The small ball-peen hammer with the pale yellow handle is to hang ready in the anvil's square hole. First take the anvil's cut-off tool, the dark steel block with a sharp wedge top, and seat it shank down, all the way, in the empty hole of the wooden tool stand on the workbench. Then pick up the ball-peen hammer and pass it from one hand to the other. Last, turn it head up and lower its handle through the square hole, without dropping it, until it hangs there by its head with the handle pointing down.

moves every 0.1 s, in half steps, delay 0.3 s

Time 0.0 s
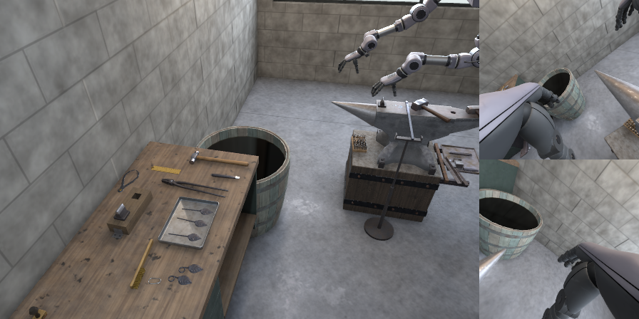C539 R673763797500600500404500526096t515488623i526605624m505606625r484606622l460602603e767673800 L695748688500600500596500474096t515512623i526395624m505394625r484394622l460398603e798691671

hold
B501504504
B502516514
B504531527
B505545539
B506555548
B507560553
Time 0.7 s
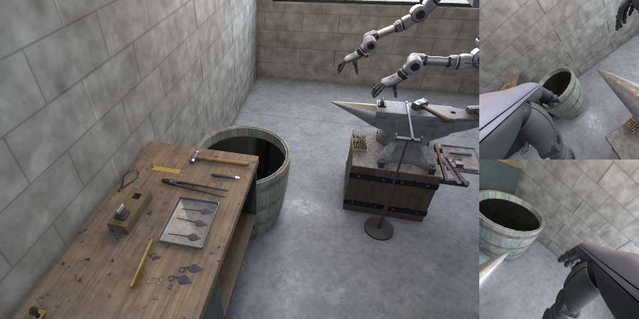C539 R668763782500600500402500521096t515488623i526605624m505606625r484606622l460602603e763673793 L695748675500600500598500479096t515512623i526395624m505394625r484394622l460398603e798691665

B507560553
B506554547
B505545540
B504531528
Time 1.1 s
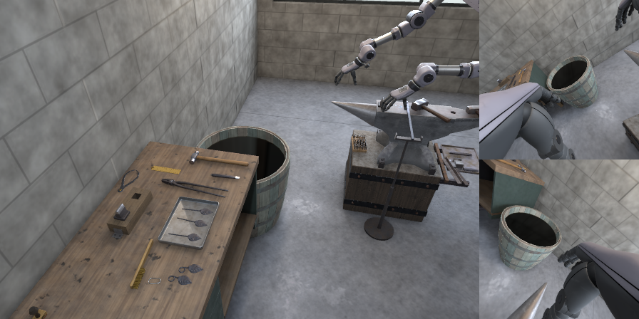C539 R656763741500600500400500508096t515488623i526605624m505606625r484606622l460602603e748673762 L697748639500600500600500491096t515512623i526395624m505394625r484394622l460398603e801691641

B502514513
hold
hold
hold
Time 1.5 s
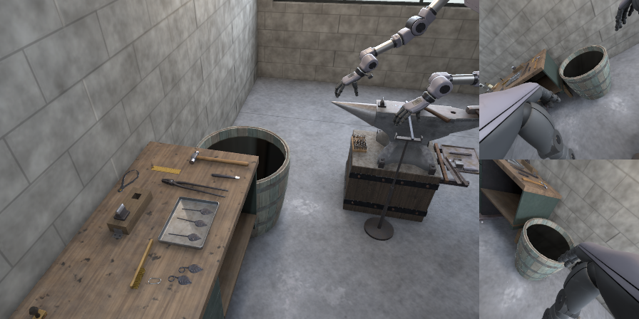C539 R651763714500600500400500500096t515488623i526605624m505606625r484606622l460602603e741673743 L701748616500600500600500500096t515512623i526395624m505394625r484394622l460398603e805691626

hold
hold
hold
R500500500
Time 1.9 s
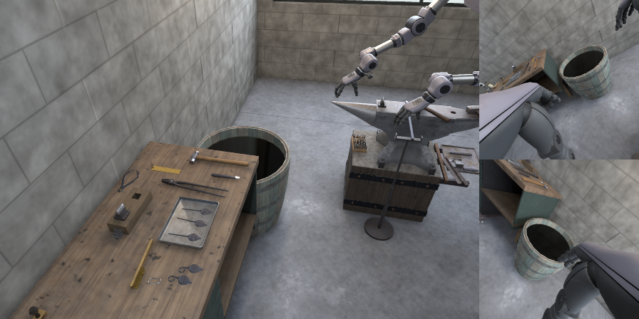C539 R651763716500600500400500500096t515488623i526605624m505606625r484606622l460602603e741673744 L701748617500600500600500500096t515512623i526395624m505394625r484394622l460398603e805691627

R497500503500500503500
R492498509503500508500
R485496516506500517500
R481494521508500524500
R477490525507498531500
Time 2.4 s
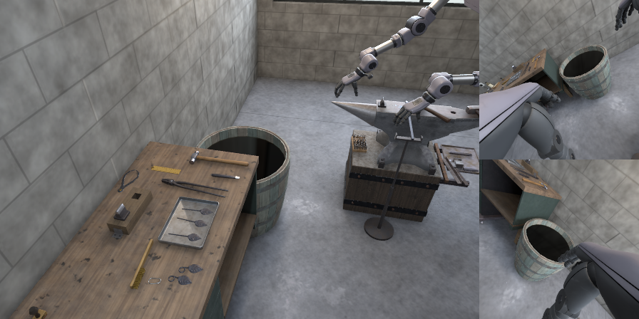C539 R651763716497600501400497500096t515488623i526605624m505606625r484606622l460602603e742674744 L701748617500600500600500500096t515512623i526395624m505394625r484394622l460398603e805691627

R475484524509496538500
R474476522509492544500
R479470516509486546500
R491464510508478548500
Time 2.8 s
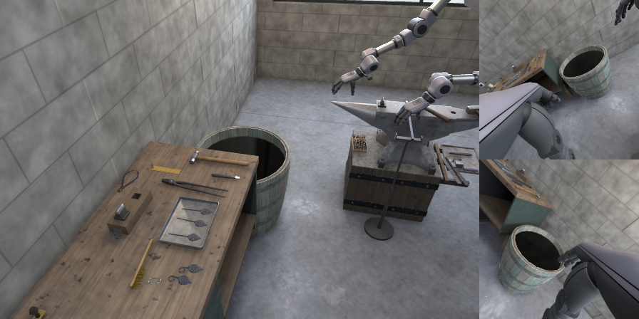C539 R645761721477597506403477498096t515488623i526605624m505606625r484606622l460602603e746677745 L701748617500600500600500500096t515512623i526395624m505394625r484394622l460398603e805691627

R501460501508470548500
R518462489506462544500e554530506
R535468480506454538500e558528505
R555476469507446531500
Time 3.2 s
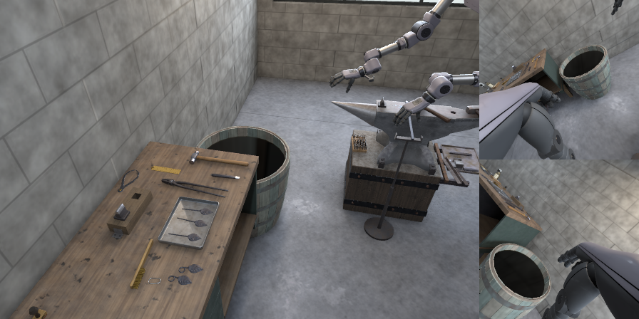C539 R641752723442581504420444480096t515488623i526605624m505606625r484606622l460602603e755683746 L701748617500600500600500500096t515512623i526395624m505394625r484394622l460398603e805691627

R574490470511442521500
R590504474512442508500
R607522479515440495500
R617536491519442485500
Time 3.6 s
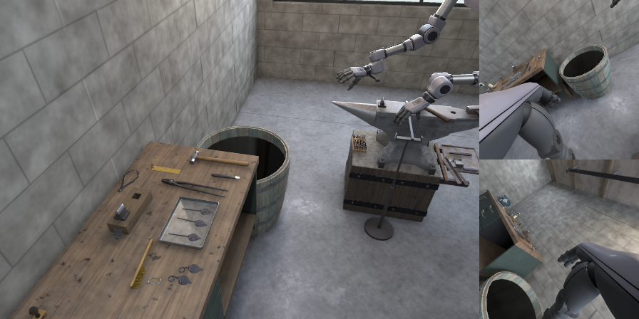C539 R651747717430569486443432454096t515488623i526605624m505606625r484606622l460602603e767688748 L701748617500600500600500500096t515512623i526395624m505394625r484394622l460398603e805691627

R623544508525446476500
R624546525528454469500
R625548539531460463500
R617544550531470461500
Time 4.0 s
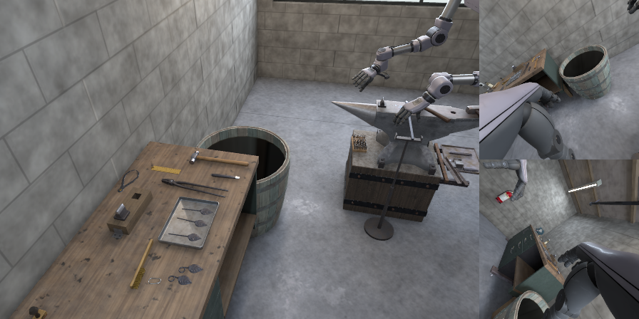C539 R675754714445578469462444426096t515488623i526605624m505606625r484606622l460602603e780692749 L701748617500600500600500500096t515512623i526395624m505394625r484394622l460398603e805691627

R607536558531476461500
R597526560531484463500
R586518560531488466500
R570512554527492471500
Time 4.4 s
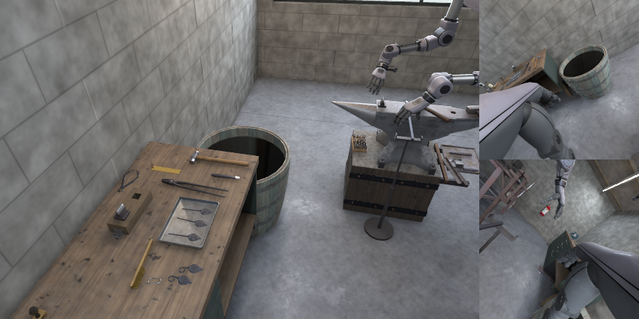C539 R700763724475594478471471409096t515488623i526605624m505606625r484606622l460602603e790693751 L701748617500600500600500500096t515512623i526395624m505394625r484394622l460398603e805691627

R551508542520496478500
R537504531515498484500
R521500519508500491500
hold
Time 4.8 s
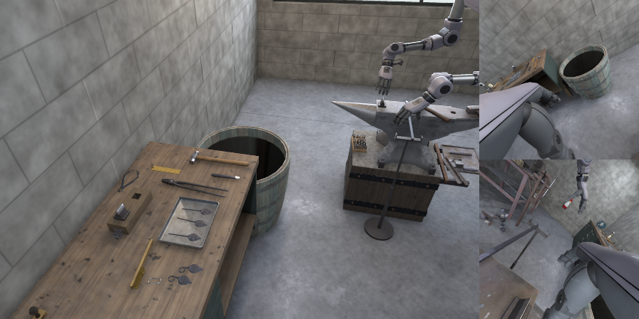C539 R717766736496600496473495404096t515488623i526605624m505606625r484606622l460602603e797693752 L701748617500600500600500500096t515512623i526395624m505394625r484394622l460398603e805691627

R501500501501500499500
hold
hold
R500506500t500502501i500499501m500498500r500498500l500499501
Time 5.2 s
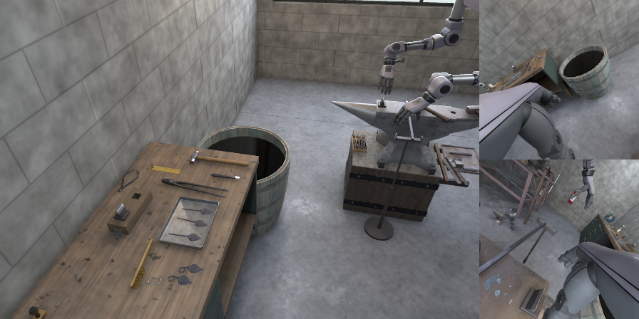C539 R720766738500600500473500404096t515488623i526605624m505606625r484606622l460602603e798693752 L701748617500600500600500500096t515512623i526395624m505394625r484394622l460398603e805691627

R500510500t500505501i500495501m500495500r500495500l501496502
R499518501t500508501i499492501m500492500r501492500l501494503
R500526503t500510501i499491500m500490500r501490500l502493503
R500534503t500510500i499494499m500489500r501489500l501494503
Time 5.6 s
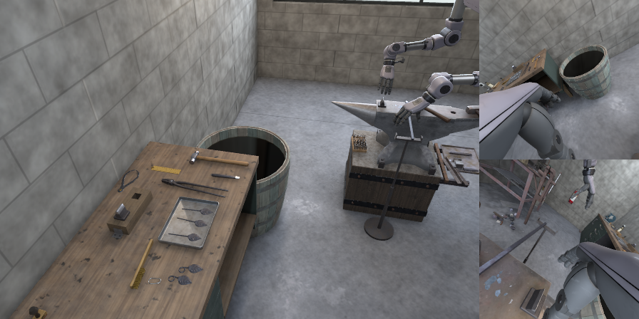C539 R720768738500600500473500404096t515491624i525600626m505603625r484603622l461600604e798693752 L701748617500600500600500500096t515512623i526395624m505394625r484394622l460398603e805691627

R499538504t500511500m500489500r501489500l501494502
R499540504t500509500i500496499m500490500r500495500l501494502
R500542503t500504500m500495500r500495500l502492502
R500542503t500503500i500497500m500497500r500496500l501495501
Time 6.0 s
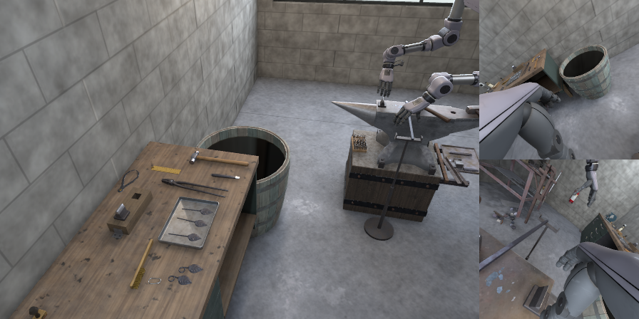C539 R719774739500600500473500404074t515503624i525592626m505592625r485591622l462593608e795693753 L701748617500600500600500500096t515512623i526395624m505394625r484394622l460398603e805691627

R499544504501498501500i500496500
R500550503i500496500
R499554501t500502500i500499500m500499500
R501552501t500508500i500498500m500497500
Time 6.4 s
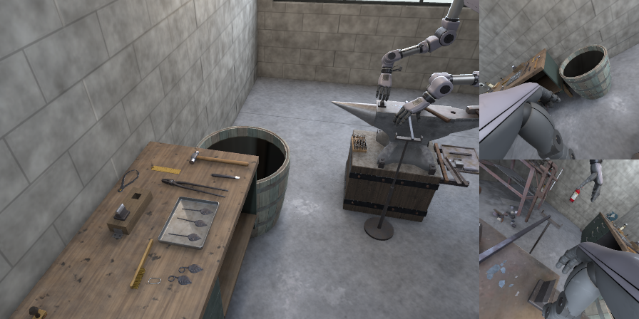C539 R719783739500600500474500404064t515508624i524588626m505586625r486586622l464585609e790693754 L701748617500600500600500500096t515512623i526395624m505394625r484394622l460398603e805691627

R501544501t500501500i500501500m500499500
R500530500t500499500i500499500
R499518499i500499500m500501500
hold
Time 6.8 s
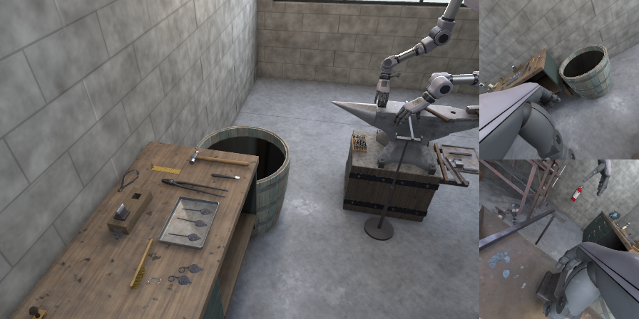C539 R720793740500600500474500403057t515513624i524586626m505584625r486585622l464585609e783692755 L701748617500600500600500500096t515512623i526395624m505394625r484394622l460398603e805691627

hold
hold
Rt500502500i500499500m500499500r500498500l500498500
Rt500505500i500495500m500495500r500495500l501495500
Rt500509500i499492500m500491500r501492500l502492500
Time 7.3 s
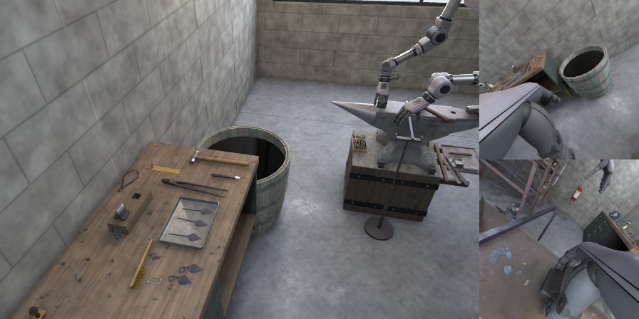C539 R719795739500600500474500403060t515510624i524585626m505584625r486584622l464584609e780692755 L701748617500600500600500500096t515512623i526395624m505394625r484394622l460398603e805691627

R501502501t500511500i499489500m500489500r501490500l502490500
Rt500511500i499488500m500489500r501489500l502489500
Rt500498500i499488500m500501500r500495500l501495500
Rt500511498i500498499m500497499r500498499l500499500
Rt502525494i500494498m500495498r500497499
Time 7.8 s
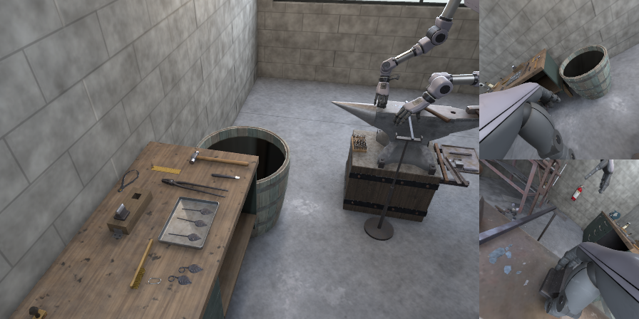C539 R719795739500600500474500403047t515515625i523577626m505576626r487576622l466574609e780692755 L701748617500600500600500500096t515512623i526395624m505394625r484394622l460398603e805691627

Rt503537490i499489497m500491498r500496499
Rt503533491i499486497
Rt503533491i499483497m500487497l500498500
hold
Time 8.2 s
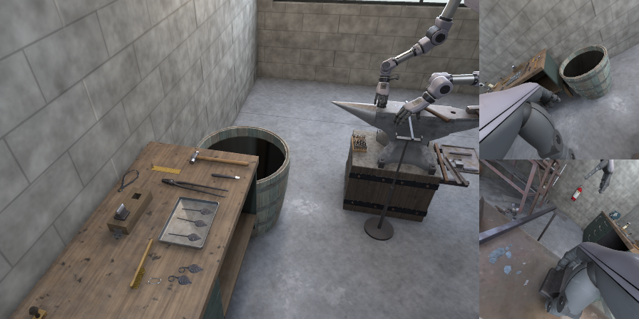C539 R719795740500600500474500403045t515517624i523577625m505577625r487576622l467572609e780692755 L701748617500600500600500500096t515512623i526395624m505394625r484394622l460398603e805691627

hold
R501496499 L501500499500496500500t500497501i500503501m500503500r500504500l501502501
R501488499 L501498499500490500500t500494501i499507501m500507500r501507500l501505503
R501472499 L504498498500482500500t500490501i499510501m500510500r501510500l502507504
R499452501 L504498498500476500500t500489501i499510500m500511500r501510500l501506503
R499432501 L506498497500468500500t500489500i499510500m500511500r501511500l501507503
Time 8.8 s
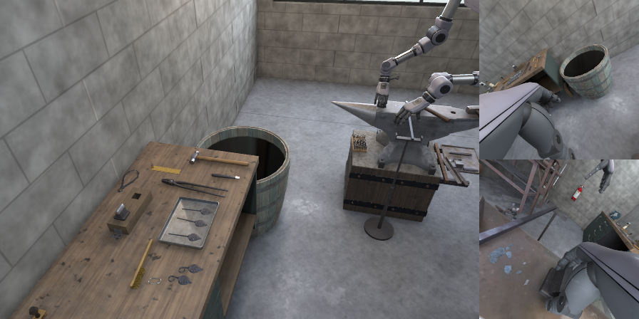C539 R720794740500600500474500403044t515517624i523576625m505576625r487576622l467571609e781692755 L701748616500600500600500504094t515508624i525400626m505398625r484399622l461401605e805691628

R493420502500502500500 L505496494500462500500t500489500i499510500m500511500r501511500l502507503
R482412502 L505494494500460500500t500489500i499511500m500511500r501511500l502509502
R469416507500504500500 L505496494500462500500t500489500i499510500m500511500r501511500l502510501
R447414511500508500500 L504496496500460500500t500499500i500501500m500503500r500505500
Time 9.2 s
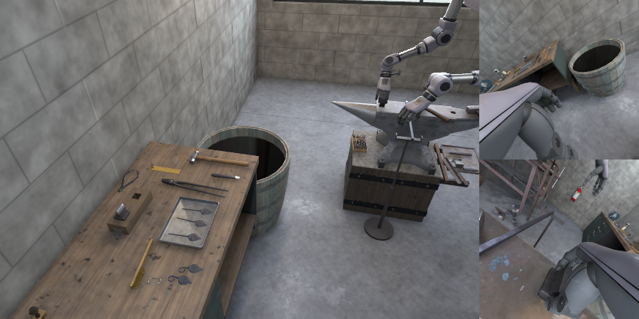C539 R719781740500600500473500404044t515517624i523576625m505576625r487576622l467571609e790693754 L702747615500600500596500528067t515494625i524413626m505412625r486412622l463410609e806692632

R431412516500510500500 L504496496499460499500t500492500i500503500m500502500r500505500l501506500
R421416517500510500500 L504496496499460499500t500501500m500501500r500501500l500501500
R416420518500510500500 L503494494499460501500t500497500i500504500m500505500r500503500l501503500
R416424518500512500500 L504494496499460501500t500499500i500501500m500501500r500502500l501503500
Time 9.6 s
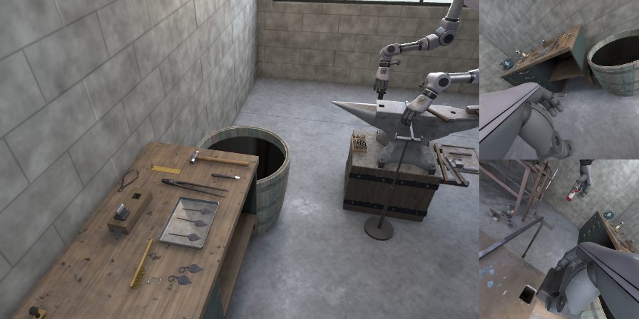C539 R710766742500600500469500405044t515517624i523576625m505576625r487576622l467571609e790693755 L703746614500600501586500551055t515488625i524418626m505418625r486420622l465419609e805692638

R416424518499512501500 L504496496500462500500t501485498i499507499m500503499
R417426519500512500500 L505496494500462500500t500499500i500502500m500501500l500501500
R414424519500512500500 L505496494499460499500t499500500m500501500
R416424518500512500500 L504496496499460499500i500499500m500501500
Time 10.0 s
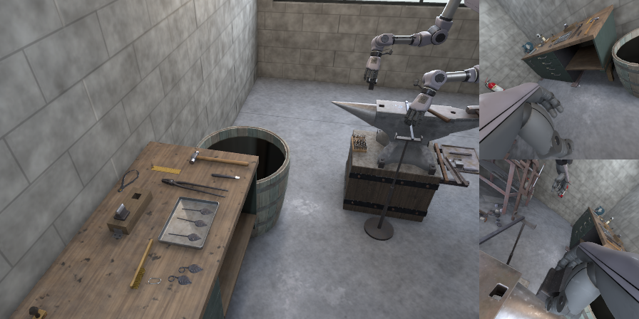C539 R691749746500600500460500408044t515517624i523576625m505576625r487576622l467571609e778692757 L705745613500600500566500575042t516479624i523424625m505422625r487423622l466423610e802693643

R417422519500512503500 L504496496500460500500m500501500
R426432516500510503500 L505496494500462500500
R438442514500508500500 L505494494501460499500
R456456509500506500500 L503494494501460499500
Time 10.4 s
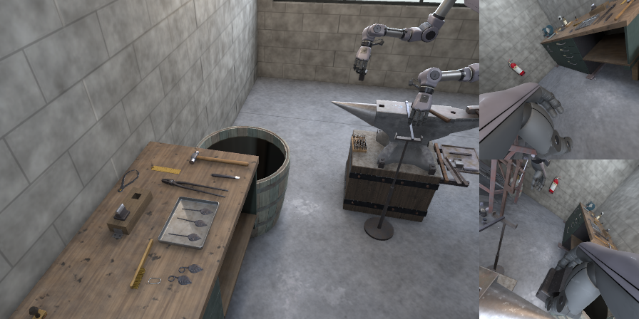C539 R674734750500600500453500412044t515517624i523576625m505576625r487576622l467571609e764687760 L706744612499600500542500591044t515483625i523424625m505423625r487423622l466423609e798693646

R470470505 L503494494500460500500
R487486502500502500500 L505496494499462499500
L505496494499460499500
R499494501 L505496494500460500500
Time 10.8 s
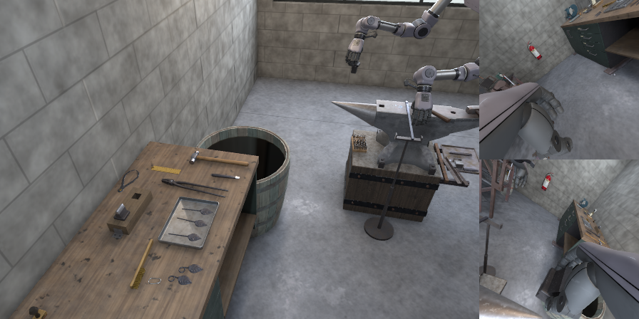C539 R667728751500600500450500413044t515517624i523576625m505576625r487576622l467571609e755683761 L707743611500600500518500598044t515483625i523424625m505423625r487423622l466423609e792693648

L505494494500462500500
L505494494500462500500
L504494496500460500500
L504496496501464499500
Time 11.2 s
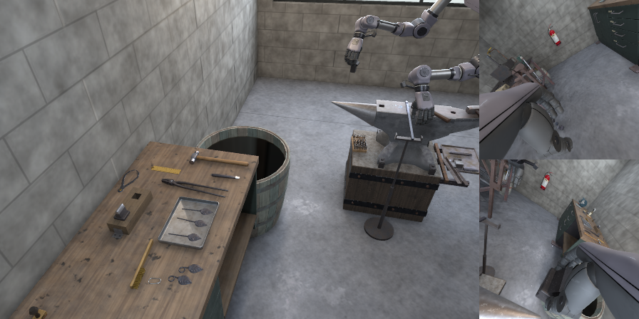C539 R666727751500600500449500414044t515517624i523576625m505576625r487576622l467571609e755683761 L708742609500600500487500599044t515483625i523424625m505423625r487423622l466423609e787693648

Rt502534490i499485497 L503496494501470499500
L501498496500480500500
L501498499499488499500
hold
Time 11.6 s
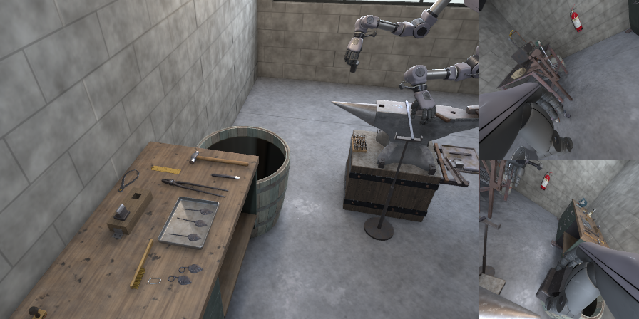C539 R666727751500600500450500414044t515517624i523576625m505576625r487576622l467571609e755683761 L709741608500600500465500594044t515483625i523424625m505423625r487423622l466423609e781692646

L497500500500498500500
L499500501
L499500501
hold
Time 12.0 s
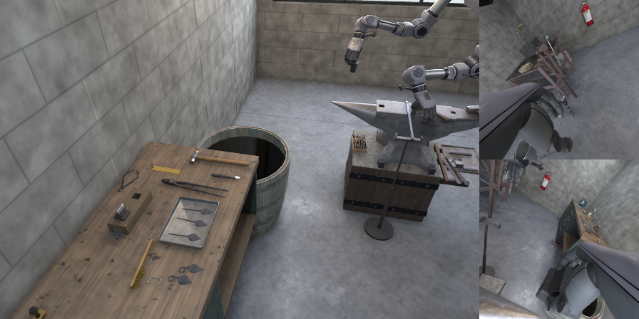C539 R666727751500600500450500414044t515517624i523576625m505576625r487576622l467571609e755683761 L709741608500600500459500591044t515483625i523424625m505423625r487423622l466423609e779692646

hold
hold
R496494502 L497500503
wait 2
R500496500
hold
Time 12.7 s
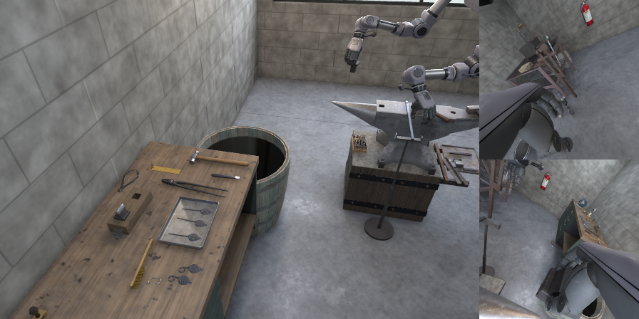C539 R666727751500600500450500414044t515517624i523576625m505576625r487576622l467571609e754683761 L709741609500600500460500591044t515483625i523424625m505423625r487423622l466423609e779692646

hold
B503501500
B506503501
B510505501
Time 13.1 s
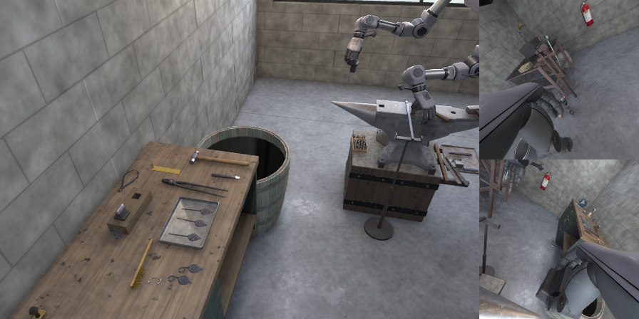C539 R666727751500600500450500414044t515517624i523576625m505576625r487576622l467571609e754683761 L709741609500600500460500591044t515483625i523424625m505423625r487423622l466423609e779692646

B513507501
B517508502
B520510503
B524512503
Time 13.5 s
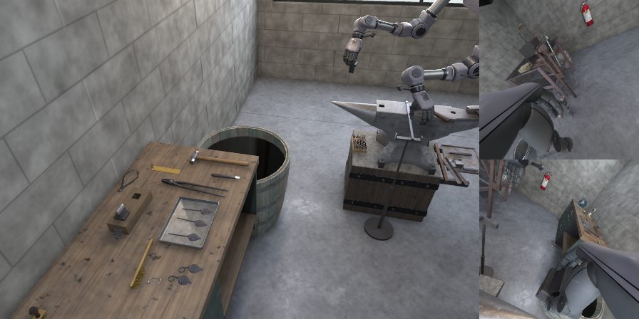C539 R662727749500600500450500414044t515517624i523576625m505576625r487576622l467571609e751683759 L706741607500600500459500591044t515483625i523424625m505423625r487423622l466423609e776692645

B527514503
R497494500 B530515503
B533517503
B536518504
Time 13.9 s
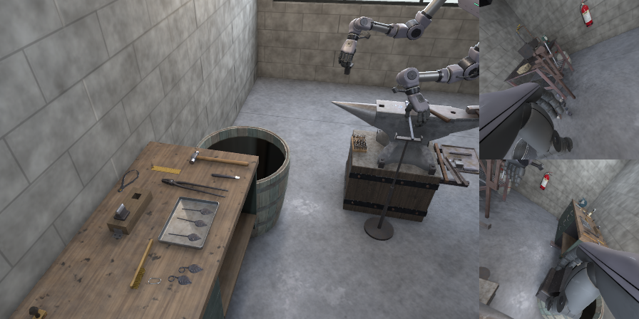C539 R651727743500600500451500413044t515517624i523576625m505576625r487576622l467571609e741683754 L696741600500600500459500591044t515483625i523424625m505423625r487423622l466423609e767692640

B539520505
B541521505
B544523505
B547524505
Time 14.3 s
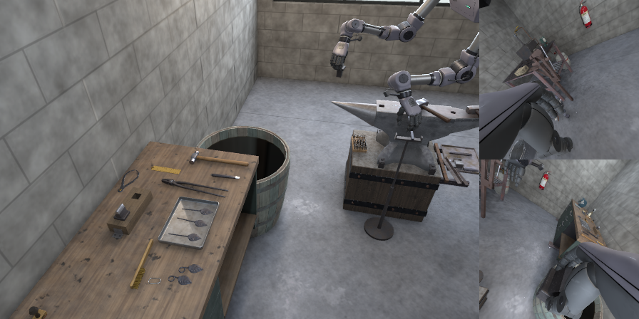C539 R638727735500600500451500413044t515517624i523576625m505576625r487576622l467571609e726683746 L684741593500600500458500591044t515483625i523424625m505423625r487423622l466423609e753692632

B550525506
B552526506
B555528506
B556529506
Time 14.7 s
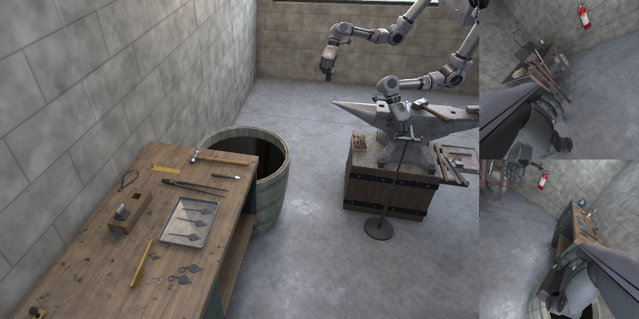C539 R615727721500600500453500412044t515517624i523576625m505576625r487576622l467571609e706683735 L664741579500600500456500590044t515483625i523424625m505423625r487423622l466423609e735692621

L500500500 B559530506
B561531507
B562532507
B564533508
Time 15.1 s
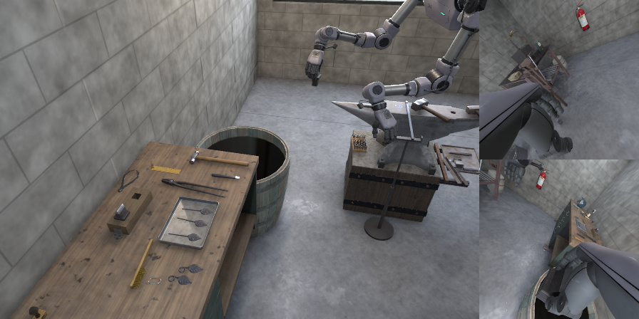C539 R591727705500600500454500411044t515517624i523576625m505576625r487576622l467571609e682683722 L643741565500600500455500589044t515483625i523424625m505423625r487423622l466423609e713692608

B567534508
B567534508
B567534507
B569535507
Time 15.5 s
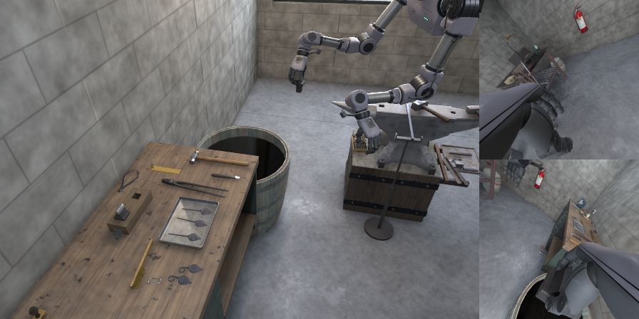C539 R568727689500600500456500410044t515517624i523576625m505576625r487576622l467571609e655683705 L622741550500600500453500588044t515483625i523424625m505423625r487423622l466423609e689692593

B570536508
B570536508
B571537508
B573537508
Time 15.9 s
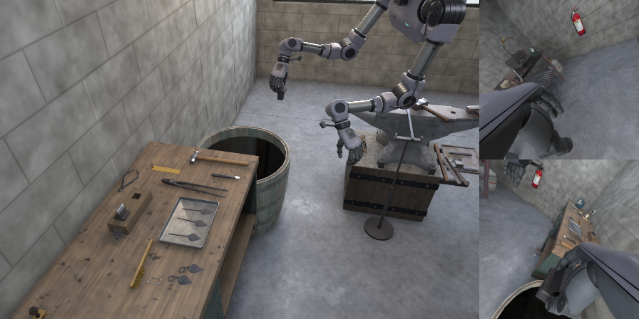C539 R536727667500600500458500409044t515517624i523576625m505576625r487576622l467571609e627683688 L594741529500600500451500587044t515483625i523424625m505423625r487423622l466423609e663692576

B571537508
B571537508
B572537508
B571536508
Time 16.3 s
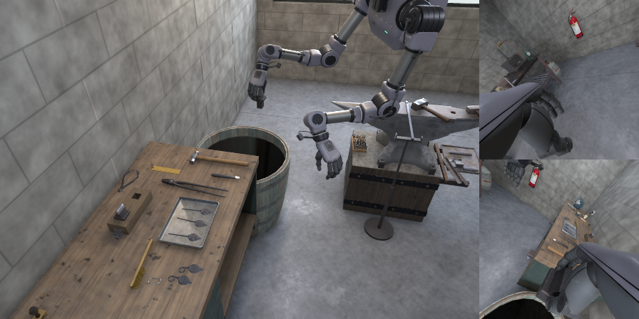C539 R511727648500600500460500408044t515517624i523576625m505576625r487576622l467571609e598683668 L571741511500600500449500586044t515483625i523424625m505423625r487423622l466423609e637692557

B572536508
B570536508
B569536508
B570536508
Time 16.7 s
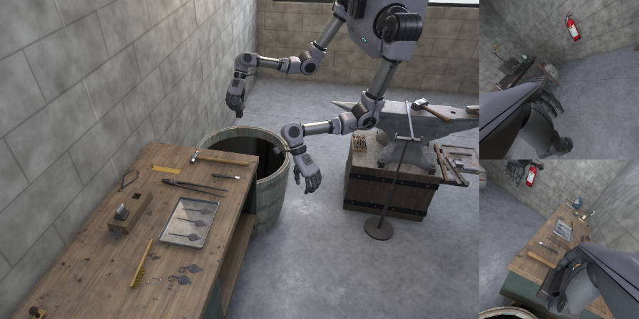C539 R483727626500600500462500407044t515517624i523576625m505576625r487576622l467571609e569683648 L546741491500600500447500585044t515483625i523424625m505423625r487423622l466423609e610692538

B569536508
B568535508
B565533508
B564532507
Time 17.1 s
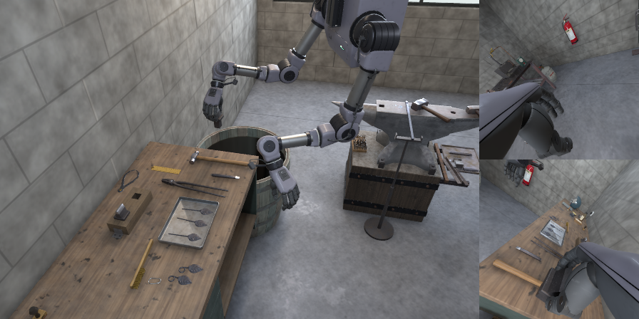C539 R456727604500600500465500406044t515517624i523576625m505576625r487576622l467571609e542683628 L523741470500600500445500583044t515483625i523424625m505423625r487423622l466423609e586692519

B562532507
B559531507
B557529507
B556528506
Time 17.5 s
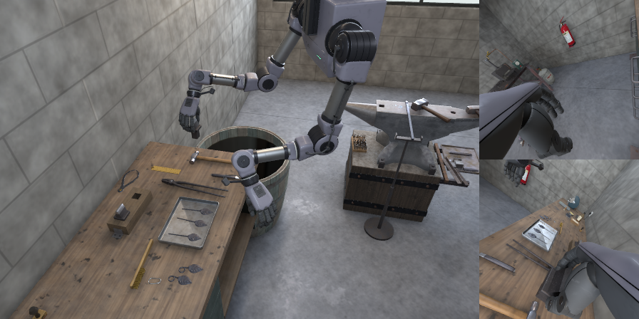C539 R429727580500600500467500406044t515517624i523576625m505576625r487576622l467571609e517683609 L498741448500600500443500582044t515483625i523424625m505423625r487423622l466423609e563692501

B553527506
B552527506
B549525506
B546523505
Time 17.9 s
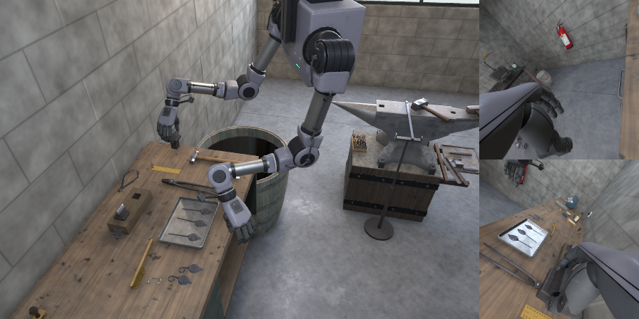C539 R408727562500600500469500405044t515517624i523576625m505576626r487576622l467571609e495683592 L481741431500600500441500581044t515483625i523424625m505423625r487423622l466423609e543692485

B543522504
B541521504
B538520504
B535518504
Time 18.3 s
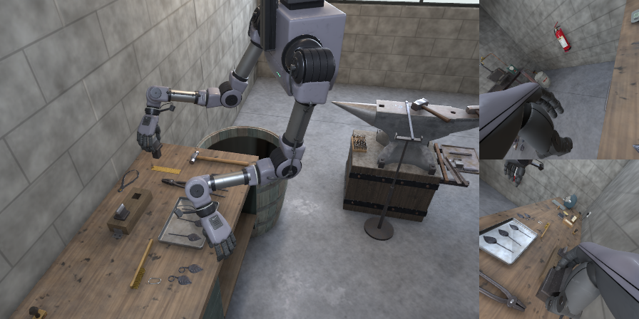C539 R393727548500600500470500405044t515517624i523576625m505576626r487576622l467571609e478683577 L467741418500600500440500580044t515483625i523424625m505423625r487423622l466423609e527692471

B531516504
B528514504
B526513503
B523511502
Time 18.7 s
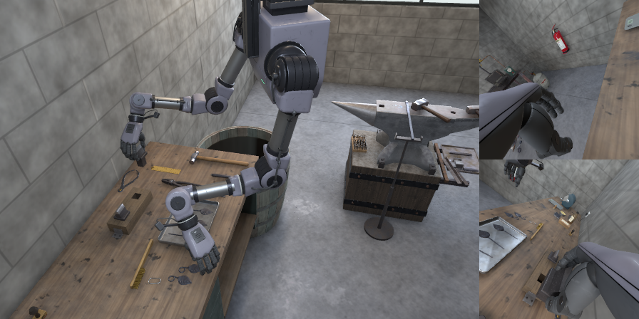C539 R380727536500600500471500404044t515517624i523576625m505576626r487576622l467571609e464683566 L456741407500600500440500580044t515483625i523424625m505423625r487423622l466423609e515692460

B519509502
B516508502
B512506502
B509505501
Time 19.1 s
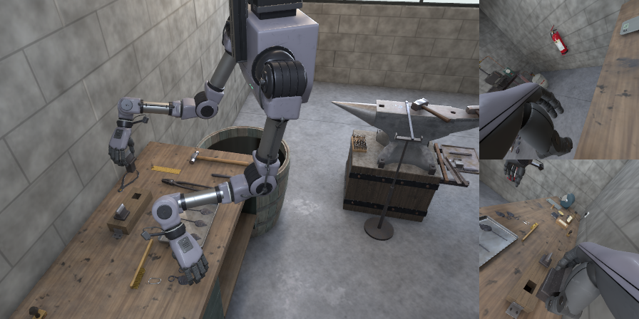C539 R372727528500600500472500404044t515517624i523576625m505576626r487576622l467571609e456683559 L448741400500600500439500579044t515483625i523424625m505423625r487423622l466423609e507692453

hold
B502501500
hold
hold
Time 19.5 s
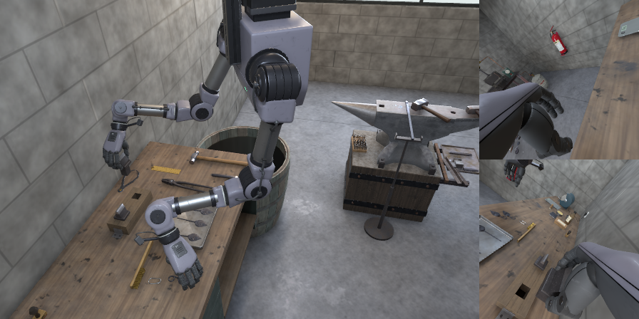C539 R369727524500600500472500404044t515517624i523576625m505576626r487576622l467571609e452683555 L445741396500600500439500579044t515483625i523424625m505423625r487423622l466423609e504692450

hold
hold
R503504497
R508518491500498500500t502533491i500485497r500494498
R518538484
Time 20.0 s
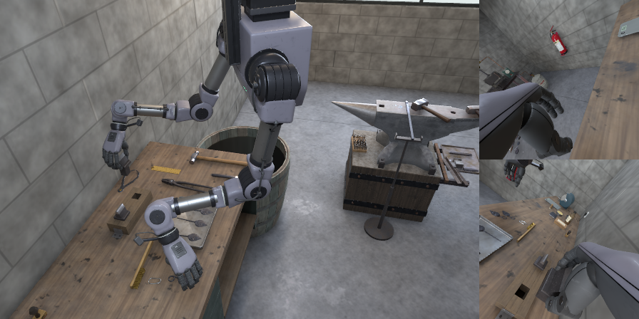C539 R369727525500600500472500404044t515517624i523576625m505576626r487576622l467571609e452683555 L445741396500600500439500579044t515483625i523424625m505423625r487423622l466423609e504692450

R520552478500496500500
R523568478i500485497r499495499
R519572479
R514568485499498501500i500485497r499496499
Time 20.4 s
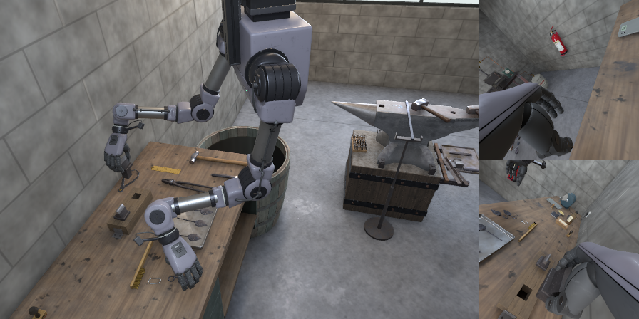C539 R372735522500600500474500404044t515517624i523576625m505576625r487576621l467571609e455684553 L445741396500600500439500579044t515483625i523424625m505423625r487423622l466423609e504692450

R507558493i500485497r499496499
R501546499i500485497r499496499
R499538499i500485497r499496499
R497536500t503533491i500485497r499496499
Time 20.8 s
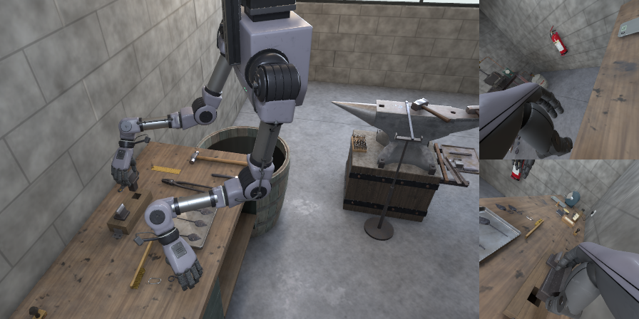C539 R375749519500600499475500403044t515517624i523576625m505576625r487576621l467571609e456684551 L445741396500600500439500579044t515483625i523424625m505423625r487423622l466423609e504692450

R499538501i500485497r499496499
R499538501i500485497m500487496r499496499
R497536500i500485497r499496499
R497530500i500485497r499496499
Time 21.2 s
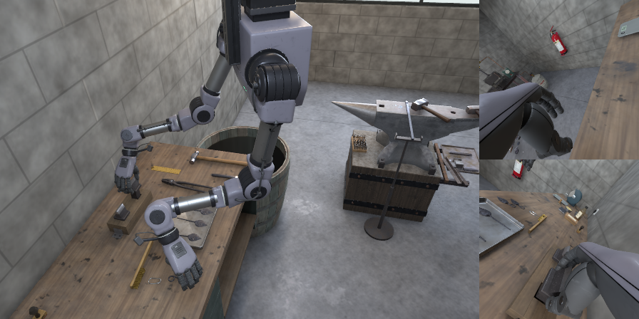C539 R375759519500600499475499403044t515517624i523576625m505576625r487576621l467571609e453683550 L445741396500600500439500579044t515483625i523424625m505423625r487423622l466423609e504692450

R497522500i500485497r499496500
R499514499i500485497r499496500
R497504500i500485497r499496500
Ri500486497r499495499
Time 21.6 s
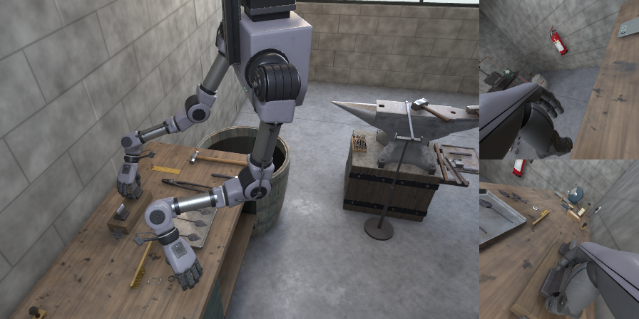C539 R375766518500600499475499403044t515517624i523576625m505576625r487576621l467571609e448680549 L445741396500600500439500579044t515483625i523424625m505423625r487423622l466423609e504692450

R500500500i500485497r499495499
Ri500485497r499495499
Ri500485497r499495499
R500504500t502526494i500489498m500490497r499497499
Rt501509499i500496499m500497499r500499500
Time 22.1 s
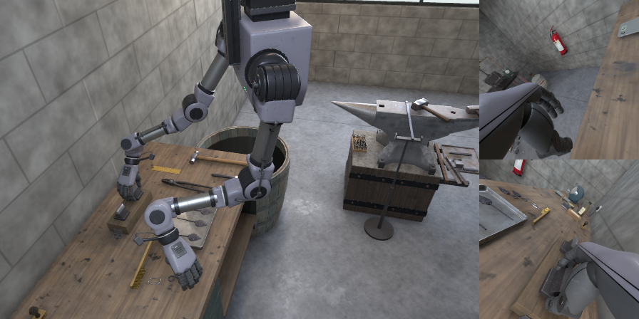C539 R375767518500600500475499403044t515517624i523576625m505576625r487576621l467571609e448680549 L445741396500600500439500579044t515483625i523424625m505423625r487423622l466423609e504692450

R501502501t500499500i500501500m500501500r500501500
R503502500500500500500l500501500
R501500501t499499500i500501500m500501500r500501500l500502500
Rr500501500
R501498501t500498500i500503500m500503500r500503500l499504500
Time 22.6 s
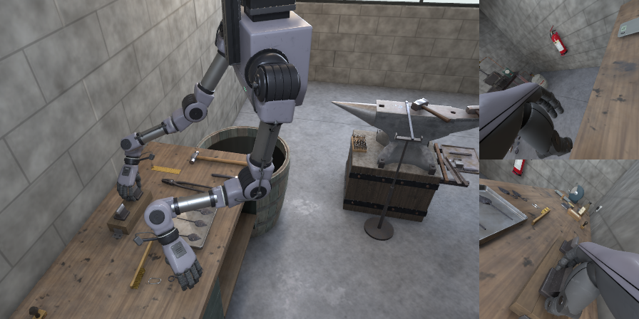C539 R375767518500600500475500403048t515515624i523578625m505578625r487577621l467571609e447679549 L445741396500600500439500579044t515483625i523424625m505423625r487423622l466423609e504692450

Rt500493500i501506500m500507500r499507500l498508500
R500496500t500491500i501509500m500510500r499509500l498512500
R500486500t500494500m500507500l498508500
R500472500i500503500m500502500
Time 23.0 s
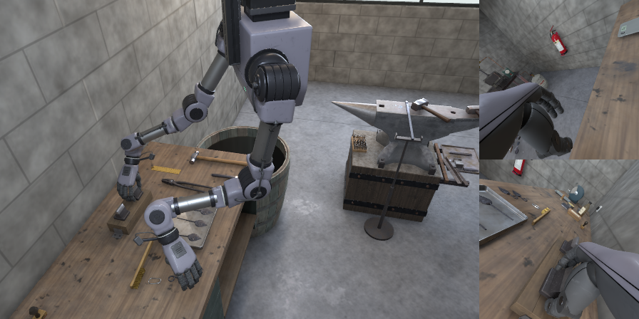C539 R375767518500600500475500403053t515513625i524580625m505581625r486580622l466575609e448680549 L445741396500600500439500579044t515483625i523424625m505423625r487423622l466423609e504692450

R501450499l499503500
R503430500t500501500i500499500
R511412502
R523404505
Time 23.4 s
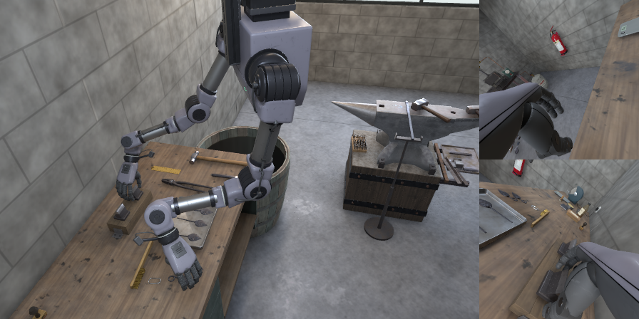C539 R375759518499600500475500403065t515506624i524587625m505587625r486587622l464585609e452682550 L445741396500600500439500579044t515483625i523424625m505423625r487423622l466423609e504692450

R534412507r500499500
R540430510
R534454510
R524470506
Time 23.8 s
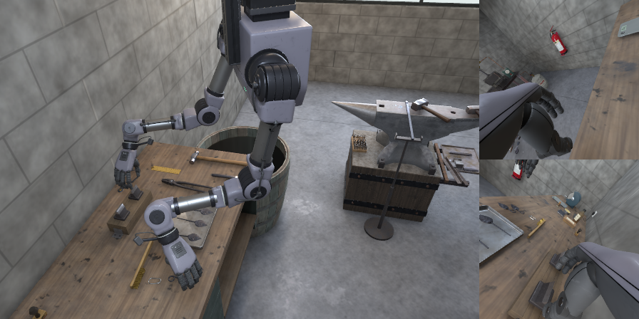C539 R379743519499600500475499403064t515507625i524586625m505586626r486587622l464586609e462687552 L445741396500600500439500579044t515483625i523424625m505423625r487423622l466423609e504692450

R511486502
hold
hold
hold
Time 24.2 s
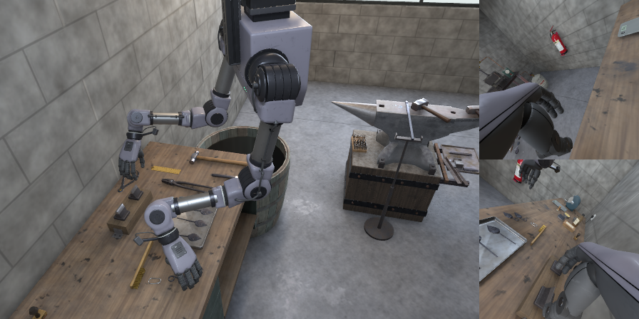C539 R384736521499600500475500403064t515507625i524586625m505586626r486586622l464586609e467689553 L445741396500600500439500579044t515483625i523424625m505423625r487423622l466423609e504692450

hold
hold
R501502499
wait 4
B499496495
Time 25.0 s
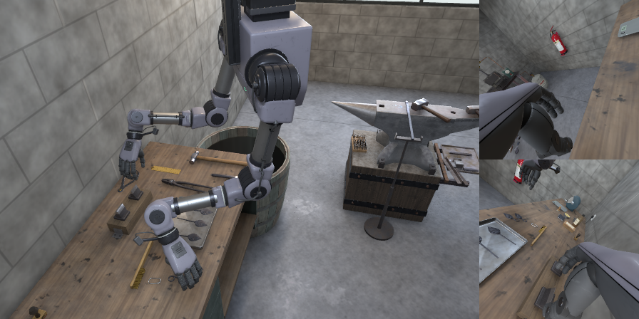C539 R384736521500600500475500403064t515507625i524586625m505586626r486586622l464586610e467689553 L445741396500600500439500579044t515483625i523424625m505423625r487423622l466423609e504692450

B496488487
B493479477
B487472467
B483465457
R503500503 B479458449
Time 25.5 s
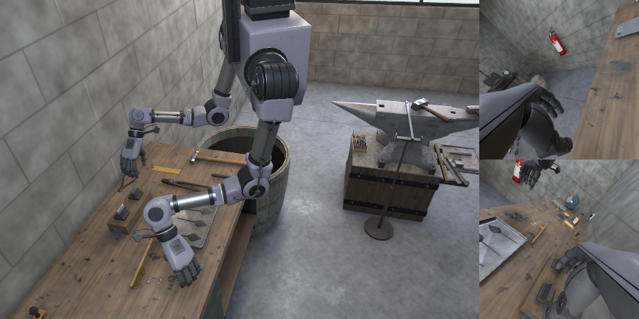C539 R385736529500600500472500404064t515507625i524586625m505586626r486586622l464586609e469689559 L442741403500600500441500581044t515483625i523424625m505423625r487423622l466423609e503692455

B478450441
B477443434
B477439430
B476436426
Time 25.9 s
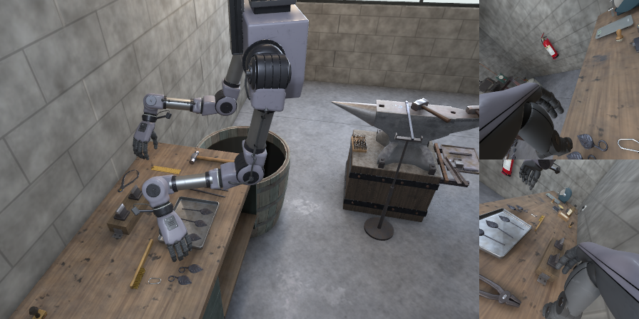C539 R394736565499600500459499409064t515507625i524586625m505586626r486586622l464586610e481689583 L432741432500600500453500588044t515483625i523424625m505423625r487423622l466423609e499692475

B474433422
B474432422
B473431421
B474433422
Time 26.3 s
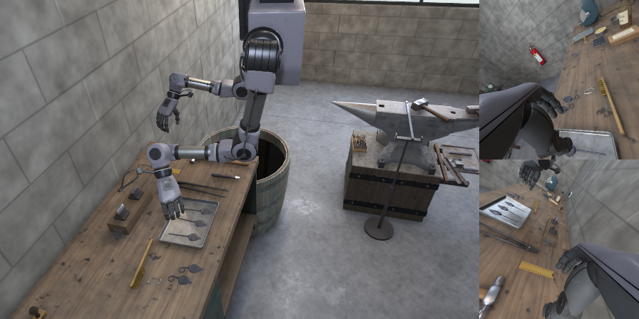C539 R416736625499600500438499422064t515507625i524586625m505586626r486586622l464586609e502689617 L422741486500600500476500597044t515483625i523424625m505423625r487423622l466423609e497692507

B474434423
B476436426
B478440431
B480445436
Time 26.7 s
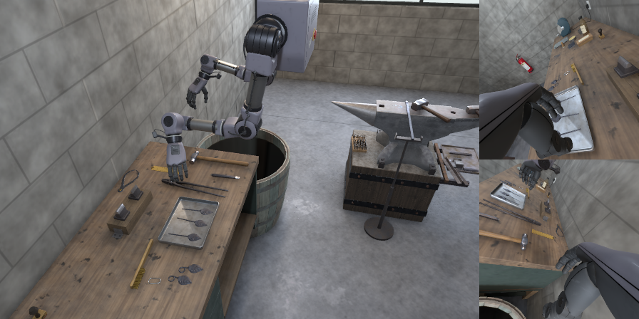C539 R450736674499600500422499437064t515507625i524586625m505586626r486586622l464586610e532689648 L425741538500600500498500600044t515483625i523424625m505423625r487423622l466423609e503692542

B481450442
B484457451
B488465460
B491473469
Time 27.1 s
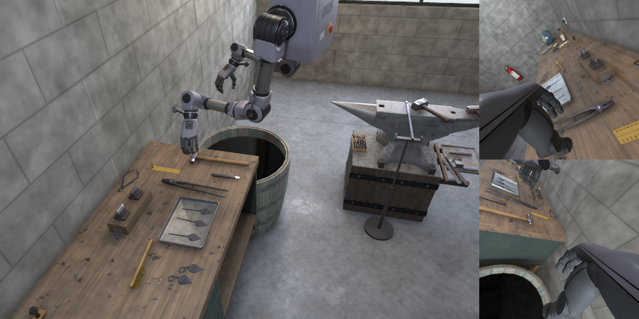C539 R481736704499600500413499451064t515507625i524586625m505586626r486586622l464586610e562689667 L434741574500600500514500599044t515483625i523424625m505423625r487423622l466423609e513692569

B494481478
B497489488
hold
hold
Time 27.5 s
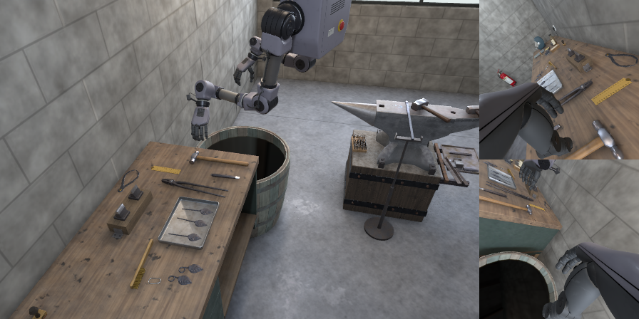C539 R502736720499600500409499460064t515507625i524586625m505586626r486586622l464586610e578689675 L443741595500600500524500597044t515483625i523424625m505423625r487423622l466423609e521692581

hold
hold
hold
L500508500
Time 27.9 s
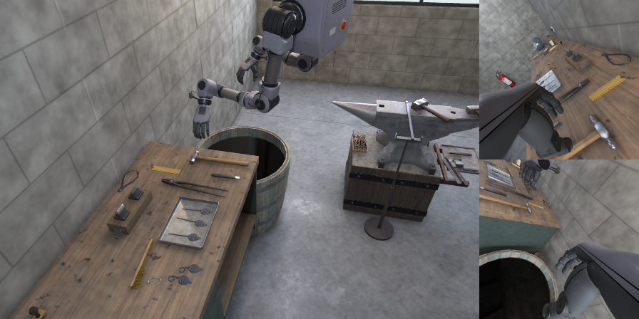C539 R502736720499600500409499460064t515507625i524586625m505586626r486586622l464586610e579689675 L442741595500600500524500597044t515483625i523424625m505423625r487423622l466423609e521692582

L499520499
L499540499
L497556497
L497574497
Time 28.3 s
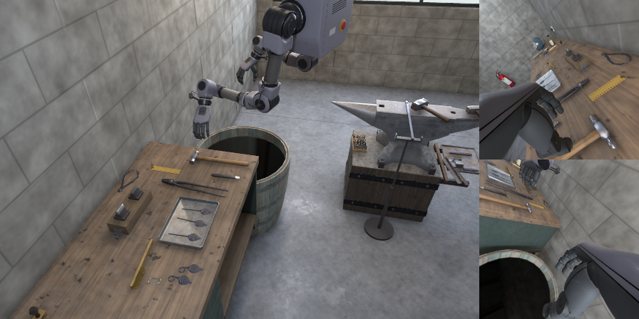C539 R502736720499600500408500460064t515507625i524586625m505586626r486586622l464586610e579689675 L442744595500600500524500597044t515483625i523424625m505423625r487423622l466423609e521692582

L496584499500498500500
L496578499
L496566499
L498548496
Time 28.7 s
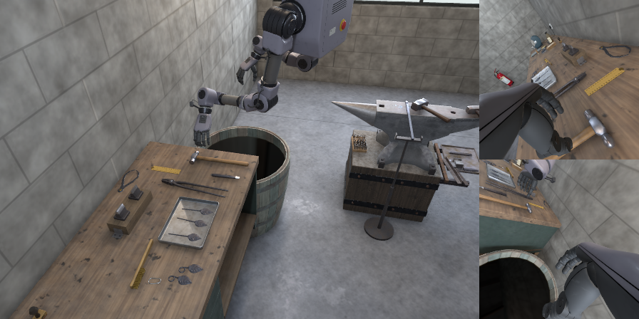C539 R502736720499600500408500460064t515507625i524586625m505586626r486586622l464586610e579689675 L442757595500600500523500597044t515483625i523424625m505423625r487423622l466423609e519691583

L500530497
L500514500
hold
hold
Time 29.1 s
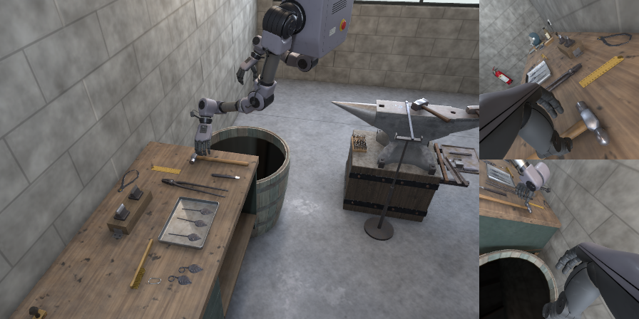C539 R502736720499600500408500460064t515507625i524586625m505586626r486586622l464586610e579689675 L441768594500600500523500597044t515483625i523424625m505423625r487423622l466423609e515690585

hold
hold
hold
L500500497
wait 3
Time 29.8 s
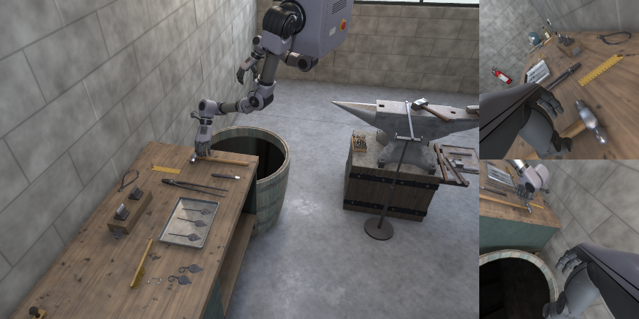C539 R502736720499600500408500460064t515507625i524586625m505586626r486586622l464586610e579689675 L441769594500600500523500597044t515483625i523424625m505423625r487423622l466423609e515690585

L500506500t500498500i500501500m500501500r500502500l500501500
L500512500m500501500r500503500l501503500
L499522501t501491499i500504500m500502500r500503500
L497528500503500500500t500498500i500502500m500502500
L497534500t501495499i500502500
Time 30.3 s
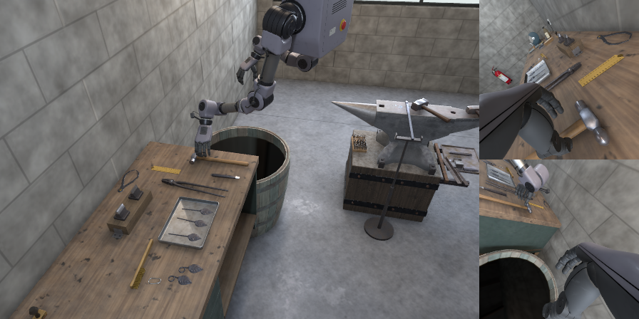C539 R502736720499600500408500460064t515507625i524586625m505586626r486586622l464586610e579689675 L441769594500600500523500597043t515482625i523424625m505424625r487424622l466423609e515690585

L500536500t500502500m500501500
L501532501t500502500m500501500
L501526501
L500518500
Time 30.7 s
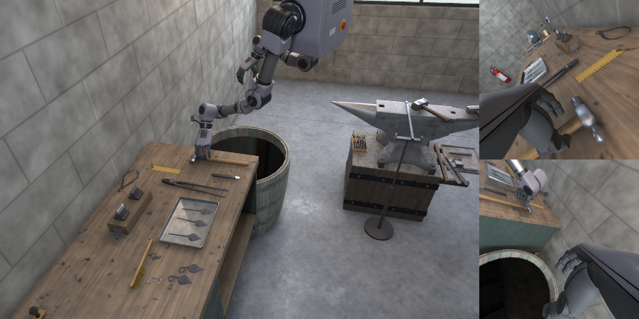C539 R502736720499600500408500460064t515507625i524586625m505586626r486586622l464586610e579689675 L441776594500600501523499597035t515477624i523427625m505426625r487426622l466426609e511689587

L500510500
L500506500
Li500499500
hold
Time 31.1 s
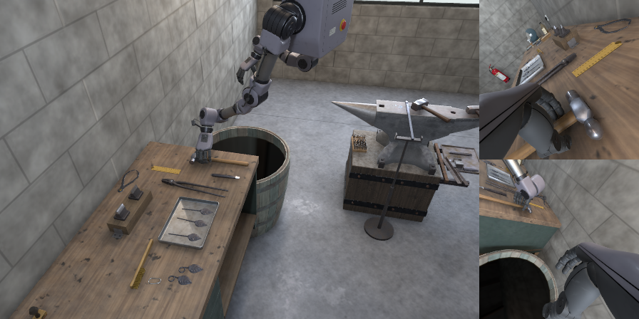C539 R502736720499600500408500460064t515507625i524586625m505586626r486586622l464586610e579689675 L441780594500600501523499597037t515479624i523427625m505427625r487426622l466426609e509688589

hold
Lt500497500i500502500m500503500r500504500l501503500
Lt500496500i500503500m500504500r500505500l501504500
Lr500505500l501504500
Lt500495500i500504500m500504500r500505500l501505500
Lm500504500r500505500l501505500
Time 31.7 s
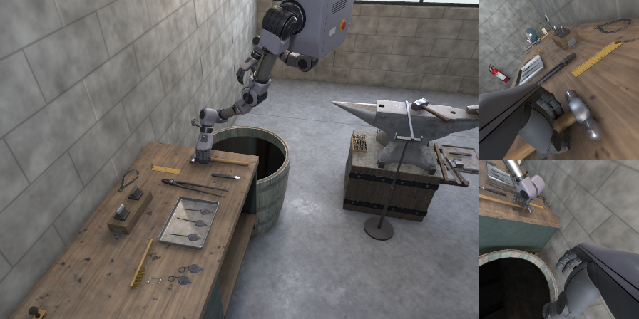C539 R502736720499600500408500460064t515507625i524586625m505586626r486586622l464586610e579689675 L441780594500600501523499597035t515479624i523428625m505429625r487429622l467428609e509688589

Lt501495500i500504500m500504500r500505500l501505500
Lt501495500i500504500m500504500r500505500l501505500
Lt501494500i500504500m500504500r500501500l501506500
Lt501494500i500504500m500504500l501506500
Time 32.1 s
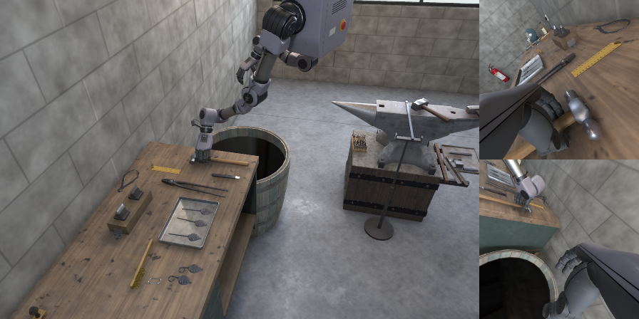C539 R502736720499600500408500460064t515507625i524586625m505586626r486586622l464586610e579689675 L441780595500600501523499597028t514476625i522431625m505434625r488435622l468434610e509688589

L503504497t501493499i500504500m500504500l501506500
Lt501492499i500504500m500499500l501506500
Li500504500m500499500l501506500
Lt500499500i500504500l501505500
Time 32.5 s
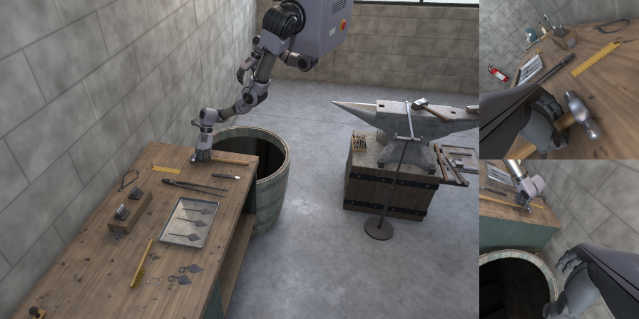C539 R502736720499600500408500460064t515507625i524586625m505586626r486586622l464586610e579689675 L441780595500600501523499597021t515473625i522436625m505438625r488436622l470442610e509688589

Li500505500l500501499
Li500505500
Lt501492498i500502499m500501499r500501500l499497499
Lt502479494i499508497m500505498r500503499
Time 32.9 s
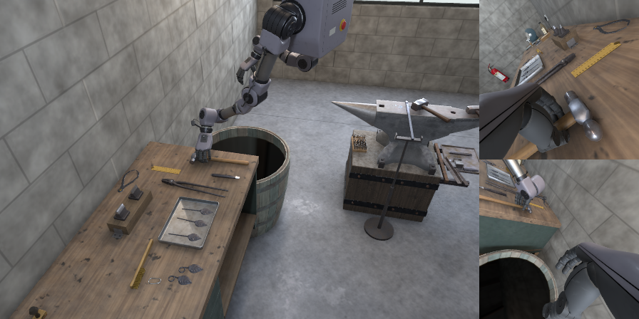C539 R502736720499600500409499460064t515507625i524586625m505586626r486586622l464586610e579689675 L440780594500600501523499597020t514473625i522439626m505436625r488436622l470445609e509688589

Lt504468488i499514494m500508497r500504499l500499500
Lt504467486i499518493m500508497r500504499
Lr500504499l500501500
Lt504469487m500508497r500504499l500501500
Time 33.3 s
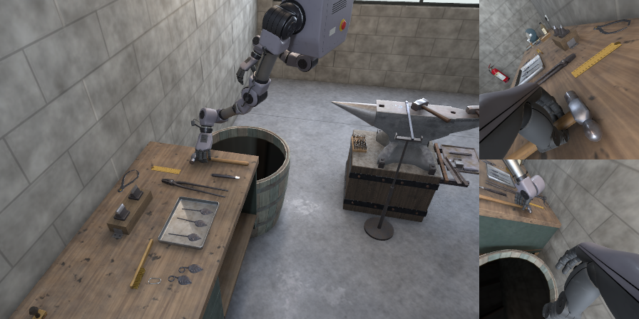C539 R502736720499600500408500460064t515507625i524586625m505586626r486586622l464586610e579689675 L440780594500600501523499597015t514469624i522439625m505438624r488437622l470443609e509688589

Li498518493
hold
R500500500t500503500i500497500m500496500r500496500l501497500 L504500501
R499498499499500501500t500504500i500495500m500495500r500495500l501496500 L504494501
R496494496496498502500t500504500m500495500r500495500l501496500 L503480500
R494492492493498502500t500504500i500495500m500495500r500495500l501496500 L497460500
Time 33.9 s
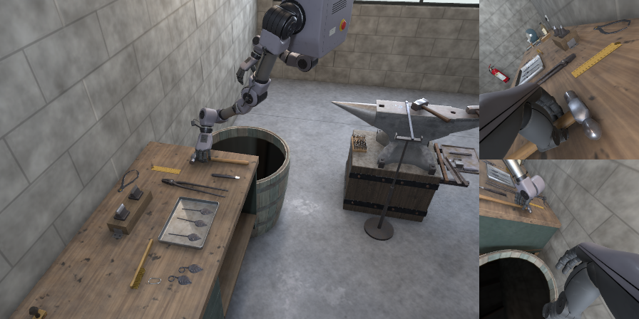C539 R502736720499600500408500460064t515507625i524586625m505586626r486586622l464586610e579689675 L440780594500600501523500597015t515468624i522439625m505438624r488438622l470443609e509688589

R488488489493496502500t500504500i500496500 L494446503501502501500
R485486486490496502500t500501500i500499500m500499500 L498438509504506501500
R481482482487494505500t500506500i500497500m500498500l500499500 L504440517508512500500
R478480480485494505500t500501500i500499500m500499500 L505446527513520498500
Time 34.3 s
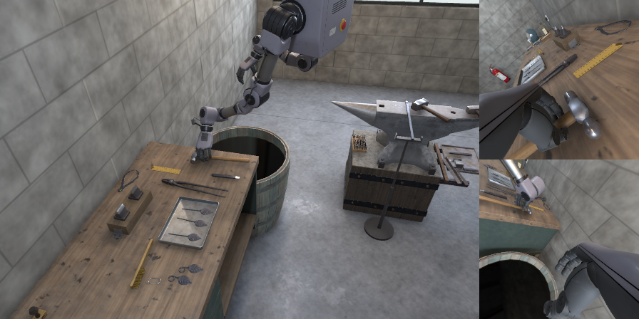C539 R502735719499600497409497459053t515512625i524580625m505580626r486580622l465581610e579689676 L441775594500600501523499597015t515468624i522439626m505438625r488438622l470443609e513690586

R476476478482494505500t500502500i500498500 L510454534517526496500
R475474477482494505500t500499500i500501500 L514458540520530496500
R474474476480494506500 L516460545521532498500
R475476474480492506500 L516462545521534498500
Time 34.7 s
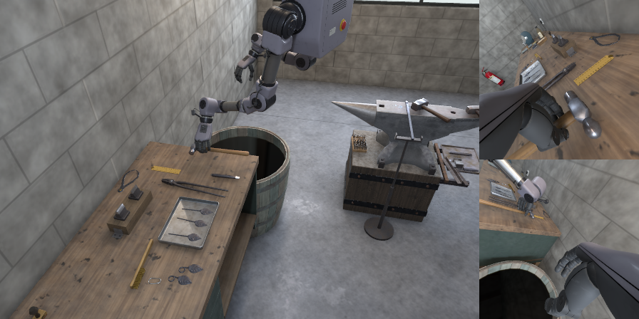C539 R497730714496599486411490455047t515516625i523578625m505578626r486578622l465579610e576687678 L442763600503600509535490593015t515468624i522439626m505438625r488438622l470443609e520692582

R474474476480492506500 L514462543520534496500
R474474476482492505500 L513462545521532495500i498520492r500504499l500501500
R474474476480494504500 L512460546522532496500
R474474476479494505500 L513460545522534496500
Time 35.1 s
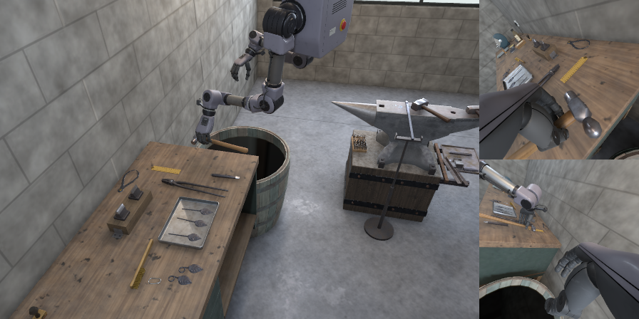C539 R492726709493596474414481453048t515515625i523579625m505578626r486578622l465579610e572686681 L446756608508597521553478582015t515468624i522439626m505438625r488438622l470443609e528693581

R475476474480492506500 L514462543521534498500
R475476474480492506500 L515462546520532496500
R474474476480494506500 L515462546521532495500
R474474476480494506500 L515460546522532496500
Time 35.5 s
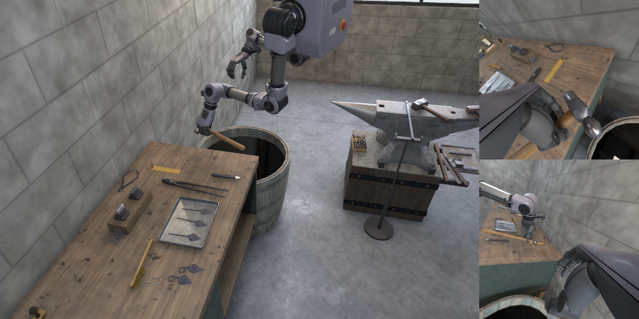C539 R487720703491591460417471452048t515515625i523579625m505578626r486578622l465579610e568683683 L449749618518593532570465562015t515468624i522439626m505438625r488438622l470444609e532693580

R474476476482492505500 L513462545522532496500
R473476473482492505500 L513462545521534495500
R472474474480492506500 L512462546521534495500
R472474474480494506500 L512462546522532496500
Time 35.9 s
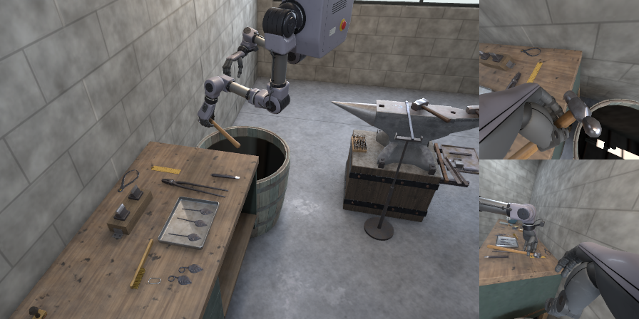C539 R481714697490584446422460452048t515515625i523579625m505578626r486578622l465579610e564681684 L454740629530586541581455536015t515468624i522438626m505438625r488438622l470444609e533693581

R474476476479494505500 L513462548522532496500t503471488l500501500
R474476476479492505500 L513460548522534496500
R474476476482492505500 L513460548521534495500
R474476476483494506500 L513460548521532495500
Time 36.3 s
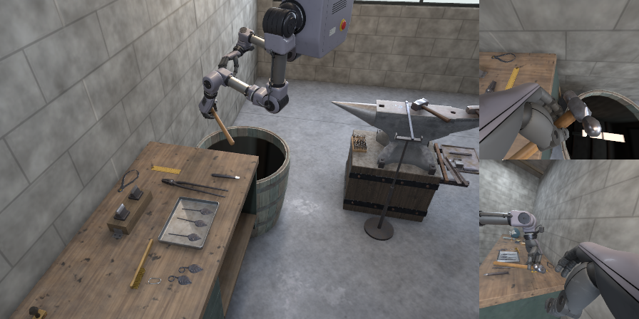C539 R475709691490575435426451455048t515515625i523579625m505578626r486578622l465579610e559678686 L457733639543579544585449509015t515468624i522438626m505438625r488438622l470444609e530692582

R478480477485494505500 L513462548521532495500
R482482481486494503500 L515462549524534495500
R484484485489496503500 L512464546521532495500
R487488488489498503500 L509468541518526495500
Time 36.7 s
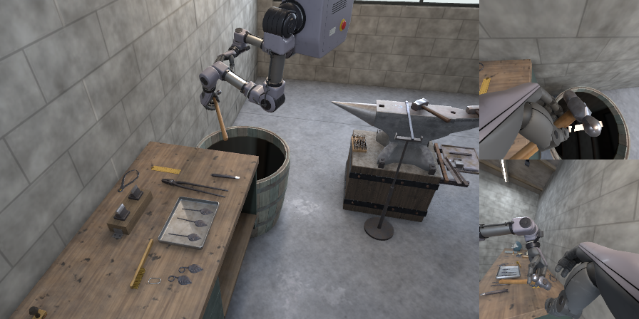C539 R471704686491567426430443457048t515515625i523579625m505578626r486578622l465579610e553674687 L460726647554572544583447485015t515468624i522438626m505438625r488438622l470444609e526692585

R490492491492498503500 L507476531514520497500
R493494493 L505482521510514498500
R496496496497498500500 L503490511506508500500
hold
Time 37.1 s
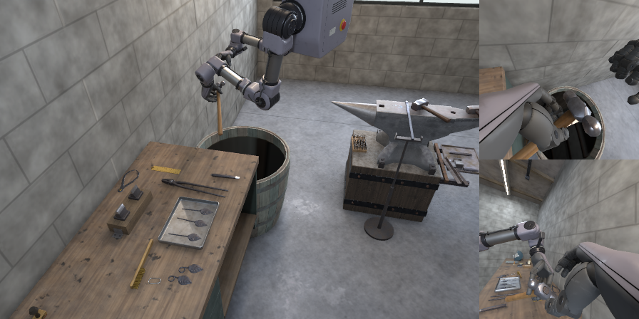C539 R468701683492560421432438460048t515515625i523579625m505578626r486578622l465579610e550671688 L463719656565564540576448461015t515468624i522438626m505438625r488438622l470444609e520691588

hold
L497496500501500499500
hold
hold
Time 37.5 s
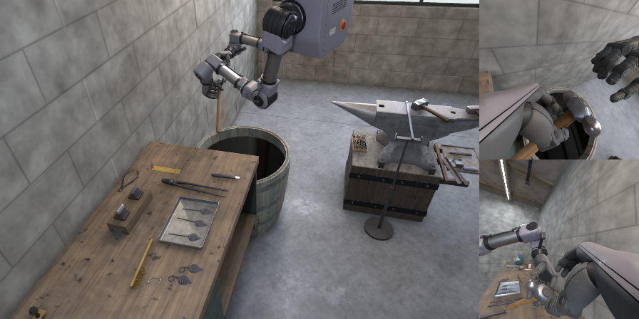C539 R467700682492559420433437461048t515515625i523579625m505578626r486578622l465579610e550671688 L464717658567563539573449455015t515468624i522438626m505438625r488438622l470444609e520691589

L500498500
R497502497t500504500i500496500m500497500r500497500l500498500
R494506492499500499500i500498500m500498500l501496500 Lt502471488i498521491r500504499l499500500
R492514482497498494500t501512498i500494499m500496499
R489524474495496493500t500501500i500498500m500499500l500499500
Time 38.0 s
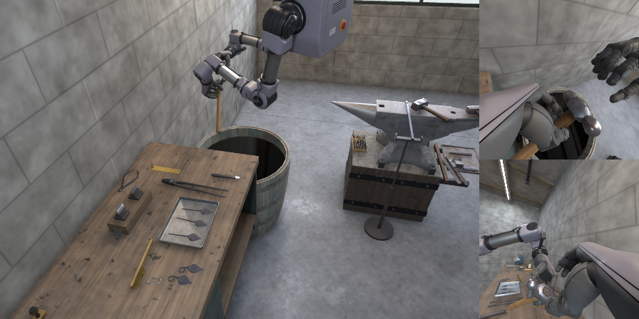C539 R467700682492559420433437461048t515515625i523579625m505578626r486578622l465579610e549670688 L464717658568562539573449455015t515468624i522438626m505438625r488438622l470444609e519690588

R489530465495496493500i500499500l500499500
R488532459494496495500
R491530459496498496500
R493524466 Lt502472488l500501499
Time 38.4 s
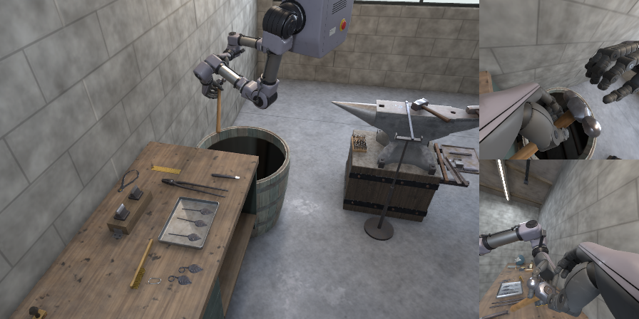C539 R465705677496557418431439461039t515521624i523574625m505575625r487576622l466576610e546668687 L464717658568562539573449455014t515468624i522439626m505438625r488438622l470444609e519691588

R498518476
R499512483
R500506492
Lr500505498l499500500
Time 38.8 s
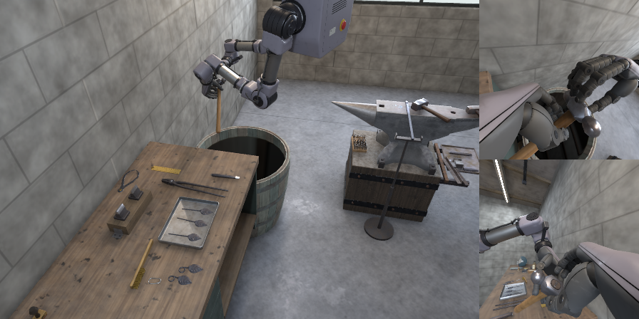C539 R464710670498555417430439462041t515519625i523575625m505575626r487576622l466575610e543666685 L464717658568562539573449455015t515468624i522439626m505438625r488438622l470444609e519690588

hold
Rt500502500i500499500m500498500r500498500l500499500
Rt500505500i500495500m500494500r500495500l501496500
Rt500509500i499492500m500491500r501492500l502493500
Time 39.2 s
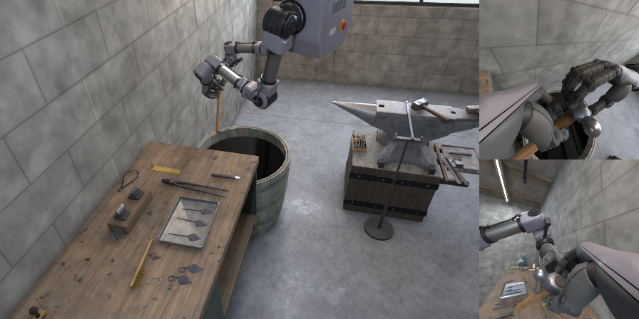C539 R464711668498555417430439462041t515519625i523575625m505575626r487576622l466575610e543667684 L464717658568562539573449455014t515468624i522439626m505438625r488438622l470444608e519690588

Rt500511500i499489500m500489500r501490500l502490500
Rt500512500i499489500m500489500r501489500l502489500
Rt500502499i500498500m500499499r501494500l501494500
Rt501515495i500496498m500498498r500498499
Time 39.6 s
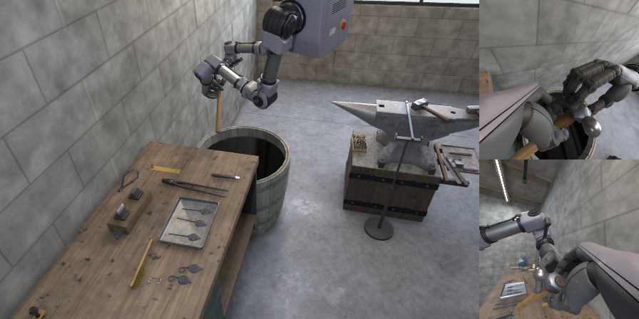C539 R464711668498555417430439462025t515526625i522566626m505566626r487567622l468567610e543667684 L464717658568562539573449455014t515468624i522439626m505438625r488438622l470444608e519690588

Rt503528489i499491495m500496496r500496499
Rt504533487i499487495m500493497
Rt503530488i499486495m500492497r500495498
Rt503530488i499483495m500489497r500494498l500499500 Lt502472489m500509496r500504499l499499500
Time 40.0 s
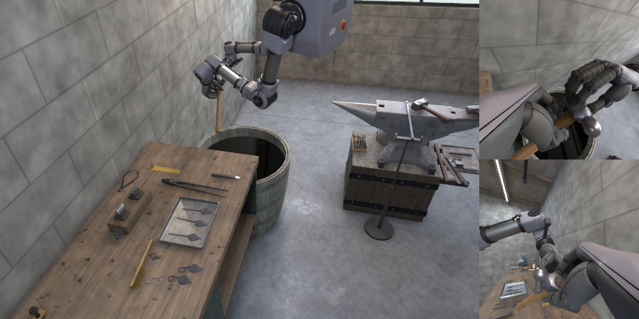C539 R464711668498555417430439461023t515528624i522566625m505566625r488566622l469562610e543667684 L464717658568562539573449455014t515468624i522439626m505438625r488438622l470444608e519690588

hold
Rr500495498
Rm500490496
hold
L500500500t501486495i499511496m500505498r500502499
L499500499t501500500i500501500m500501500r500501500
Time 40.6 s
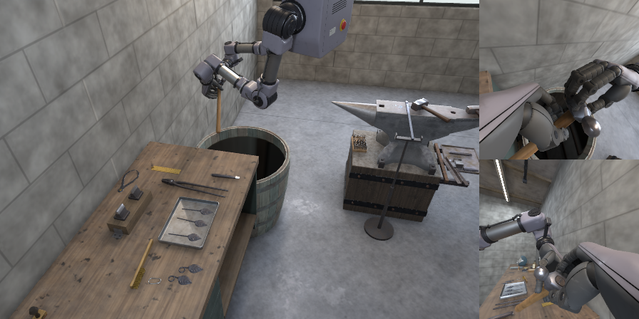C539 R464711668498555417430439461022t515528624i522565625m505566625r488566621l469562610e543667684 L464717658568562539573448455014t514468624i522439626m505438625r488438622l470442608e519690588

Lt500501500i500499500m500499500r500499500
L496498499l500499500
L497496500t499500500i500499500m500499500r500499500l500498500
Lt500501500m500499500r500499500l499498500
L499496499t500505499i500496499m500495499r500495499l499494500
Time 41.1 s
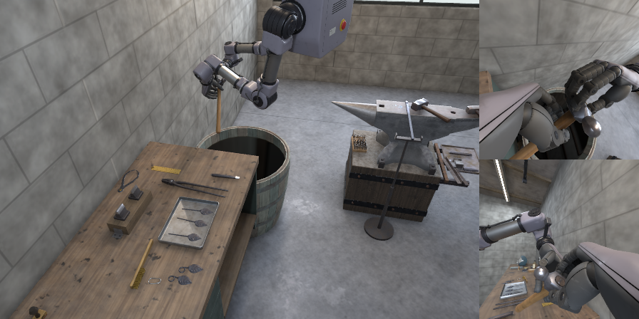C539 R464711668498555417430439462022t515528624i522565625m505566625r488565621l469562610e543667684 L464717658568562539573449455019t515470624i522436626m505436625r488436622l470442608e519691588

L497498497t500508500i501492499m500491500r499491499l498491501
L494496497t500510500i501488498m500488499r499490499l498489501
L493494496t500510500i501487499m500488500r499490500l498488501
L485490489t500509500i501491500m500491500r499492500l497488500
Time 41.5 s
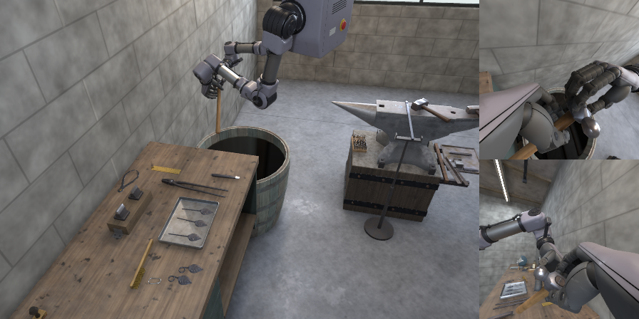C539 R464711668498555417430440461022t515528624i522565625m505565625r488565621l469562610e543667684 L463717658568562539573449455031t515476624i522430625m505430625r487430621l468434609e519690588

L476484478i500496501m500496501l498491500
Rr500497499 L462476462i500500501m500500501
L450470448
L447470443m500501500
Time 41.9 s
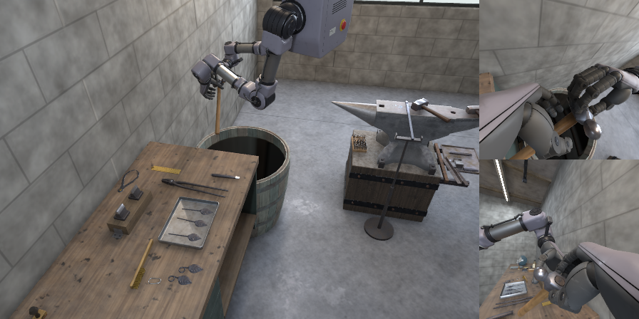C539 R464711668498556417430440461022t515528624i522565625m505565625r488565621l469562610e543667684 L460714655568562539573449455051t514485624i524420625m505419625r486421621l465421610e515690585

L451474444
L463482455
L473488467
L485494484
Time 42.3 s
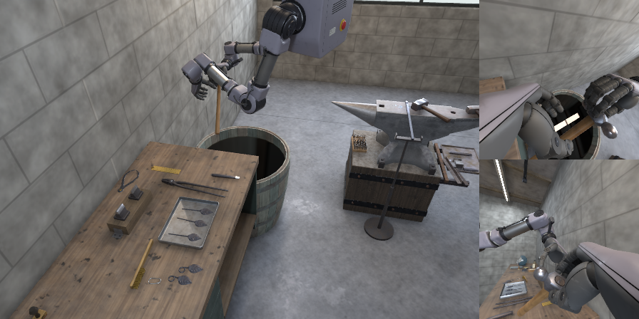C539 R464711668498556417430440461022t515528624i522565625m505565625r488566621l469562610e543667684 L451709645568562539573449455051t514486624i523421626m505421625r486420621l465420610e503688572

L494498495
hold
hold
B500498498
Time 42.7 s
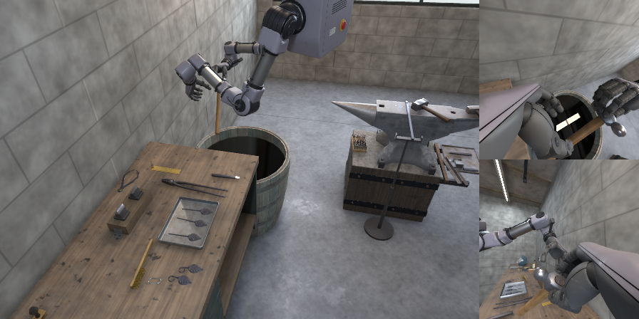C539 R464711668498556417430440461022t515528624i522565625m505565625r488566621l469562610e543667684 L447707640568562539573449455051t514486624i523421626m505421625r486420621l465420610e499687567

B498492491
B496482480
B494471467
B492461457
B490453448
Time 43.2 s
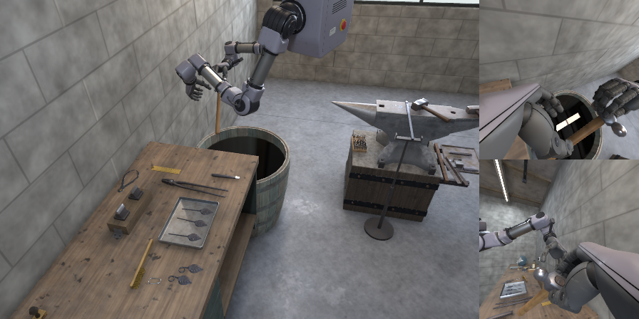C539 R466711671497555417430439462022t515528624i522565625m505565625r488566621l469562610e548667687 L448707643568562538572449454051t514486624i523421626m505421625r486420621l465420610e501687571

B488446439
B486440432
B484435426
B483431423
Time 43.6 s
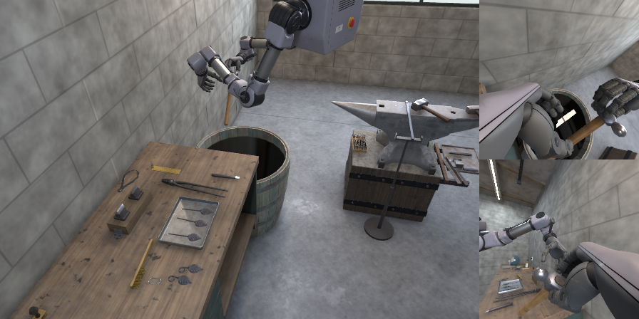C539 R488711695486556418425440472022t515528624i522565625m505565625r488566621l469562610e574667701 L467707670573562529566449445051t514486624i523421626m505421625r486420621l465420610e510687593

Rt505531487 B482430421
B482429419
B483432422
B484435426
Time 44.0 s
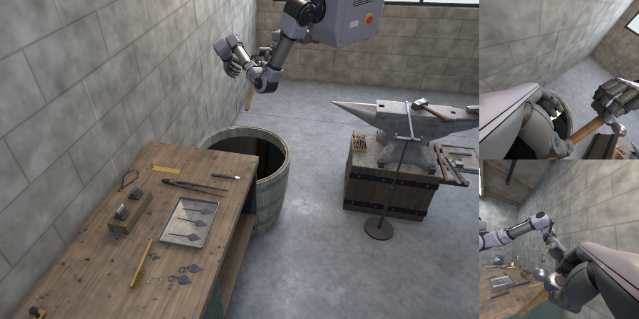C539 R537711732467556424421439491022t515528624i522565625m505565625r488566621l469562610e617667716 L511707712578562511550449431051t514486624i523421626m505421625r486420621l465420610e532687625

B484437428
B486443436
B488448442
B490456450
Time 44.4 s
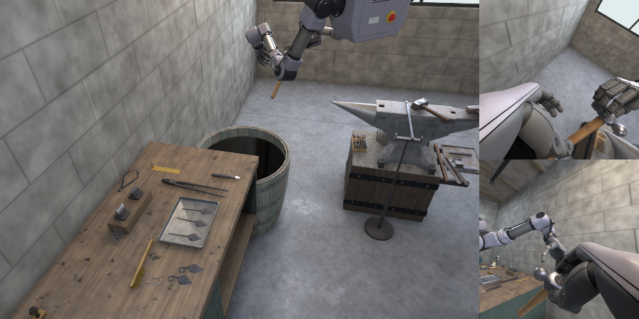C539 R588711754451556433420440508022t515528624i522565625m505565625r488566621l469562610e662667721 L558707740578562494534449421051t514486624i523421626m505421625r486420621l465420610e559687650

R497498500 B492465460
B495475472
B498485484
Rt504530488
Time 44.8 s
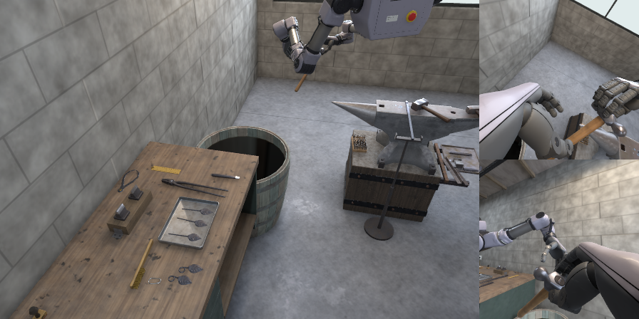C539 R621711761442556440422440519022t515528624i522565625m505565625r488565621l469562610e693667718 L590707752577562483523449417051t514486624i523421626m505421625r486420621l465420610e580687663

hold
hold
hold
hold
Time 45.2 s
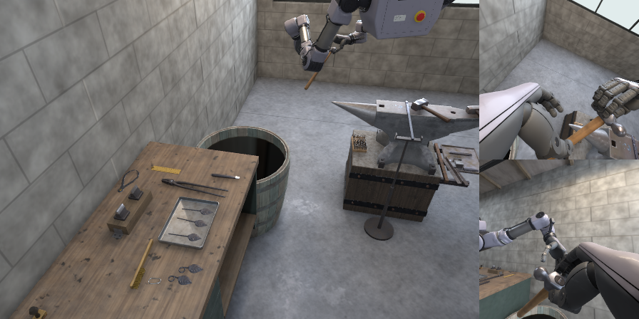C539 R631711762440555442423440522022t515528624i522565625m505565625r488565621l469562610e698667717 L599707755576562480520449417051t514486624i523421626m505421625r486420621l465420610e585687666

hold
R510500498503502497500
R525502493504502493500
R548504487505506488500
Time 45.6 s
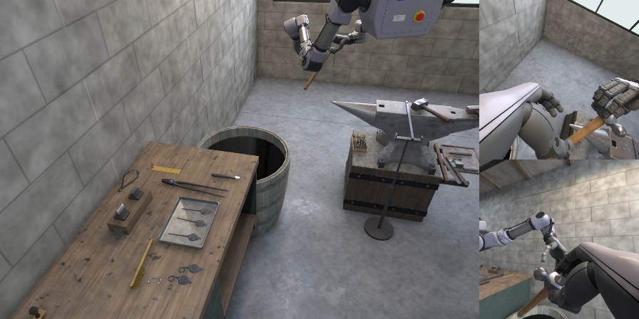C539 R631711762440556442423440522022t515528624i522565625m505565625r488565621l469562610e698667718 L599707755576562480520449417051t514486624i523421626m505421625r486420621l465420610e584687665

R567500483509508484500
R590502477513510480500
R601502470515512475500
R606504470516512474500
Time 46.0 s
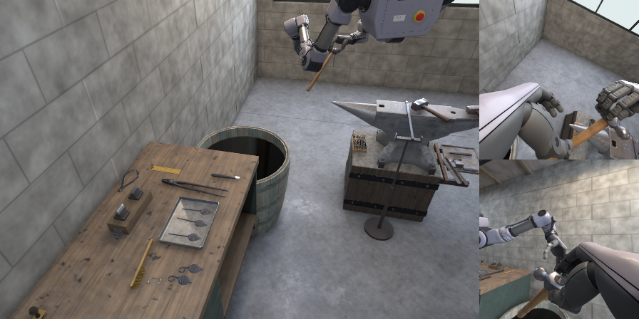C539 R638712761442561446420444522022t515528624i522565625m505565625r488565621l469562610e702677707 L599707755576562480520449417051t514486624i523421626m505421625r486420621l465420610e584687666

R605502472516512474500
R608500472517512472500
R605496472514512473500
R605494472514512473500
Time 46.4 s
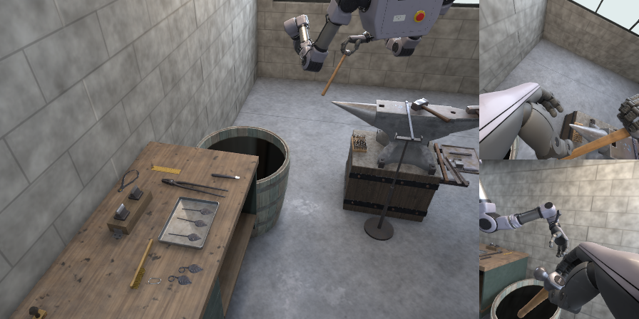C539 R658714755451576459413456523022t515528624i522565625m505565625r488565621l469562610e713687691 L599707755576562480520449417051t514486624i523421626m505421625r486420621l465420610e584687666

R606490473516512474500
R605492472517512472500t503530488i499483494r500498500
R605496472517512472500
R604506470514512473500
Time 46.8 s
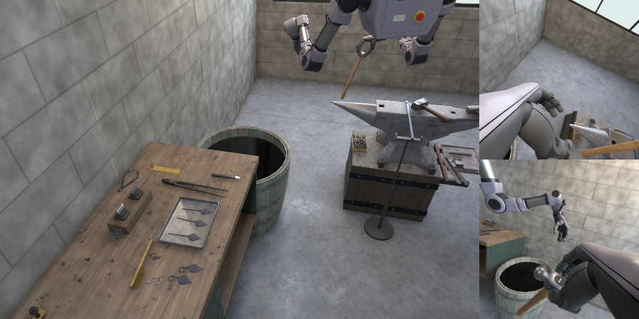C539 R684714749466590474408473528022t516528624i522565625m505565625r488565621l469562610e729691678 L599707755576562480520449417051t514486624i523421626m505421625r486420621l465420610e584687666

R602514472513512474500r500496499
R591516475513510477500
R576516480512508481500
R553512487511506485500
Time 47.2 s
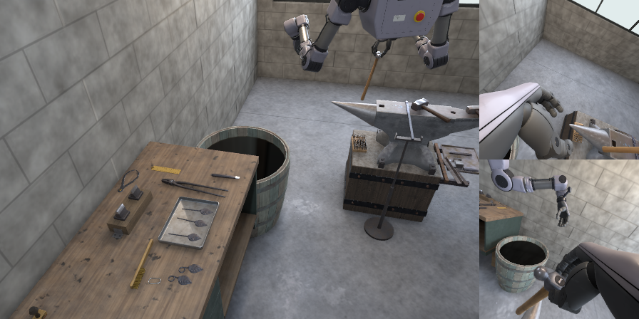C539 R703715744481597486407487534022t515529624i522565625m505566625r488566622l469562610e750688666 L599707755576562480520449417051t514486624i523421626m505421625r486420621l465420610e584687666

R535508491507504490500
R514502497
hold
hold
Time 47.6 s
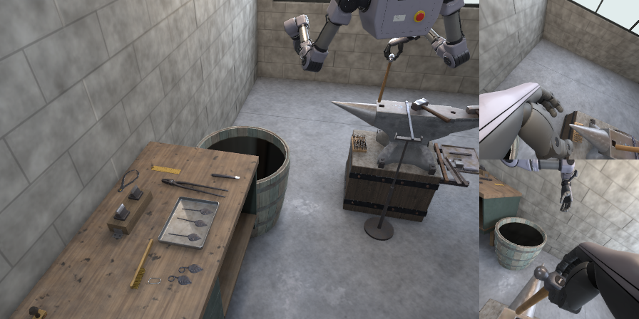C539 R718718740493600495408495538022t515529624i522565625m505566625r488566622l469562610e762683658 L599707755576562480520449417051t514486624i523421626m505421625r486420621l465420610e584687666

hold
hold
R501496501
R501494501
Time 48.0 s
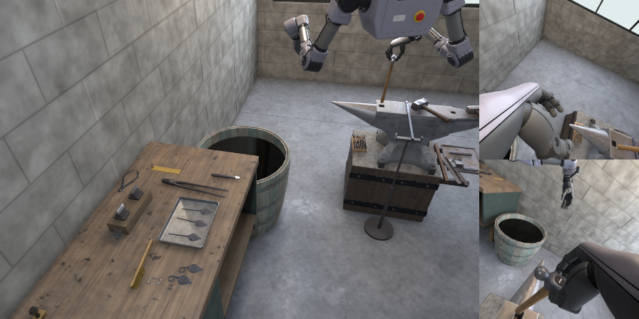C539 R719719740494600495408496539022t515529624i522565625m505566625r488566622l469562610e763682658 L599707755576562480520449417051t514486624i523421626m505421625r486420621l465420610e584687666

hold
hold
hold
R500500500501500499500
R500502500503500497500
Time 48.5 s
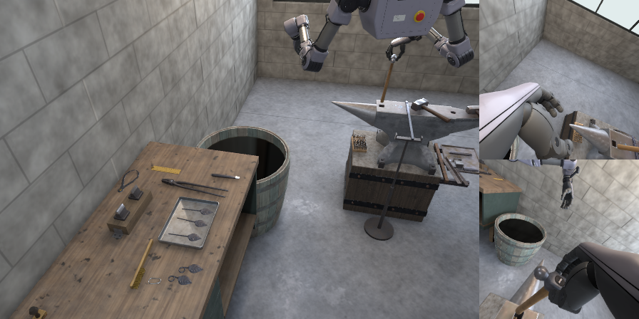C539 R719718740494600495408496539022t515529624i522565625m505566625r488566622l469562610e763682658 L599707755576562480520449417051t514486624i523421626m505421625r486420621l465420610e584687666

R499508499503500497500
R500514500503500497500
R500522500503500497500
R500526500503500497500t502529489
R500532500
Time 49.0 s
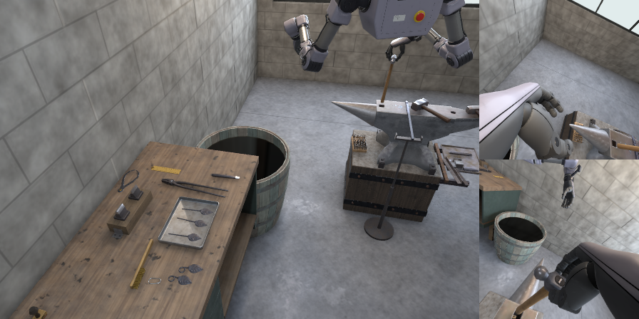C539 R719720740495600496408497539022t515529624i522565625m505566625r488566622l469562610e761684657 L599707755576562480520449417051t514486624i523421626m505421625r486420621l465420610e584687666

R500536500
R501550499
R500562500
R500578500
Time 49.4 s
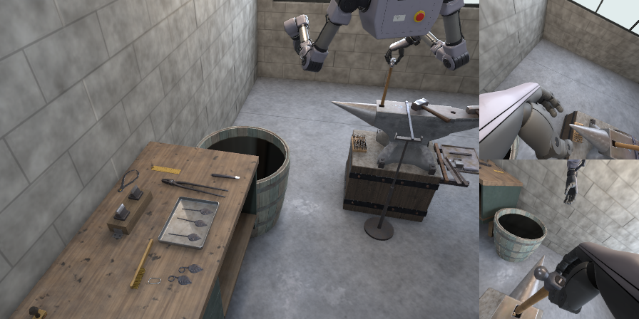C539 R719726740497600498408498539022t515528624i522565625m505566625r488566622l469562610e756686655 L599707755576562480520449417051t514486624i523421626m505421625r486420621l465420610e584687666

R501586501
R501592501
R500596500
R499596501
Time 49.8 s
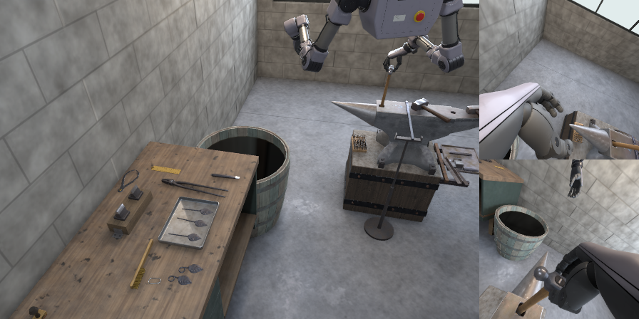C539 R719743740497600497408498538022t515528624i522565625m505566625r488566622l469562610e749688655 L599707755576562480520449417051t514486624i523421626m505421625r486420621l465420610e584687666

R500598500
R501596501
R500596500
R500588500
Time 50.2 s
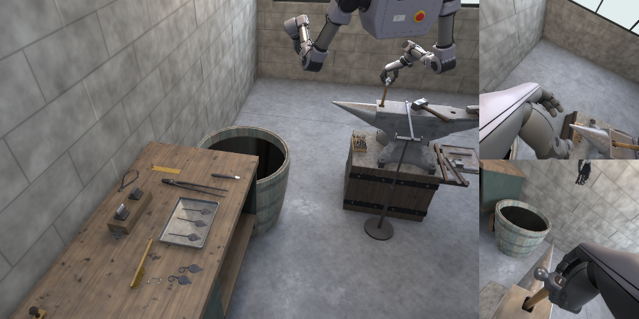C539 R719762740497600497408498538022t515528624i522565625m505566625r488566622l469562610e742691659 L599707755576562480520449417051t514486624i523421626m505421625r486420621l465420610e584687665

R500582500
R501568501
R501554501
R501538501
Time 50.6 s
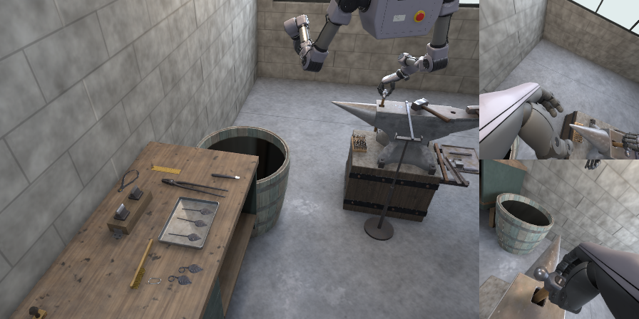C539 R719784740497600497408498538022t515528624i522565625m505566625r488566622l469562610e737691668 L599707755576562480520449417051t514486624i523421626m505421625r486420621l465420610e584687665

R500524500
R501512501
R501506501
R501502501
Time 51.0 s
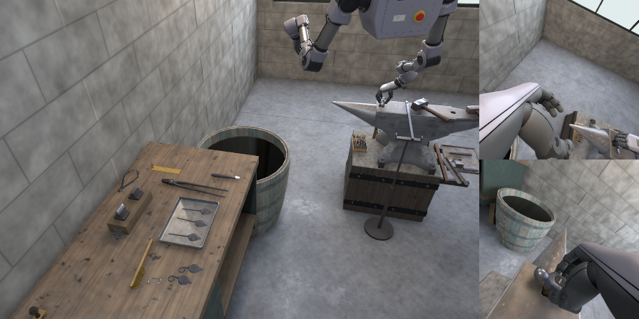C539 R719793740497600498408498538022t515528624i522565625m505566625r488566622l469562610e734691677 L599707755576562480520449417051t514486624i523421626m505421625r486420621l465420610e584687665

hold
hold
hold
Rt502515496i499491497m500495498r500498499
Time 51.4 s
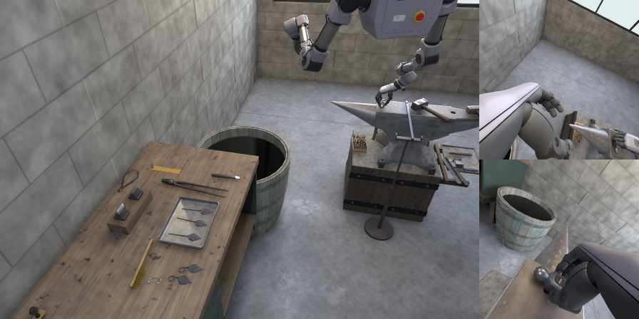C539 R719794740497600498408498538022t515528624i522565625m505566625r488566622l469562610e734690678 L599707755576562480520449417051t514486624i523421626m505421625r486420621l465420610e584687666

R500496500t501500500i500499500m500499500r500499500
R501494501t500499500i500501500m500501500r500501500l500501500
hold
R501496501t499501500i500501500m500502500r500502500l500502500
R500496500t500500499i500501500r500502500l500502500
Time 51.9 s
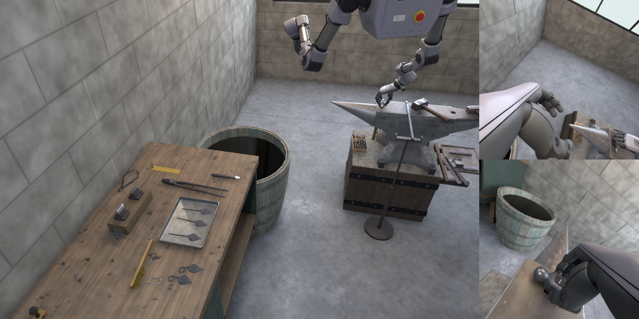C539 R719794740497600498408498538025t515526625i522566625m505566626r488566622l469562610e734690678 L599707755576562480520449417051t514486624i523421626m505421625r486420621l465420610e584687666

Rt500496500i500505500m500505500r500505500l499505500
R500496500t500492500i501508500m500508500r499508500l498508500
R500488500t500489500i501511500m500510500r499510500l498510500
R500474500t500489500i501511500m500511500r499511500l497513500
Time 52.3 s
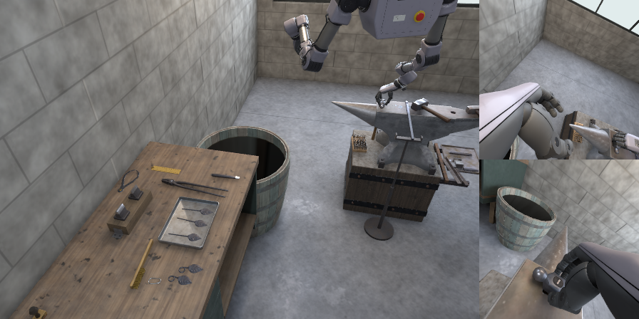C539 R719793740497600498408498538027t515525624i522567626m505568626r487568622l468564610e734690677 L599707755576562480520449417051t514486624i523421626m505421625r486420621l465420610e584687666

R499452499t500490500i501511500m500511500r499511500l497515500
R499430499t500490500i501511500m500511500r499512500l497514499
R499408499t500490500i501510500m500510500r499511500l498511499
R500398500r499506500
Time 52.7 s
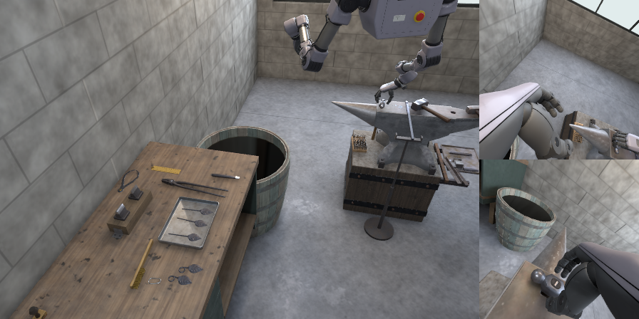C539 R719790740497600498408498538051t515514624i523580626m505580626r486580622l466577610e736691672 L599707755576562480520449417051t514486624i523421626m505421625r486420621l465420610e584687666

R500400500
R501416499l500501500
R499440499
R500462500
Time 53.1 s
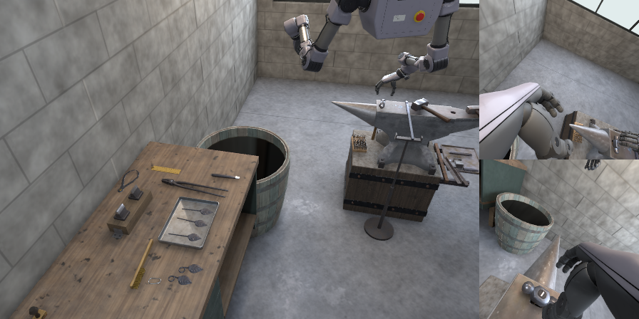C539 R719770740497600498408498538073t515503624i525591626m505591626r485591622l463590609e741691660 L599707755576562480520449417051t514486624i523421626m505421625r486420621l465420610e584687666

R500482500
R500494500
hold
hold
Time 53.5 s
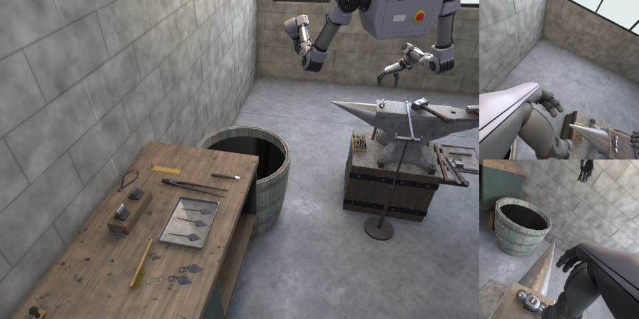C539 R719759740497600498408498538074t515502624i525591626m505591626r485591622l463591608e744690657 L599707755576562480520449417051t514486624i523421626m505421625r486420621l465420610e584687666

hold
hold
R500502500
R500504500
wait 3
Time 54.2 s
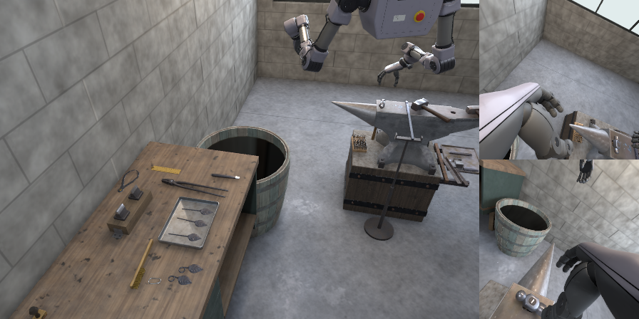C539 R719759740497600498408498538074t515502624i525591626m505591626r485591622l463591608e743690657 L599707755576562480520449417051t514486624i523421626m505421625r486420621l465420610e584687665

hold
hold
hold
hold
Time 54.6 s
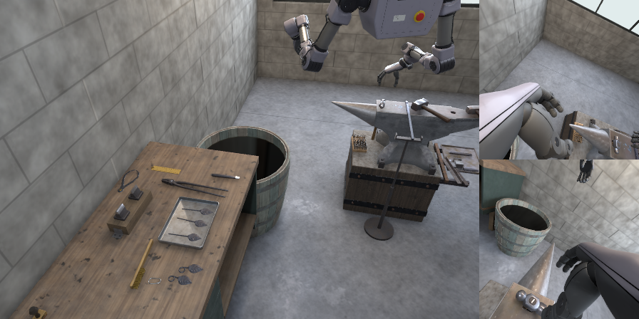C539 R719759740497600498408498538074t515502624i525591626m505591626r485591622l463591608e743690657 L599707755576562480520449417051t514486624i523421626m505421625r486420621l465420610e584687666

hold
hold
hold
hold
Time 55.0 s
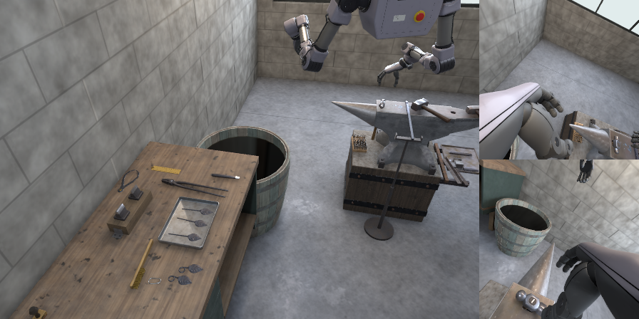C539 R719759740497600498408498538074t515502624i525591626m505591626r485591622l463591608e743690657 L599707755576562480520449417051t514486624i523421626m505421625r486420621l465420610e584687666

done
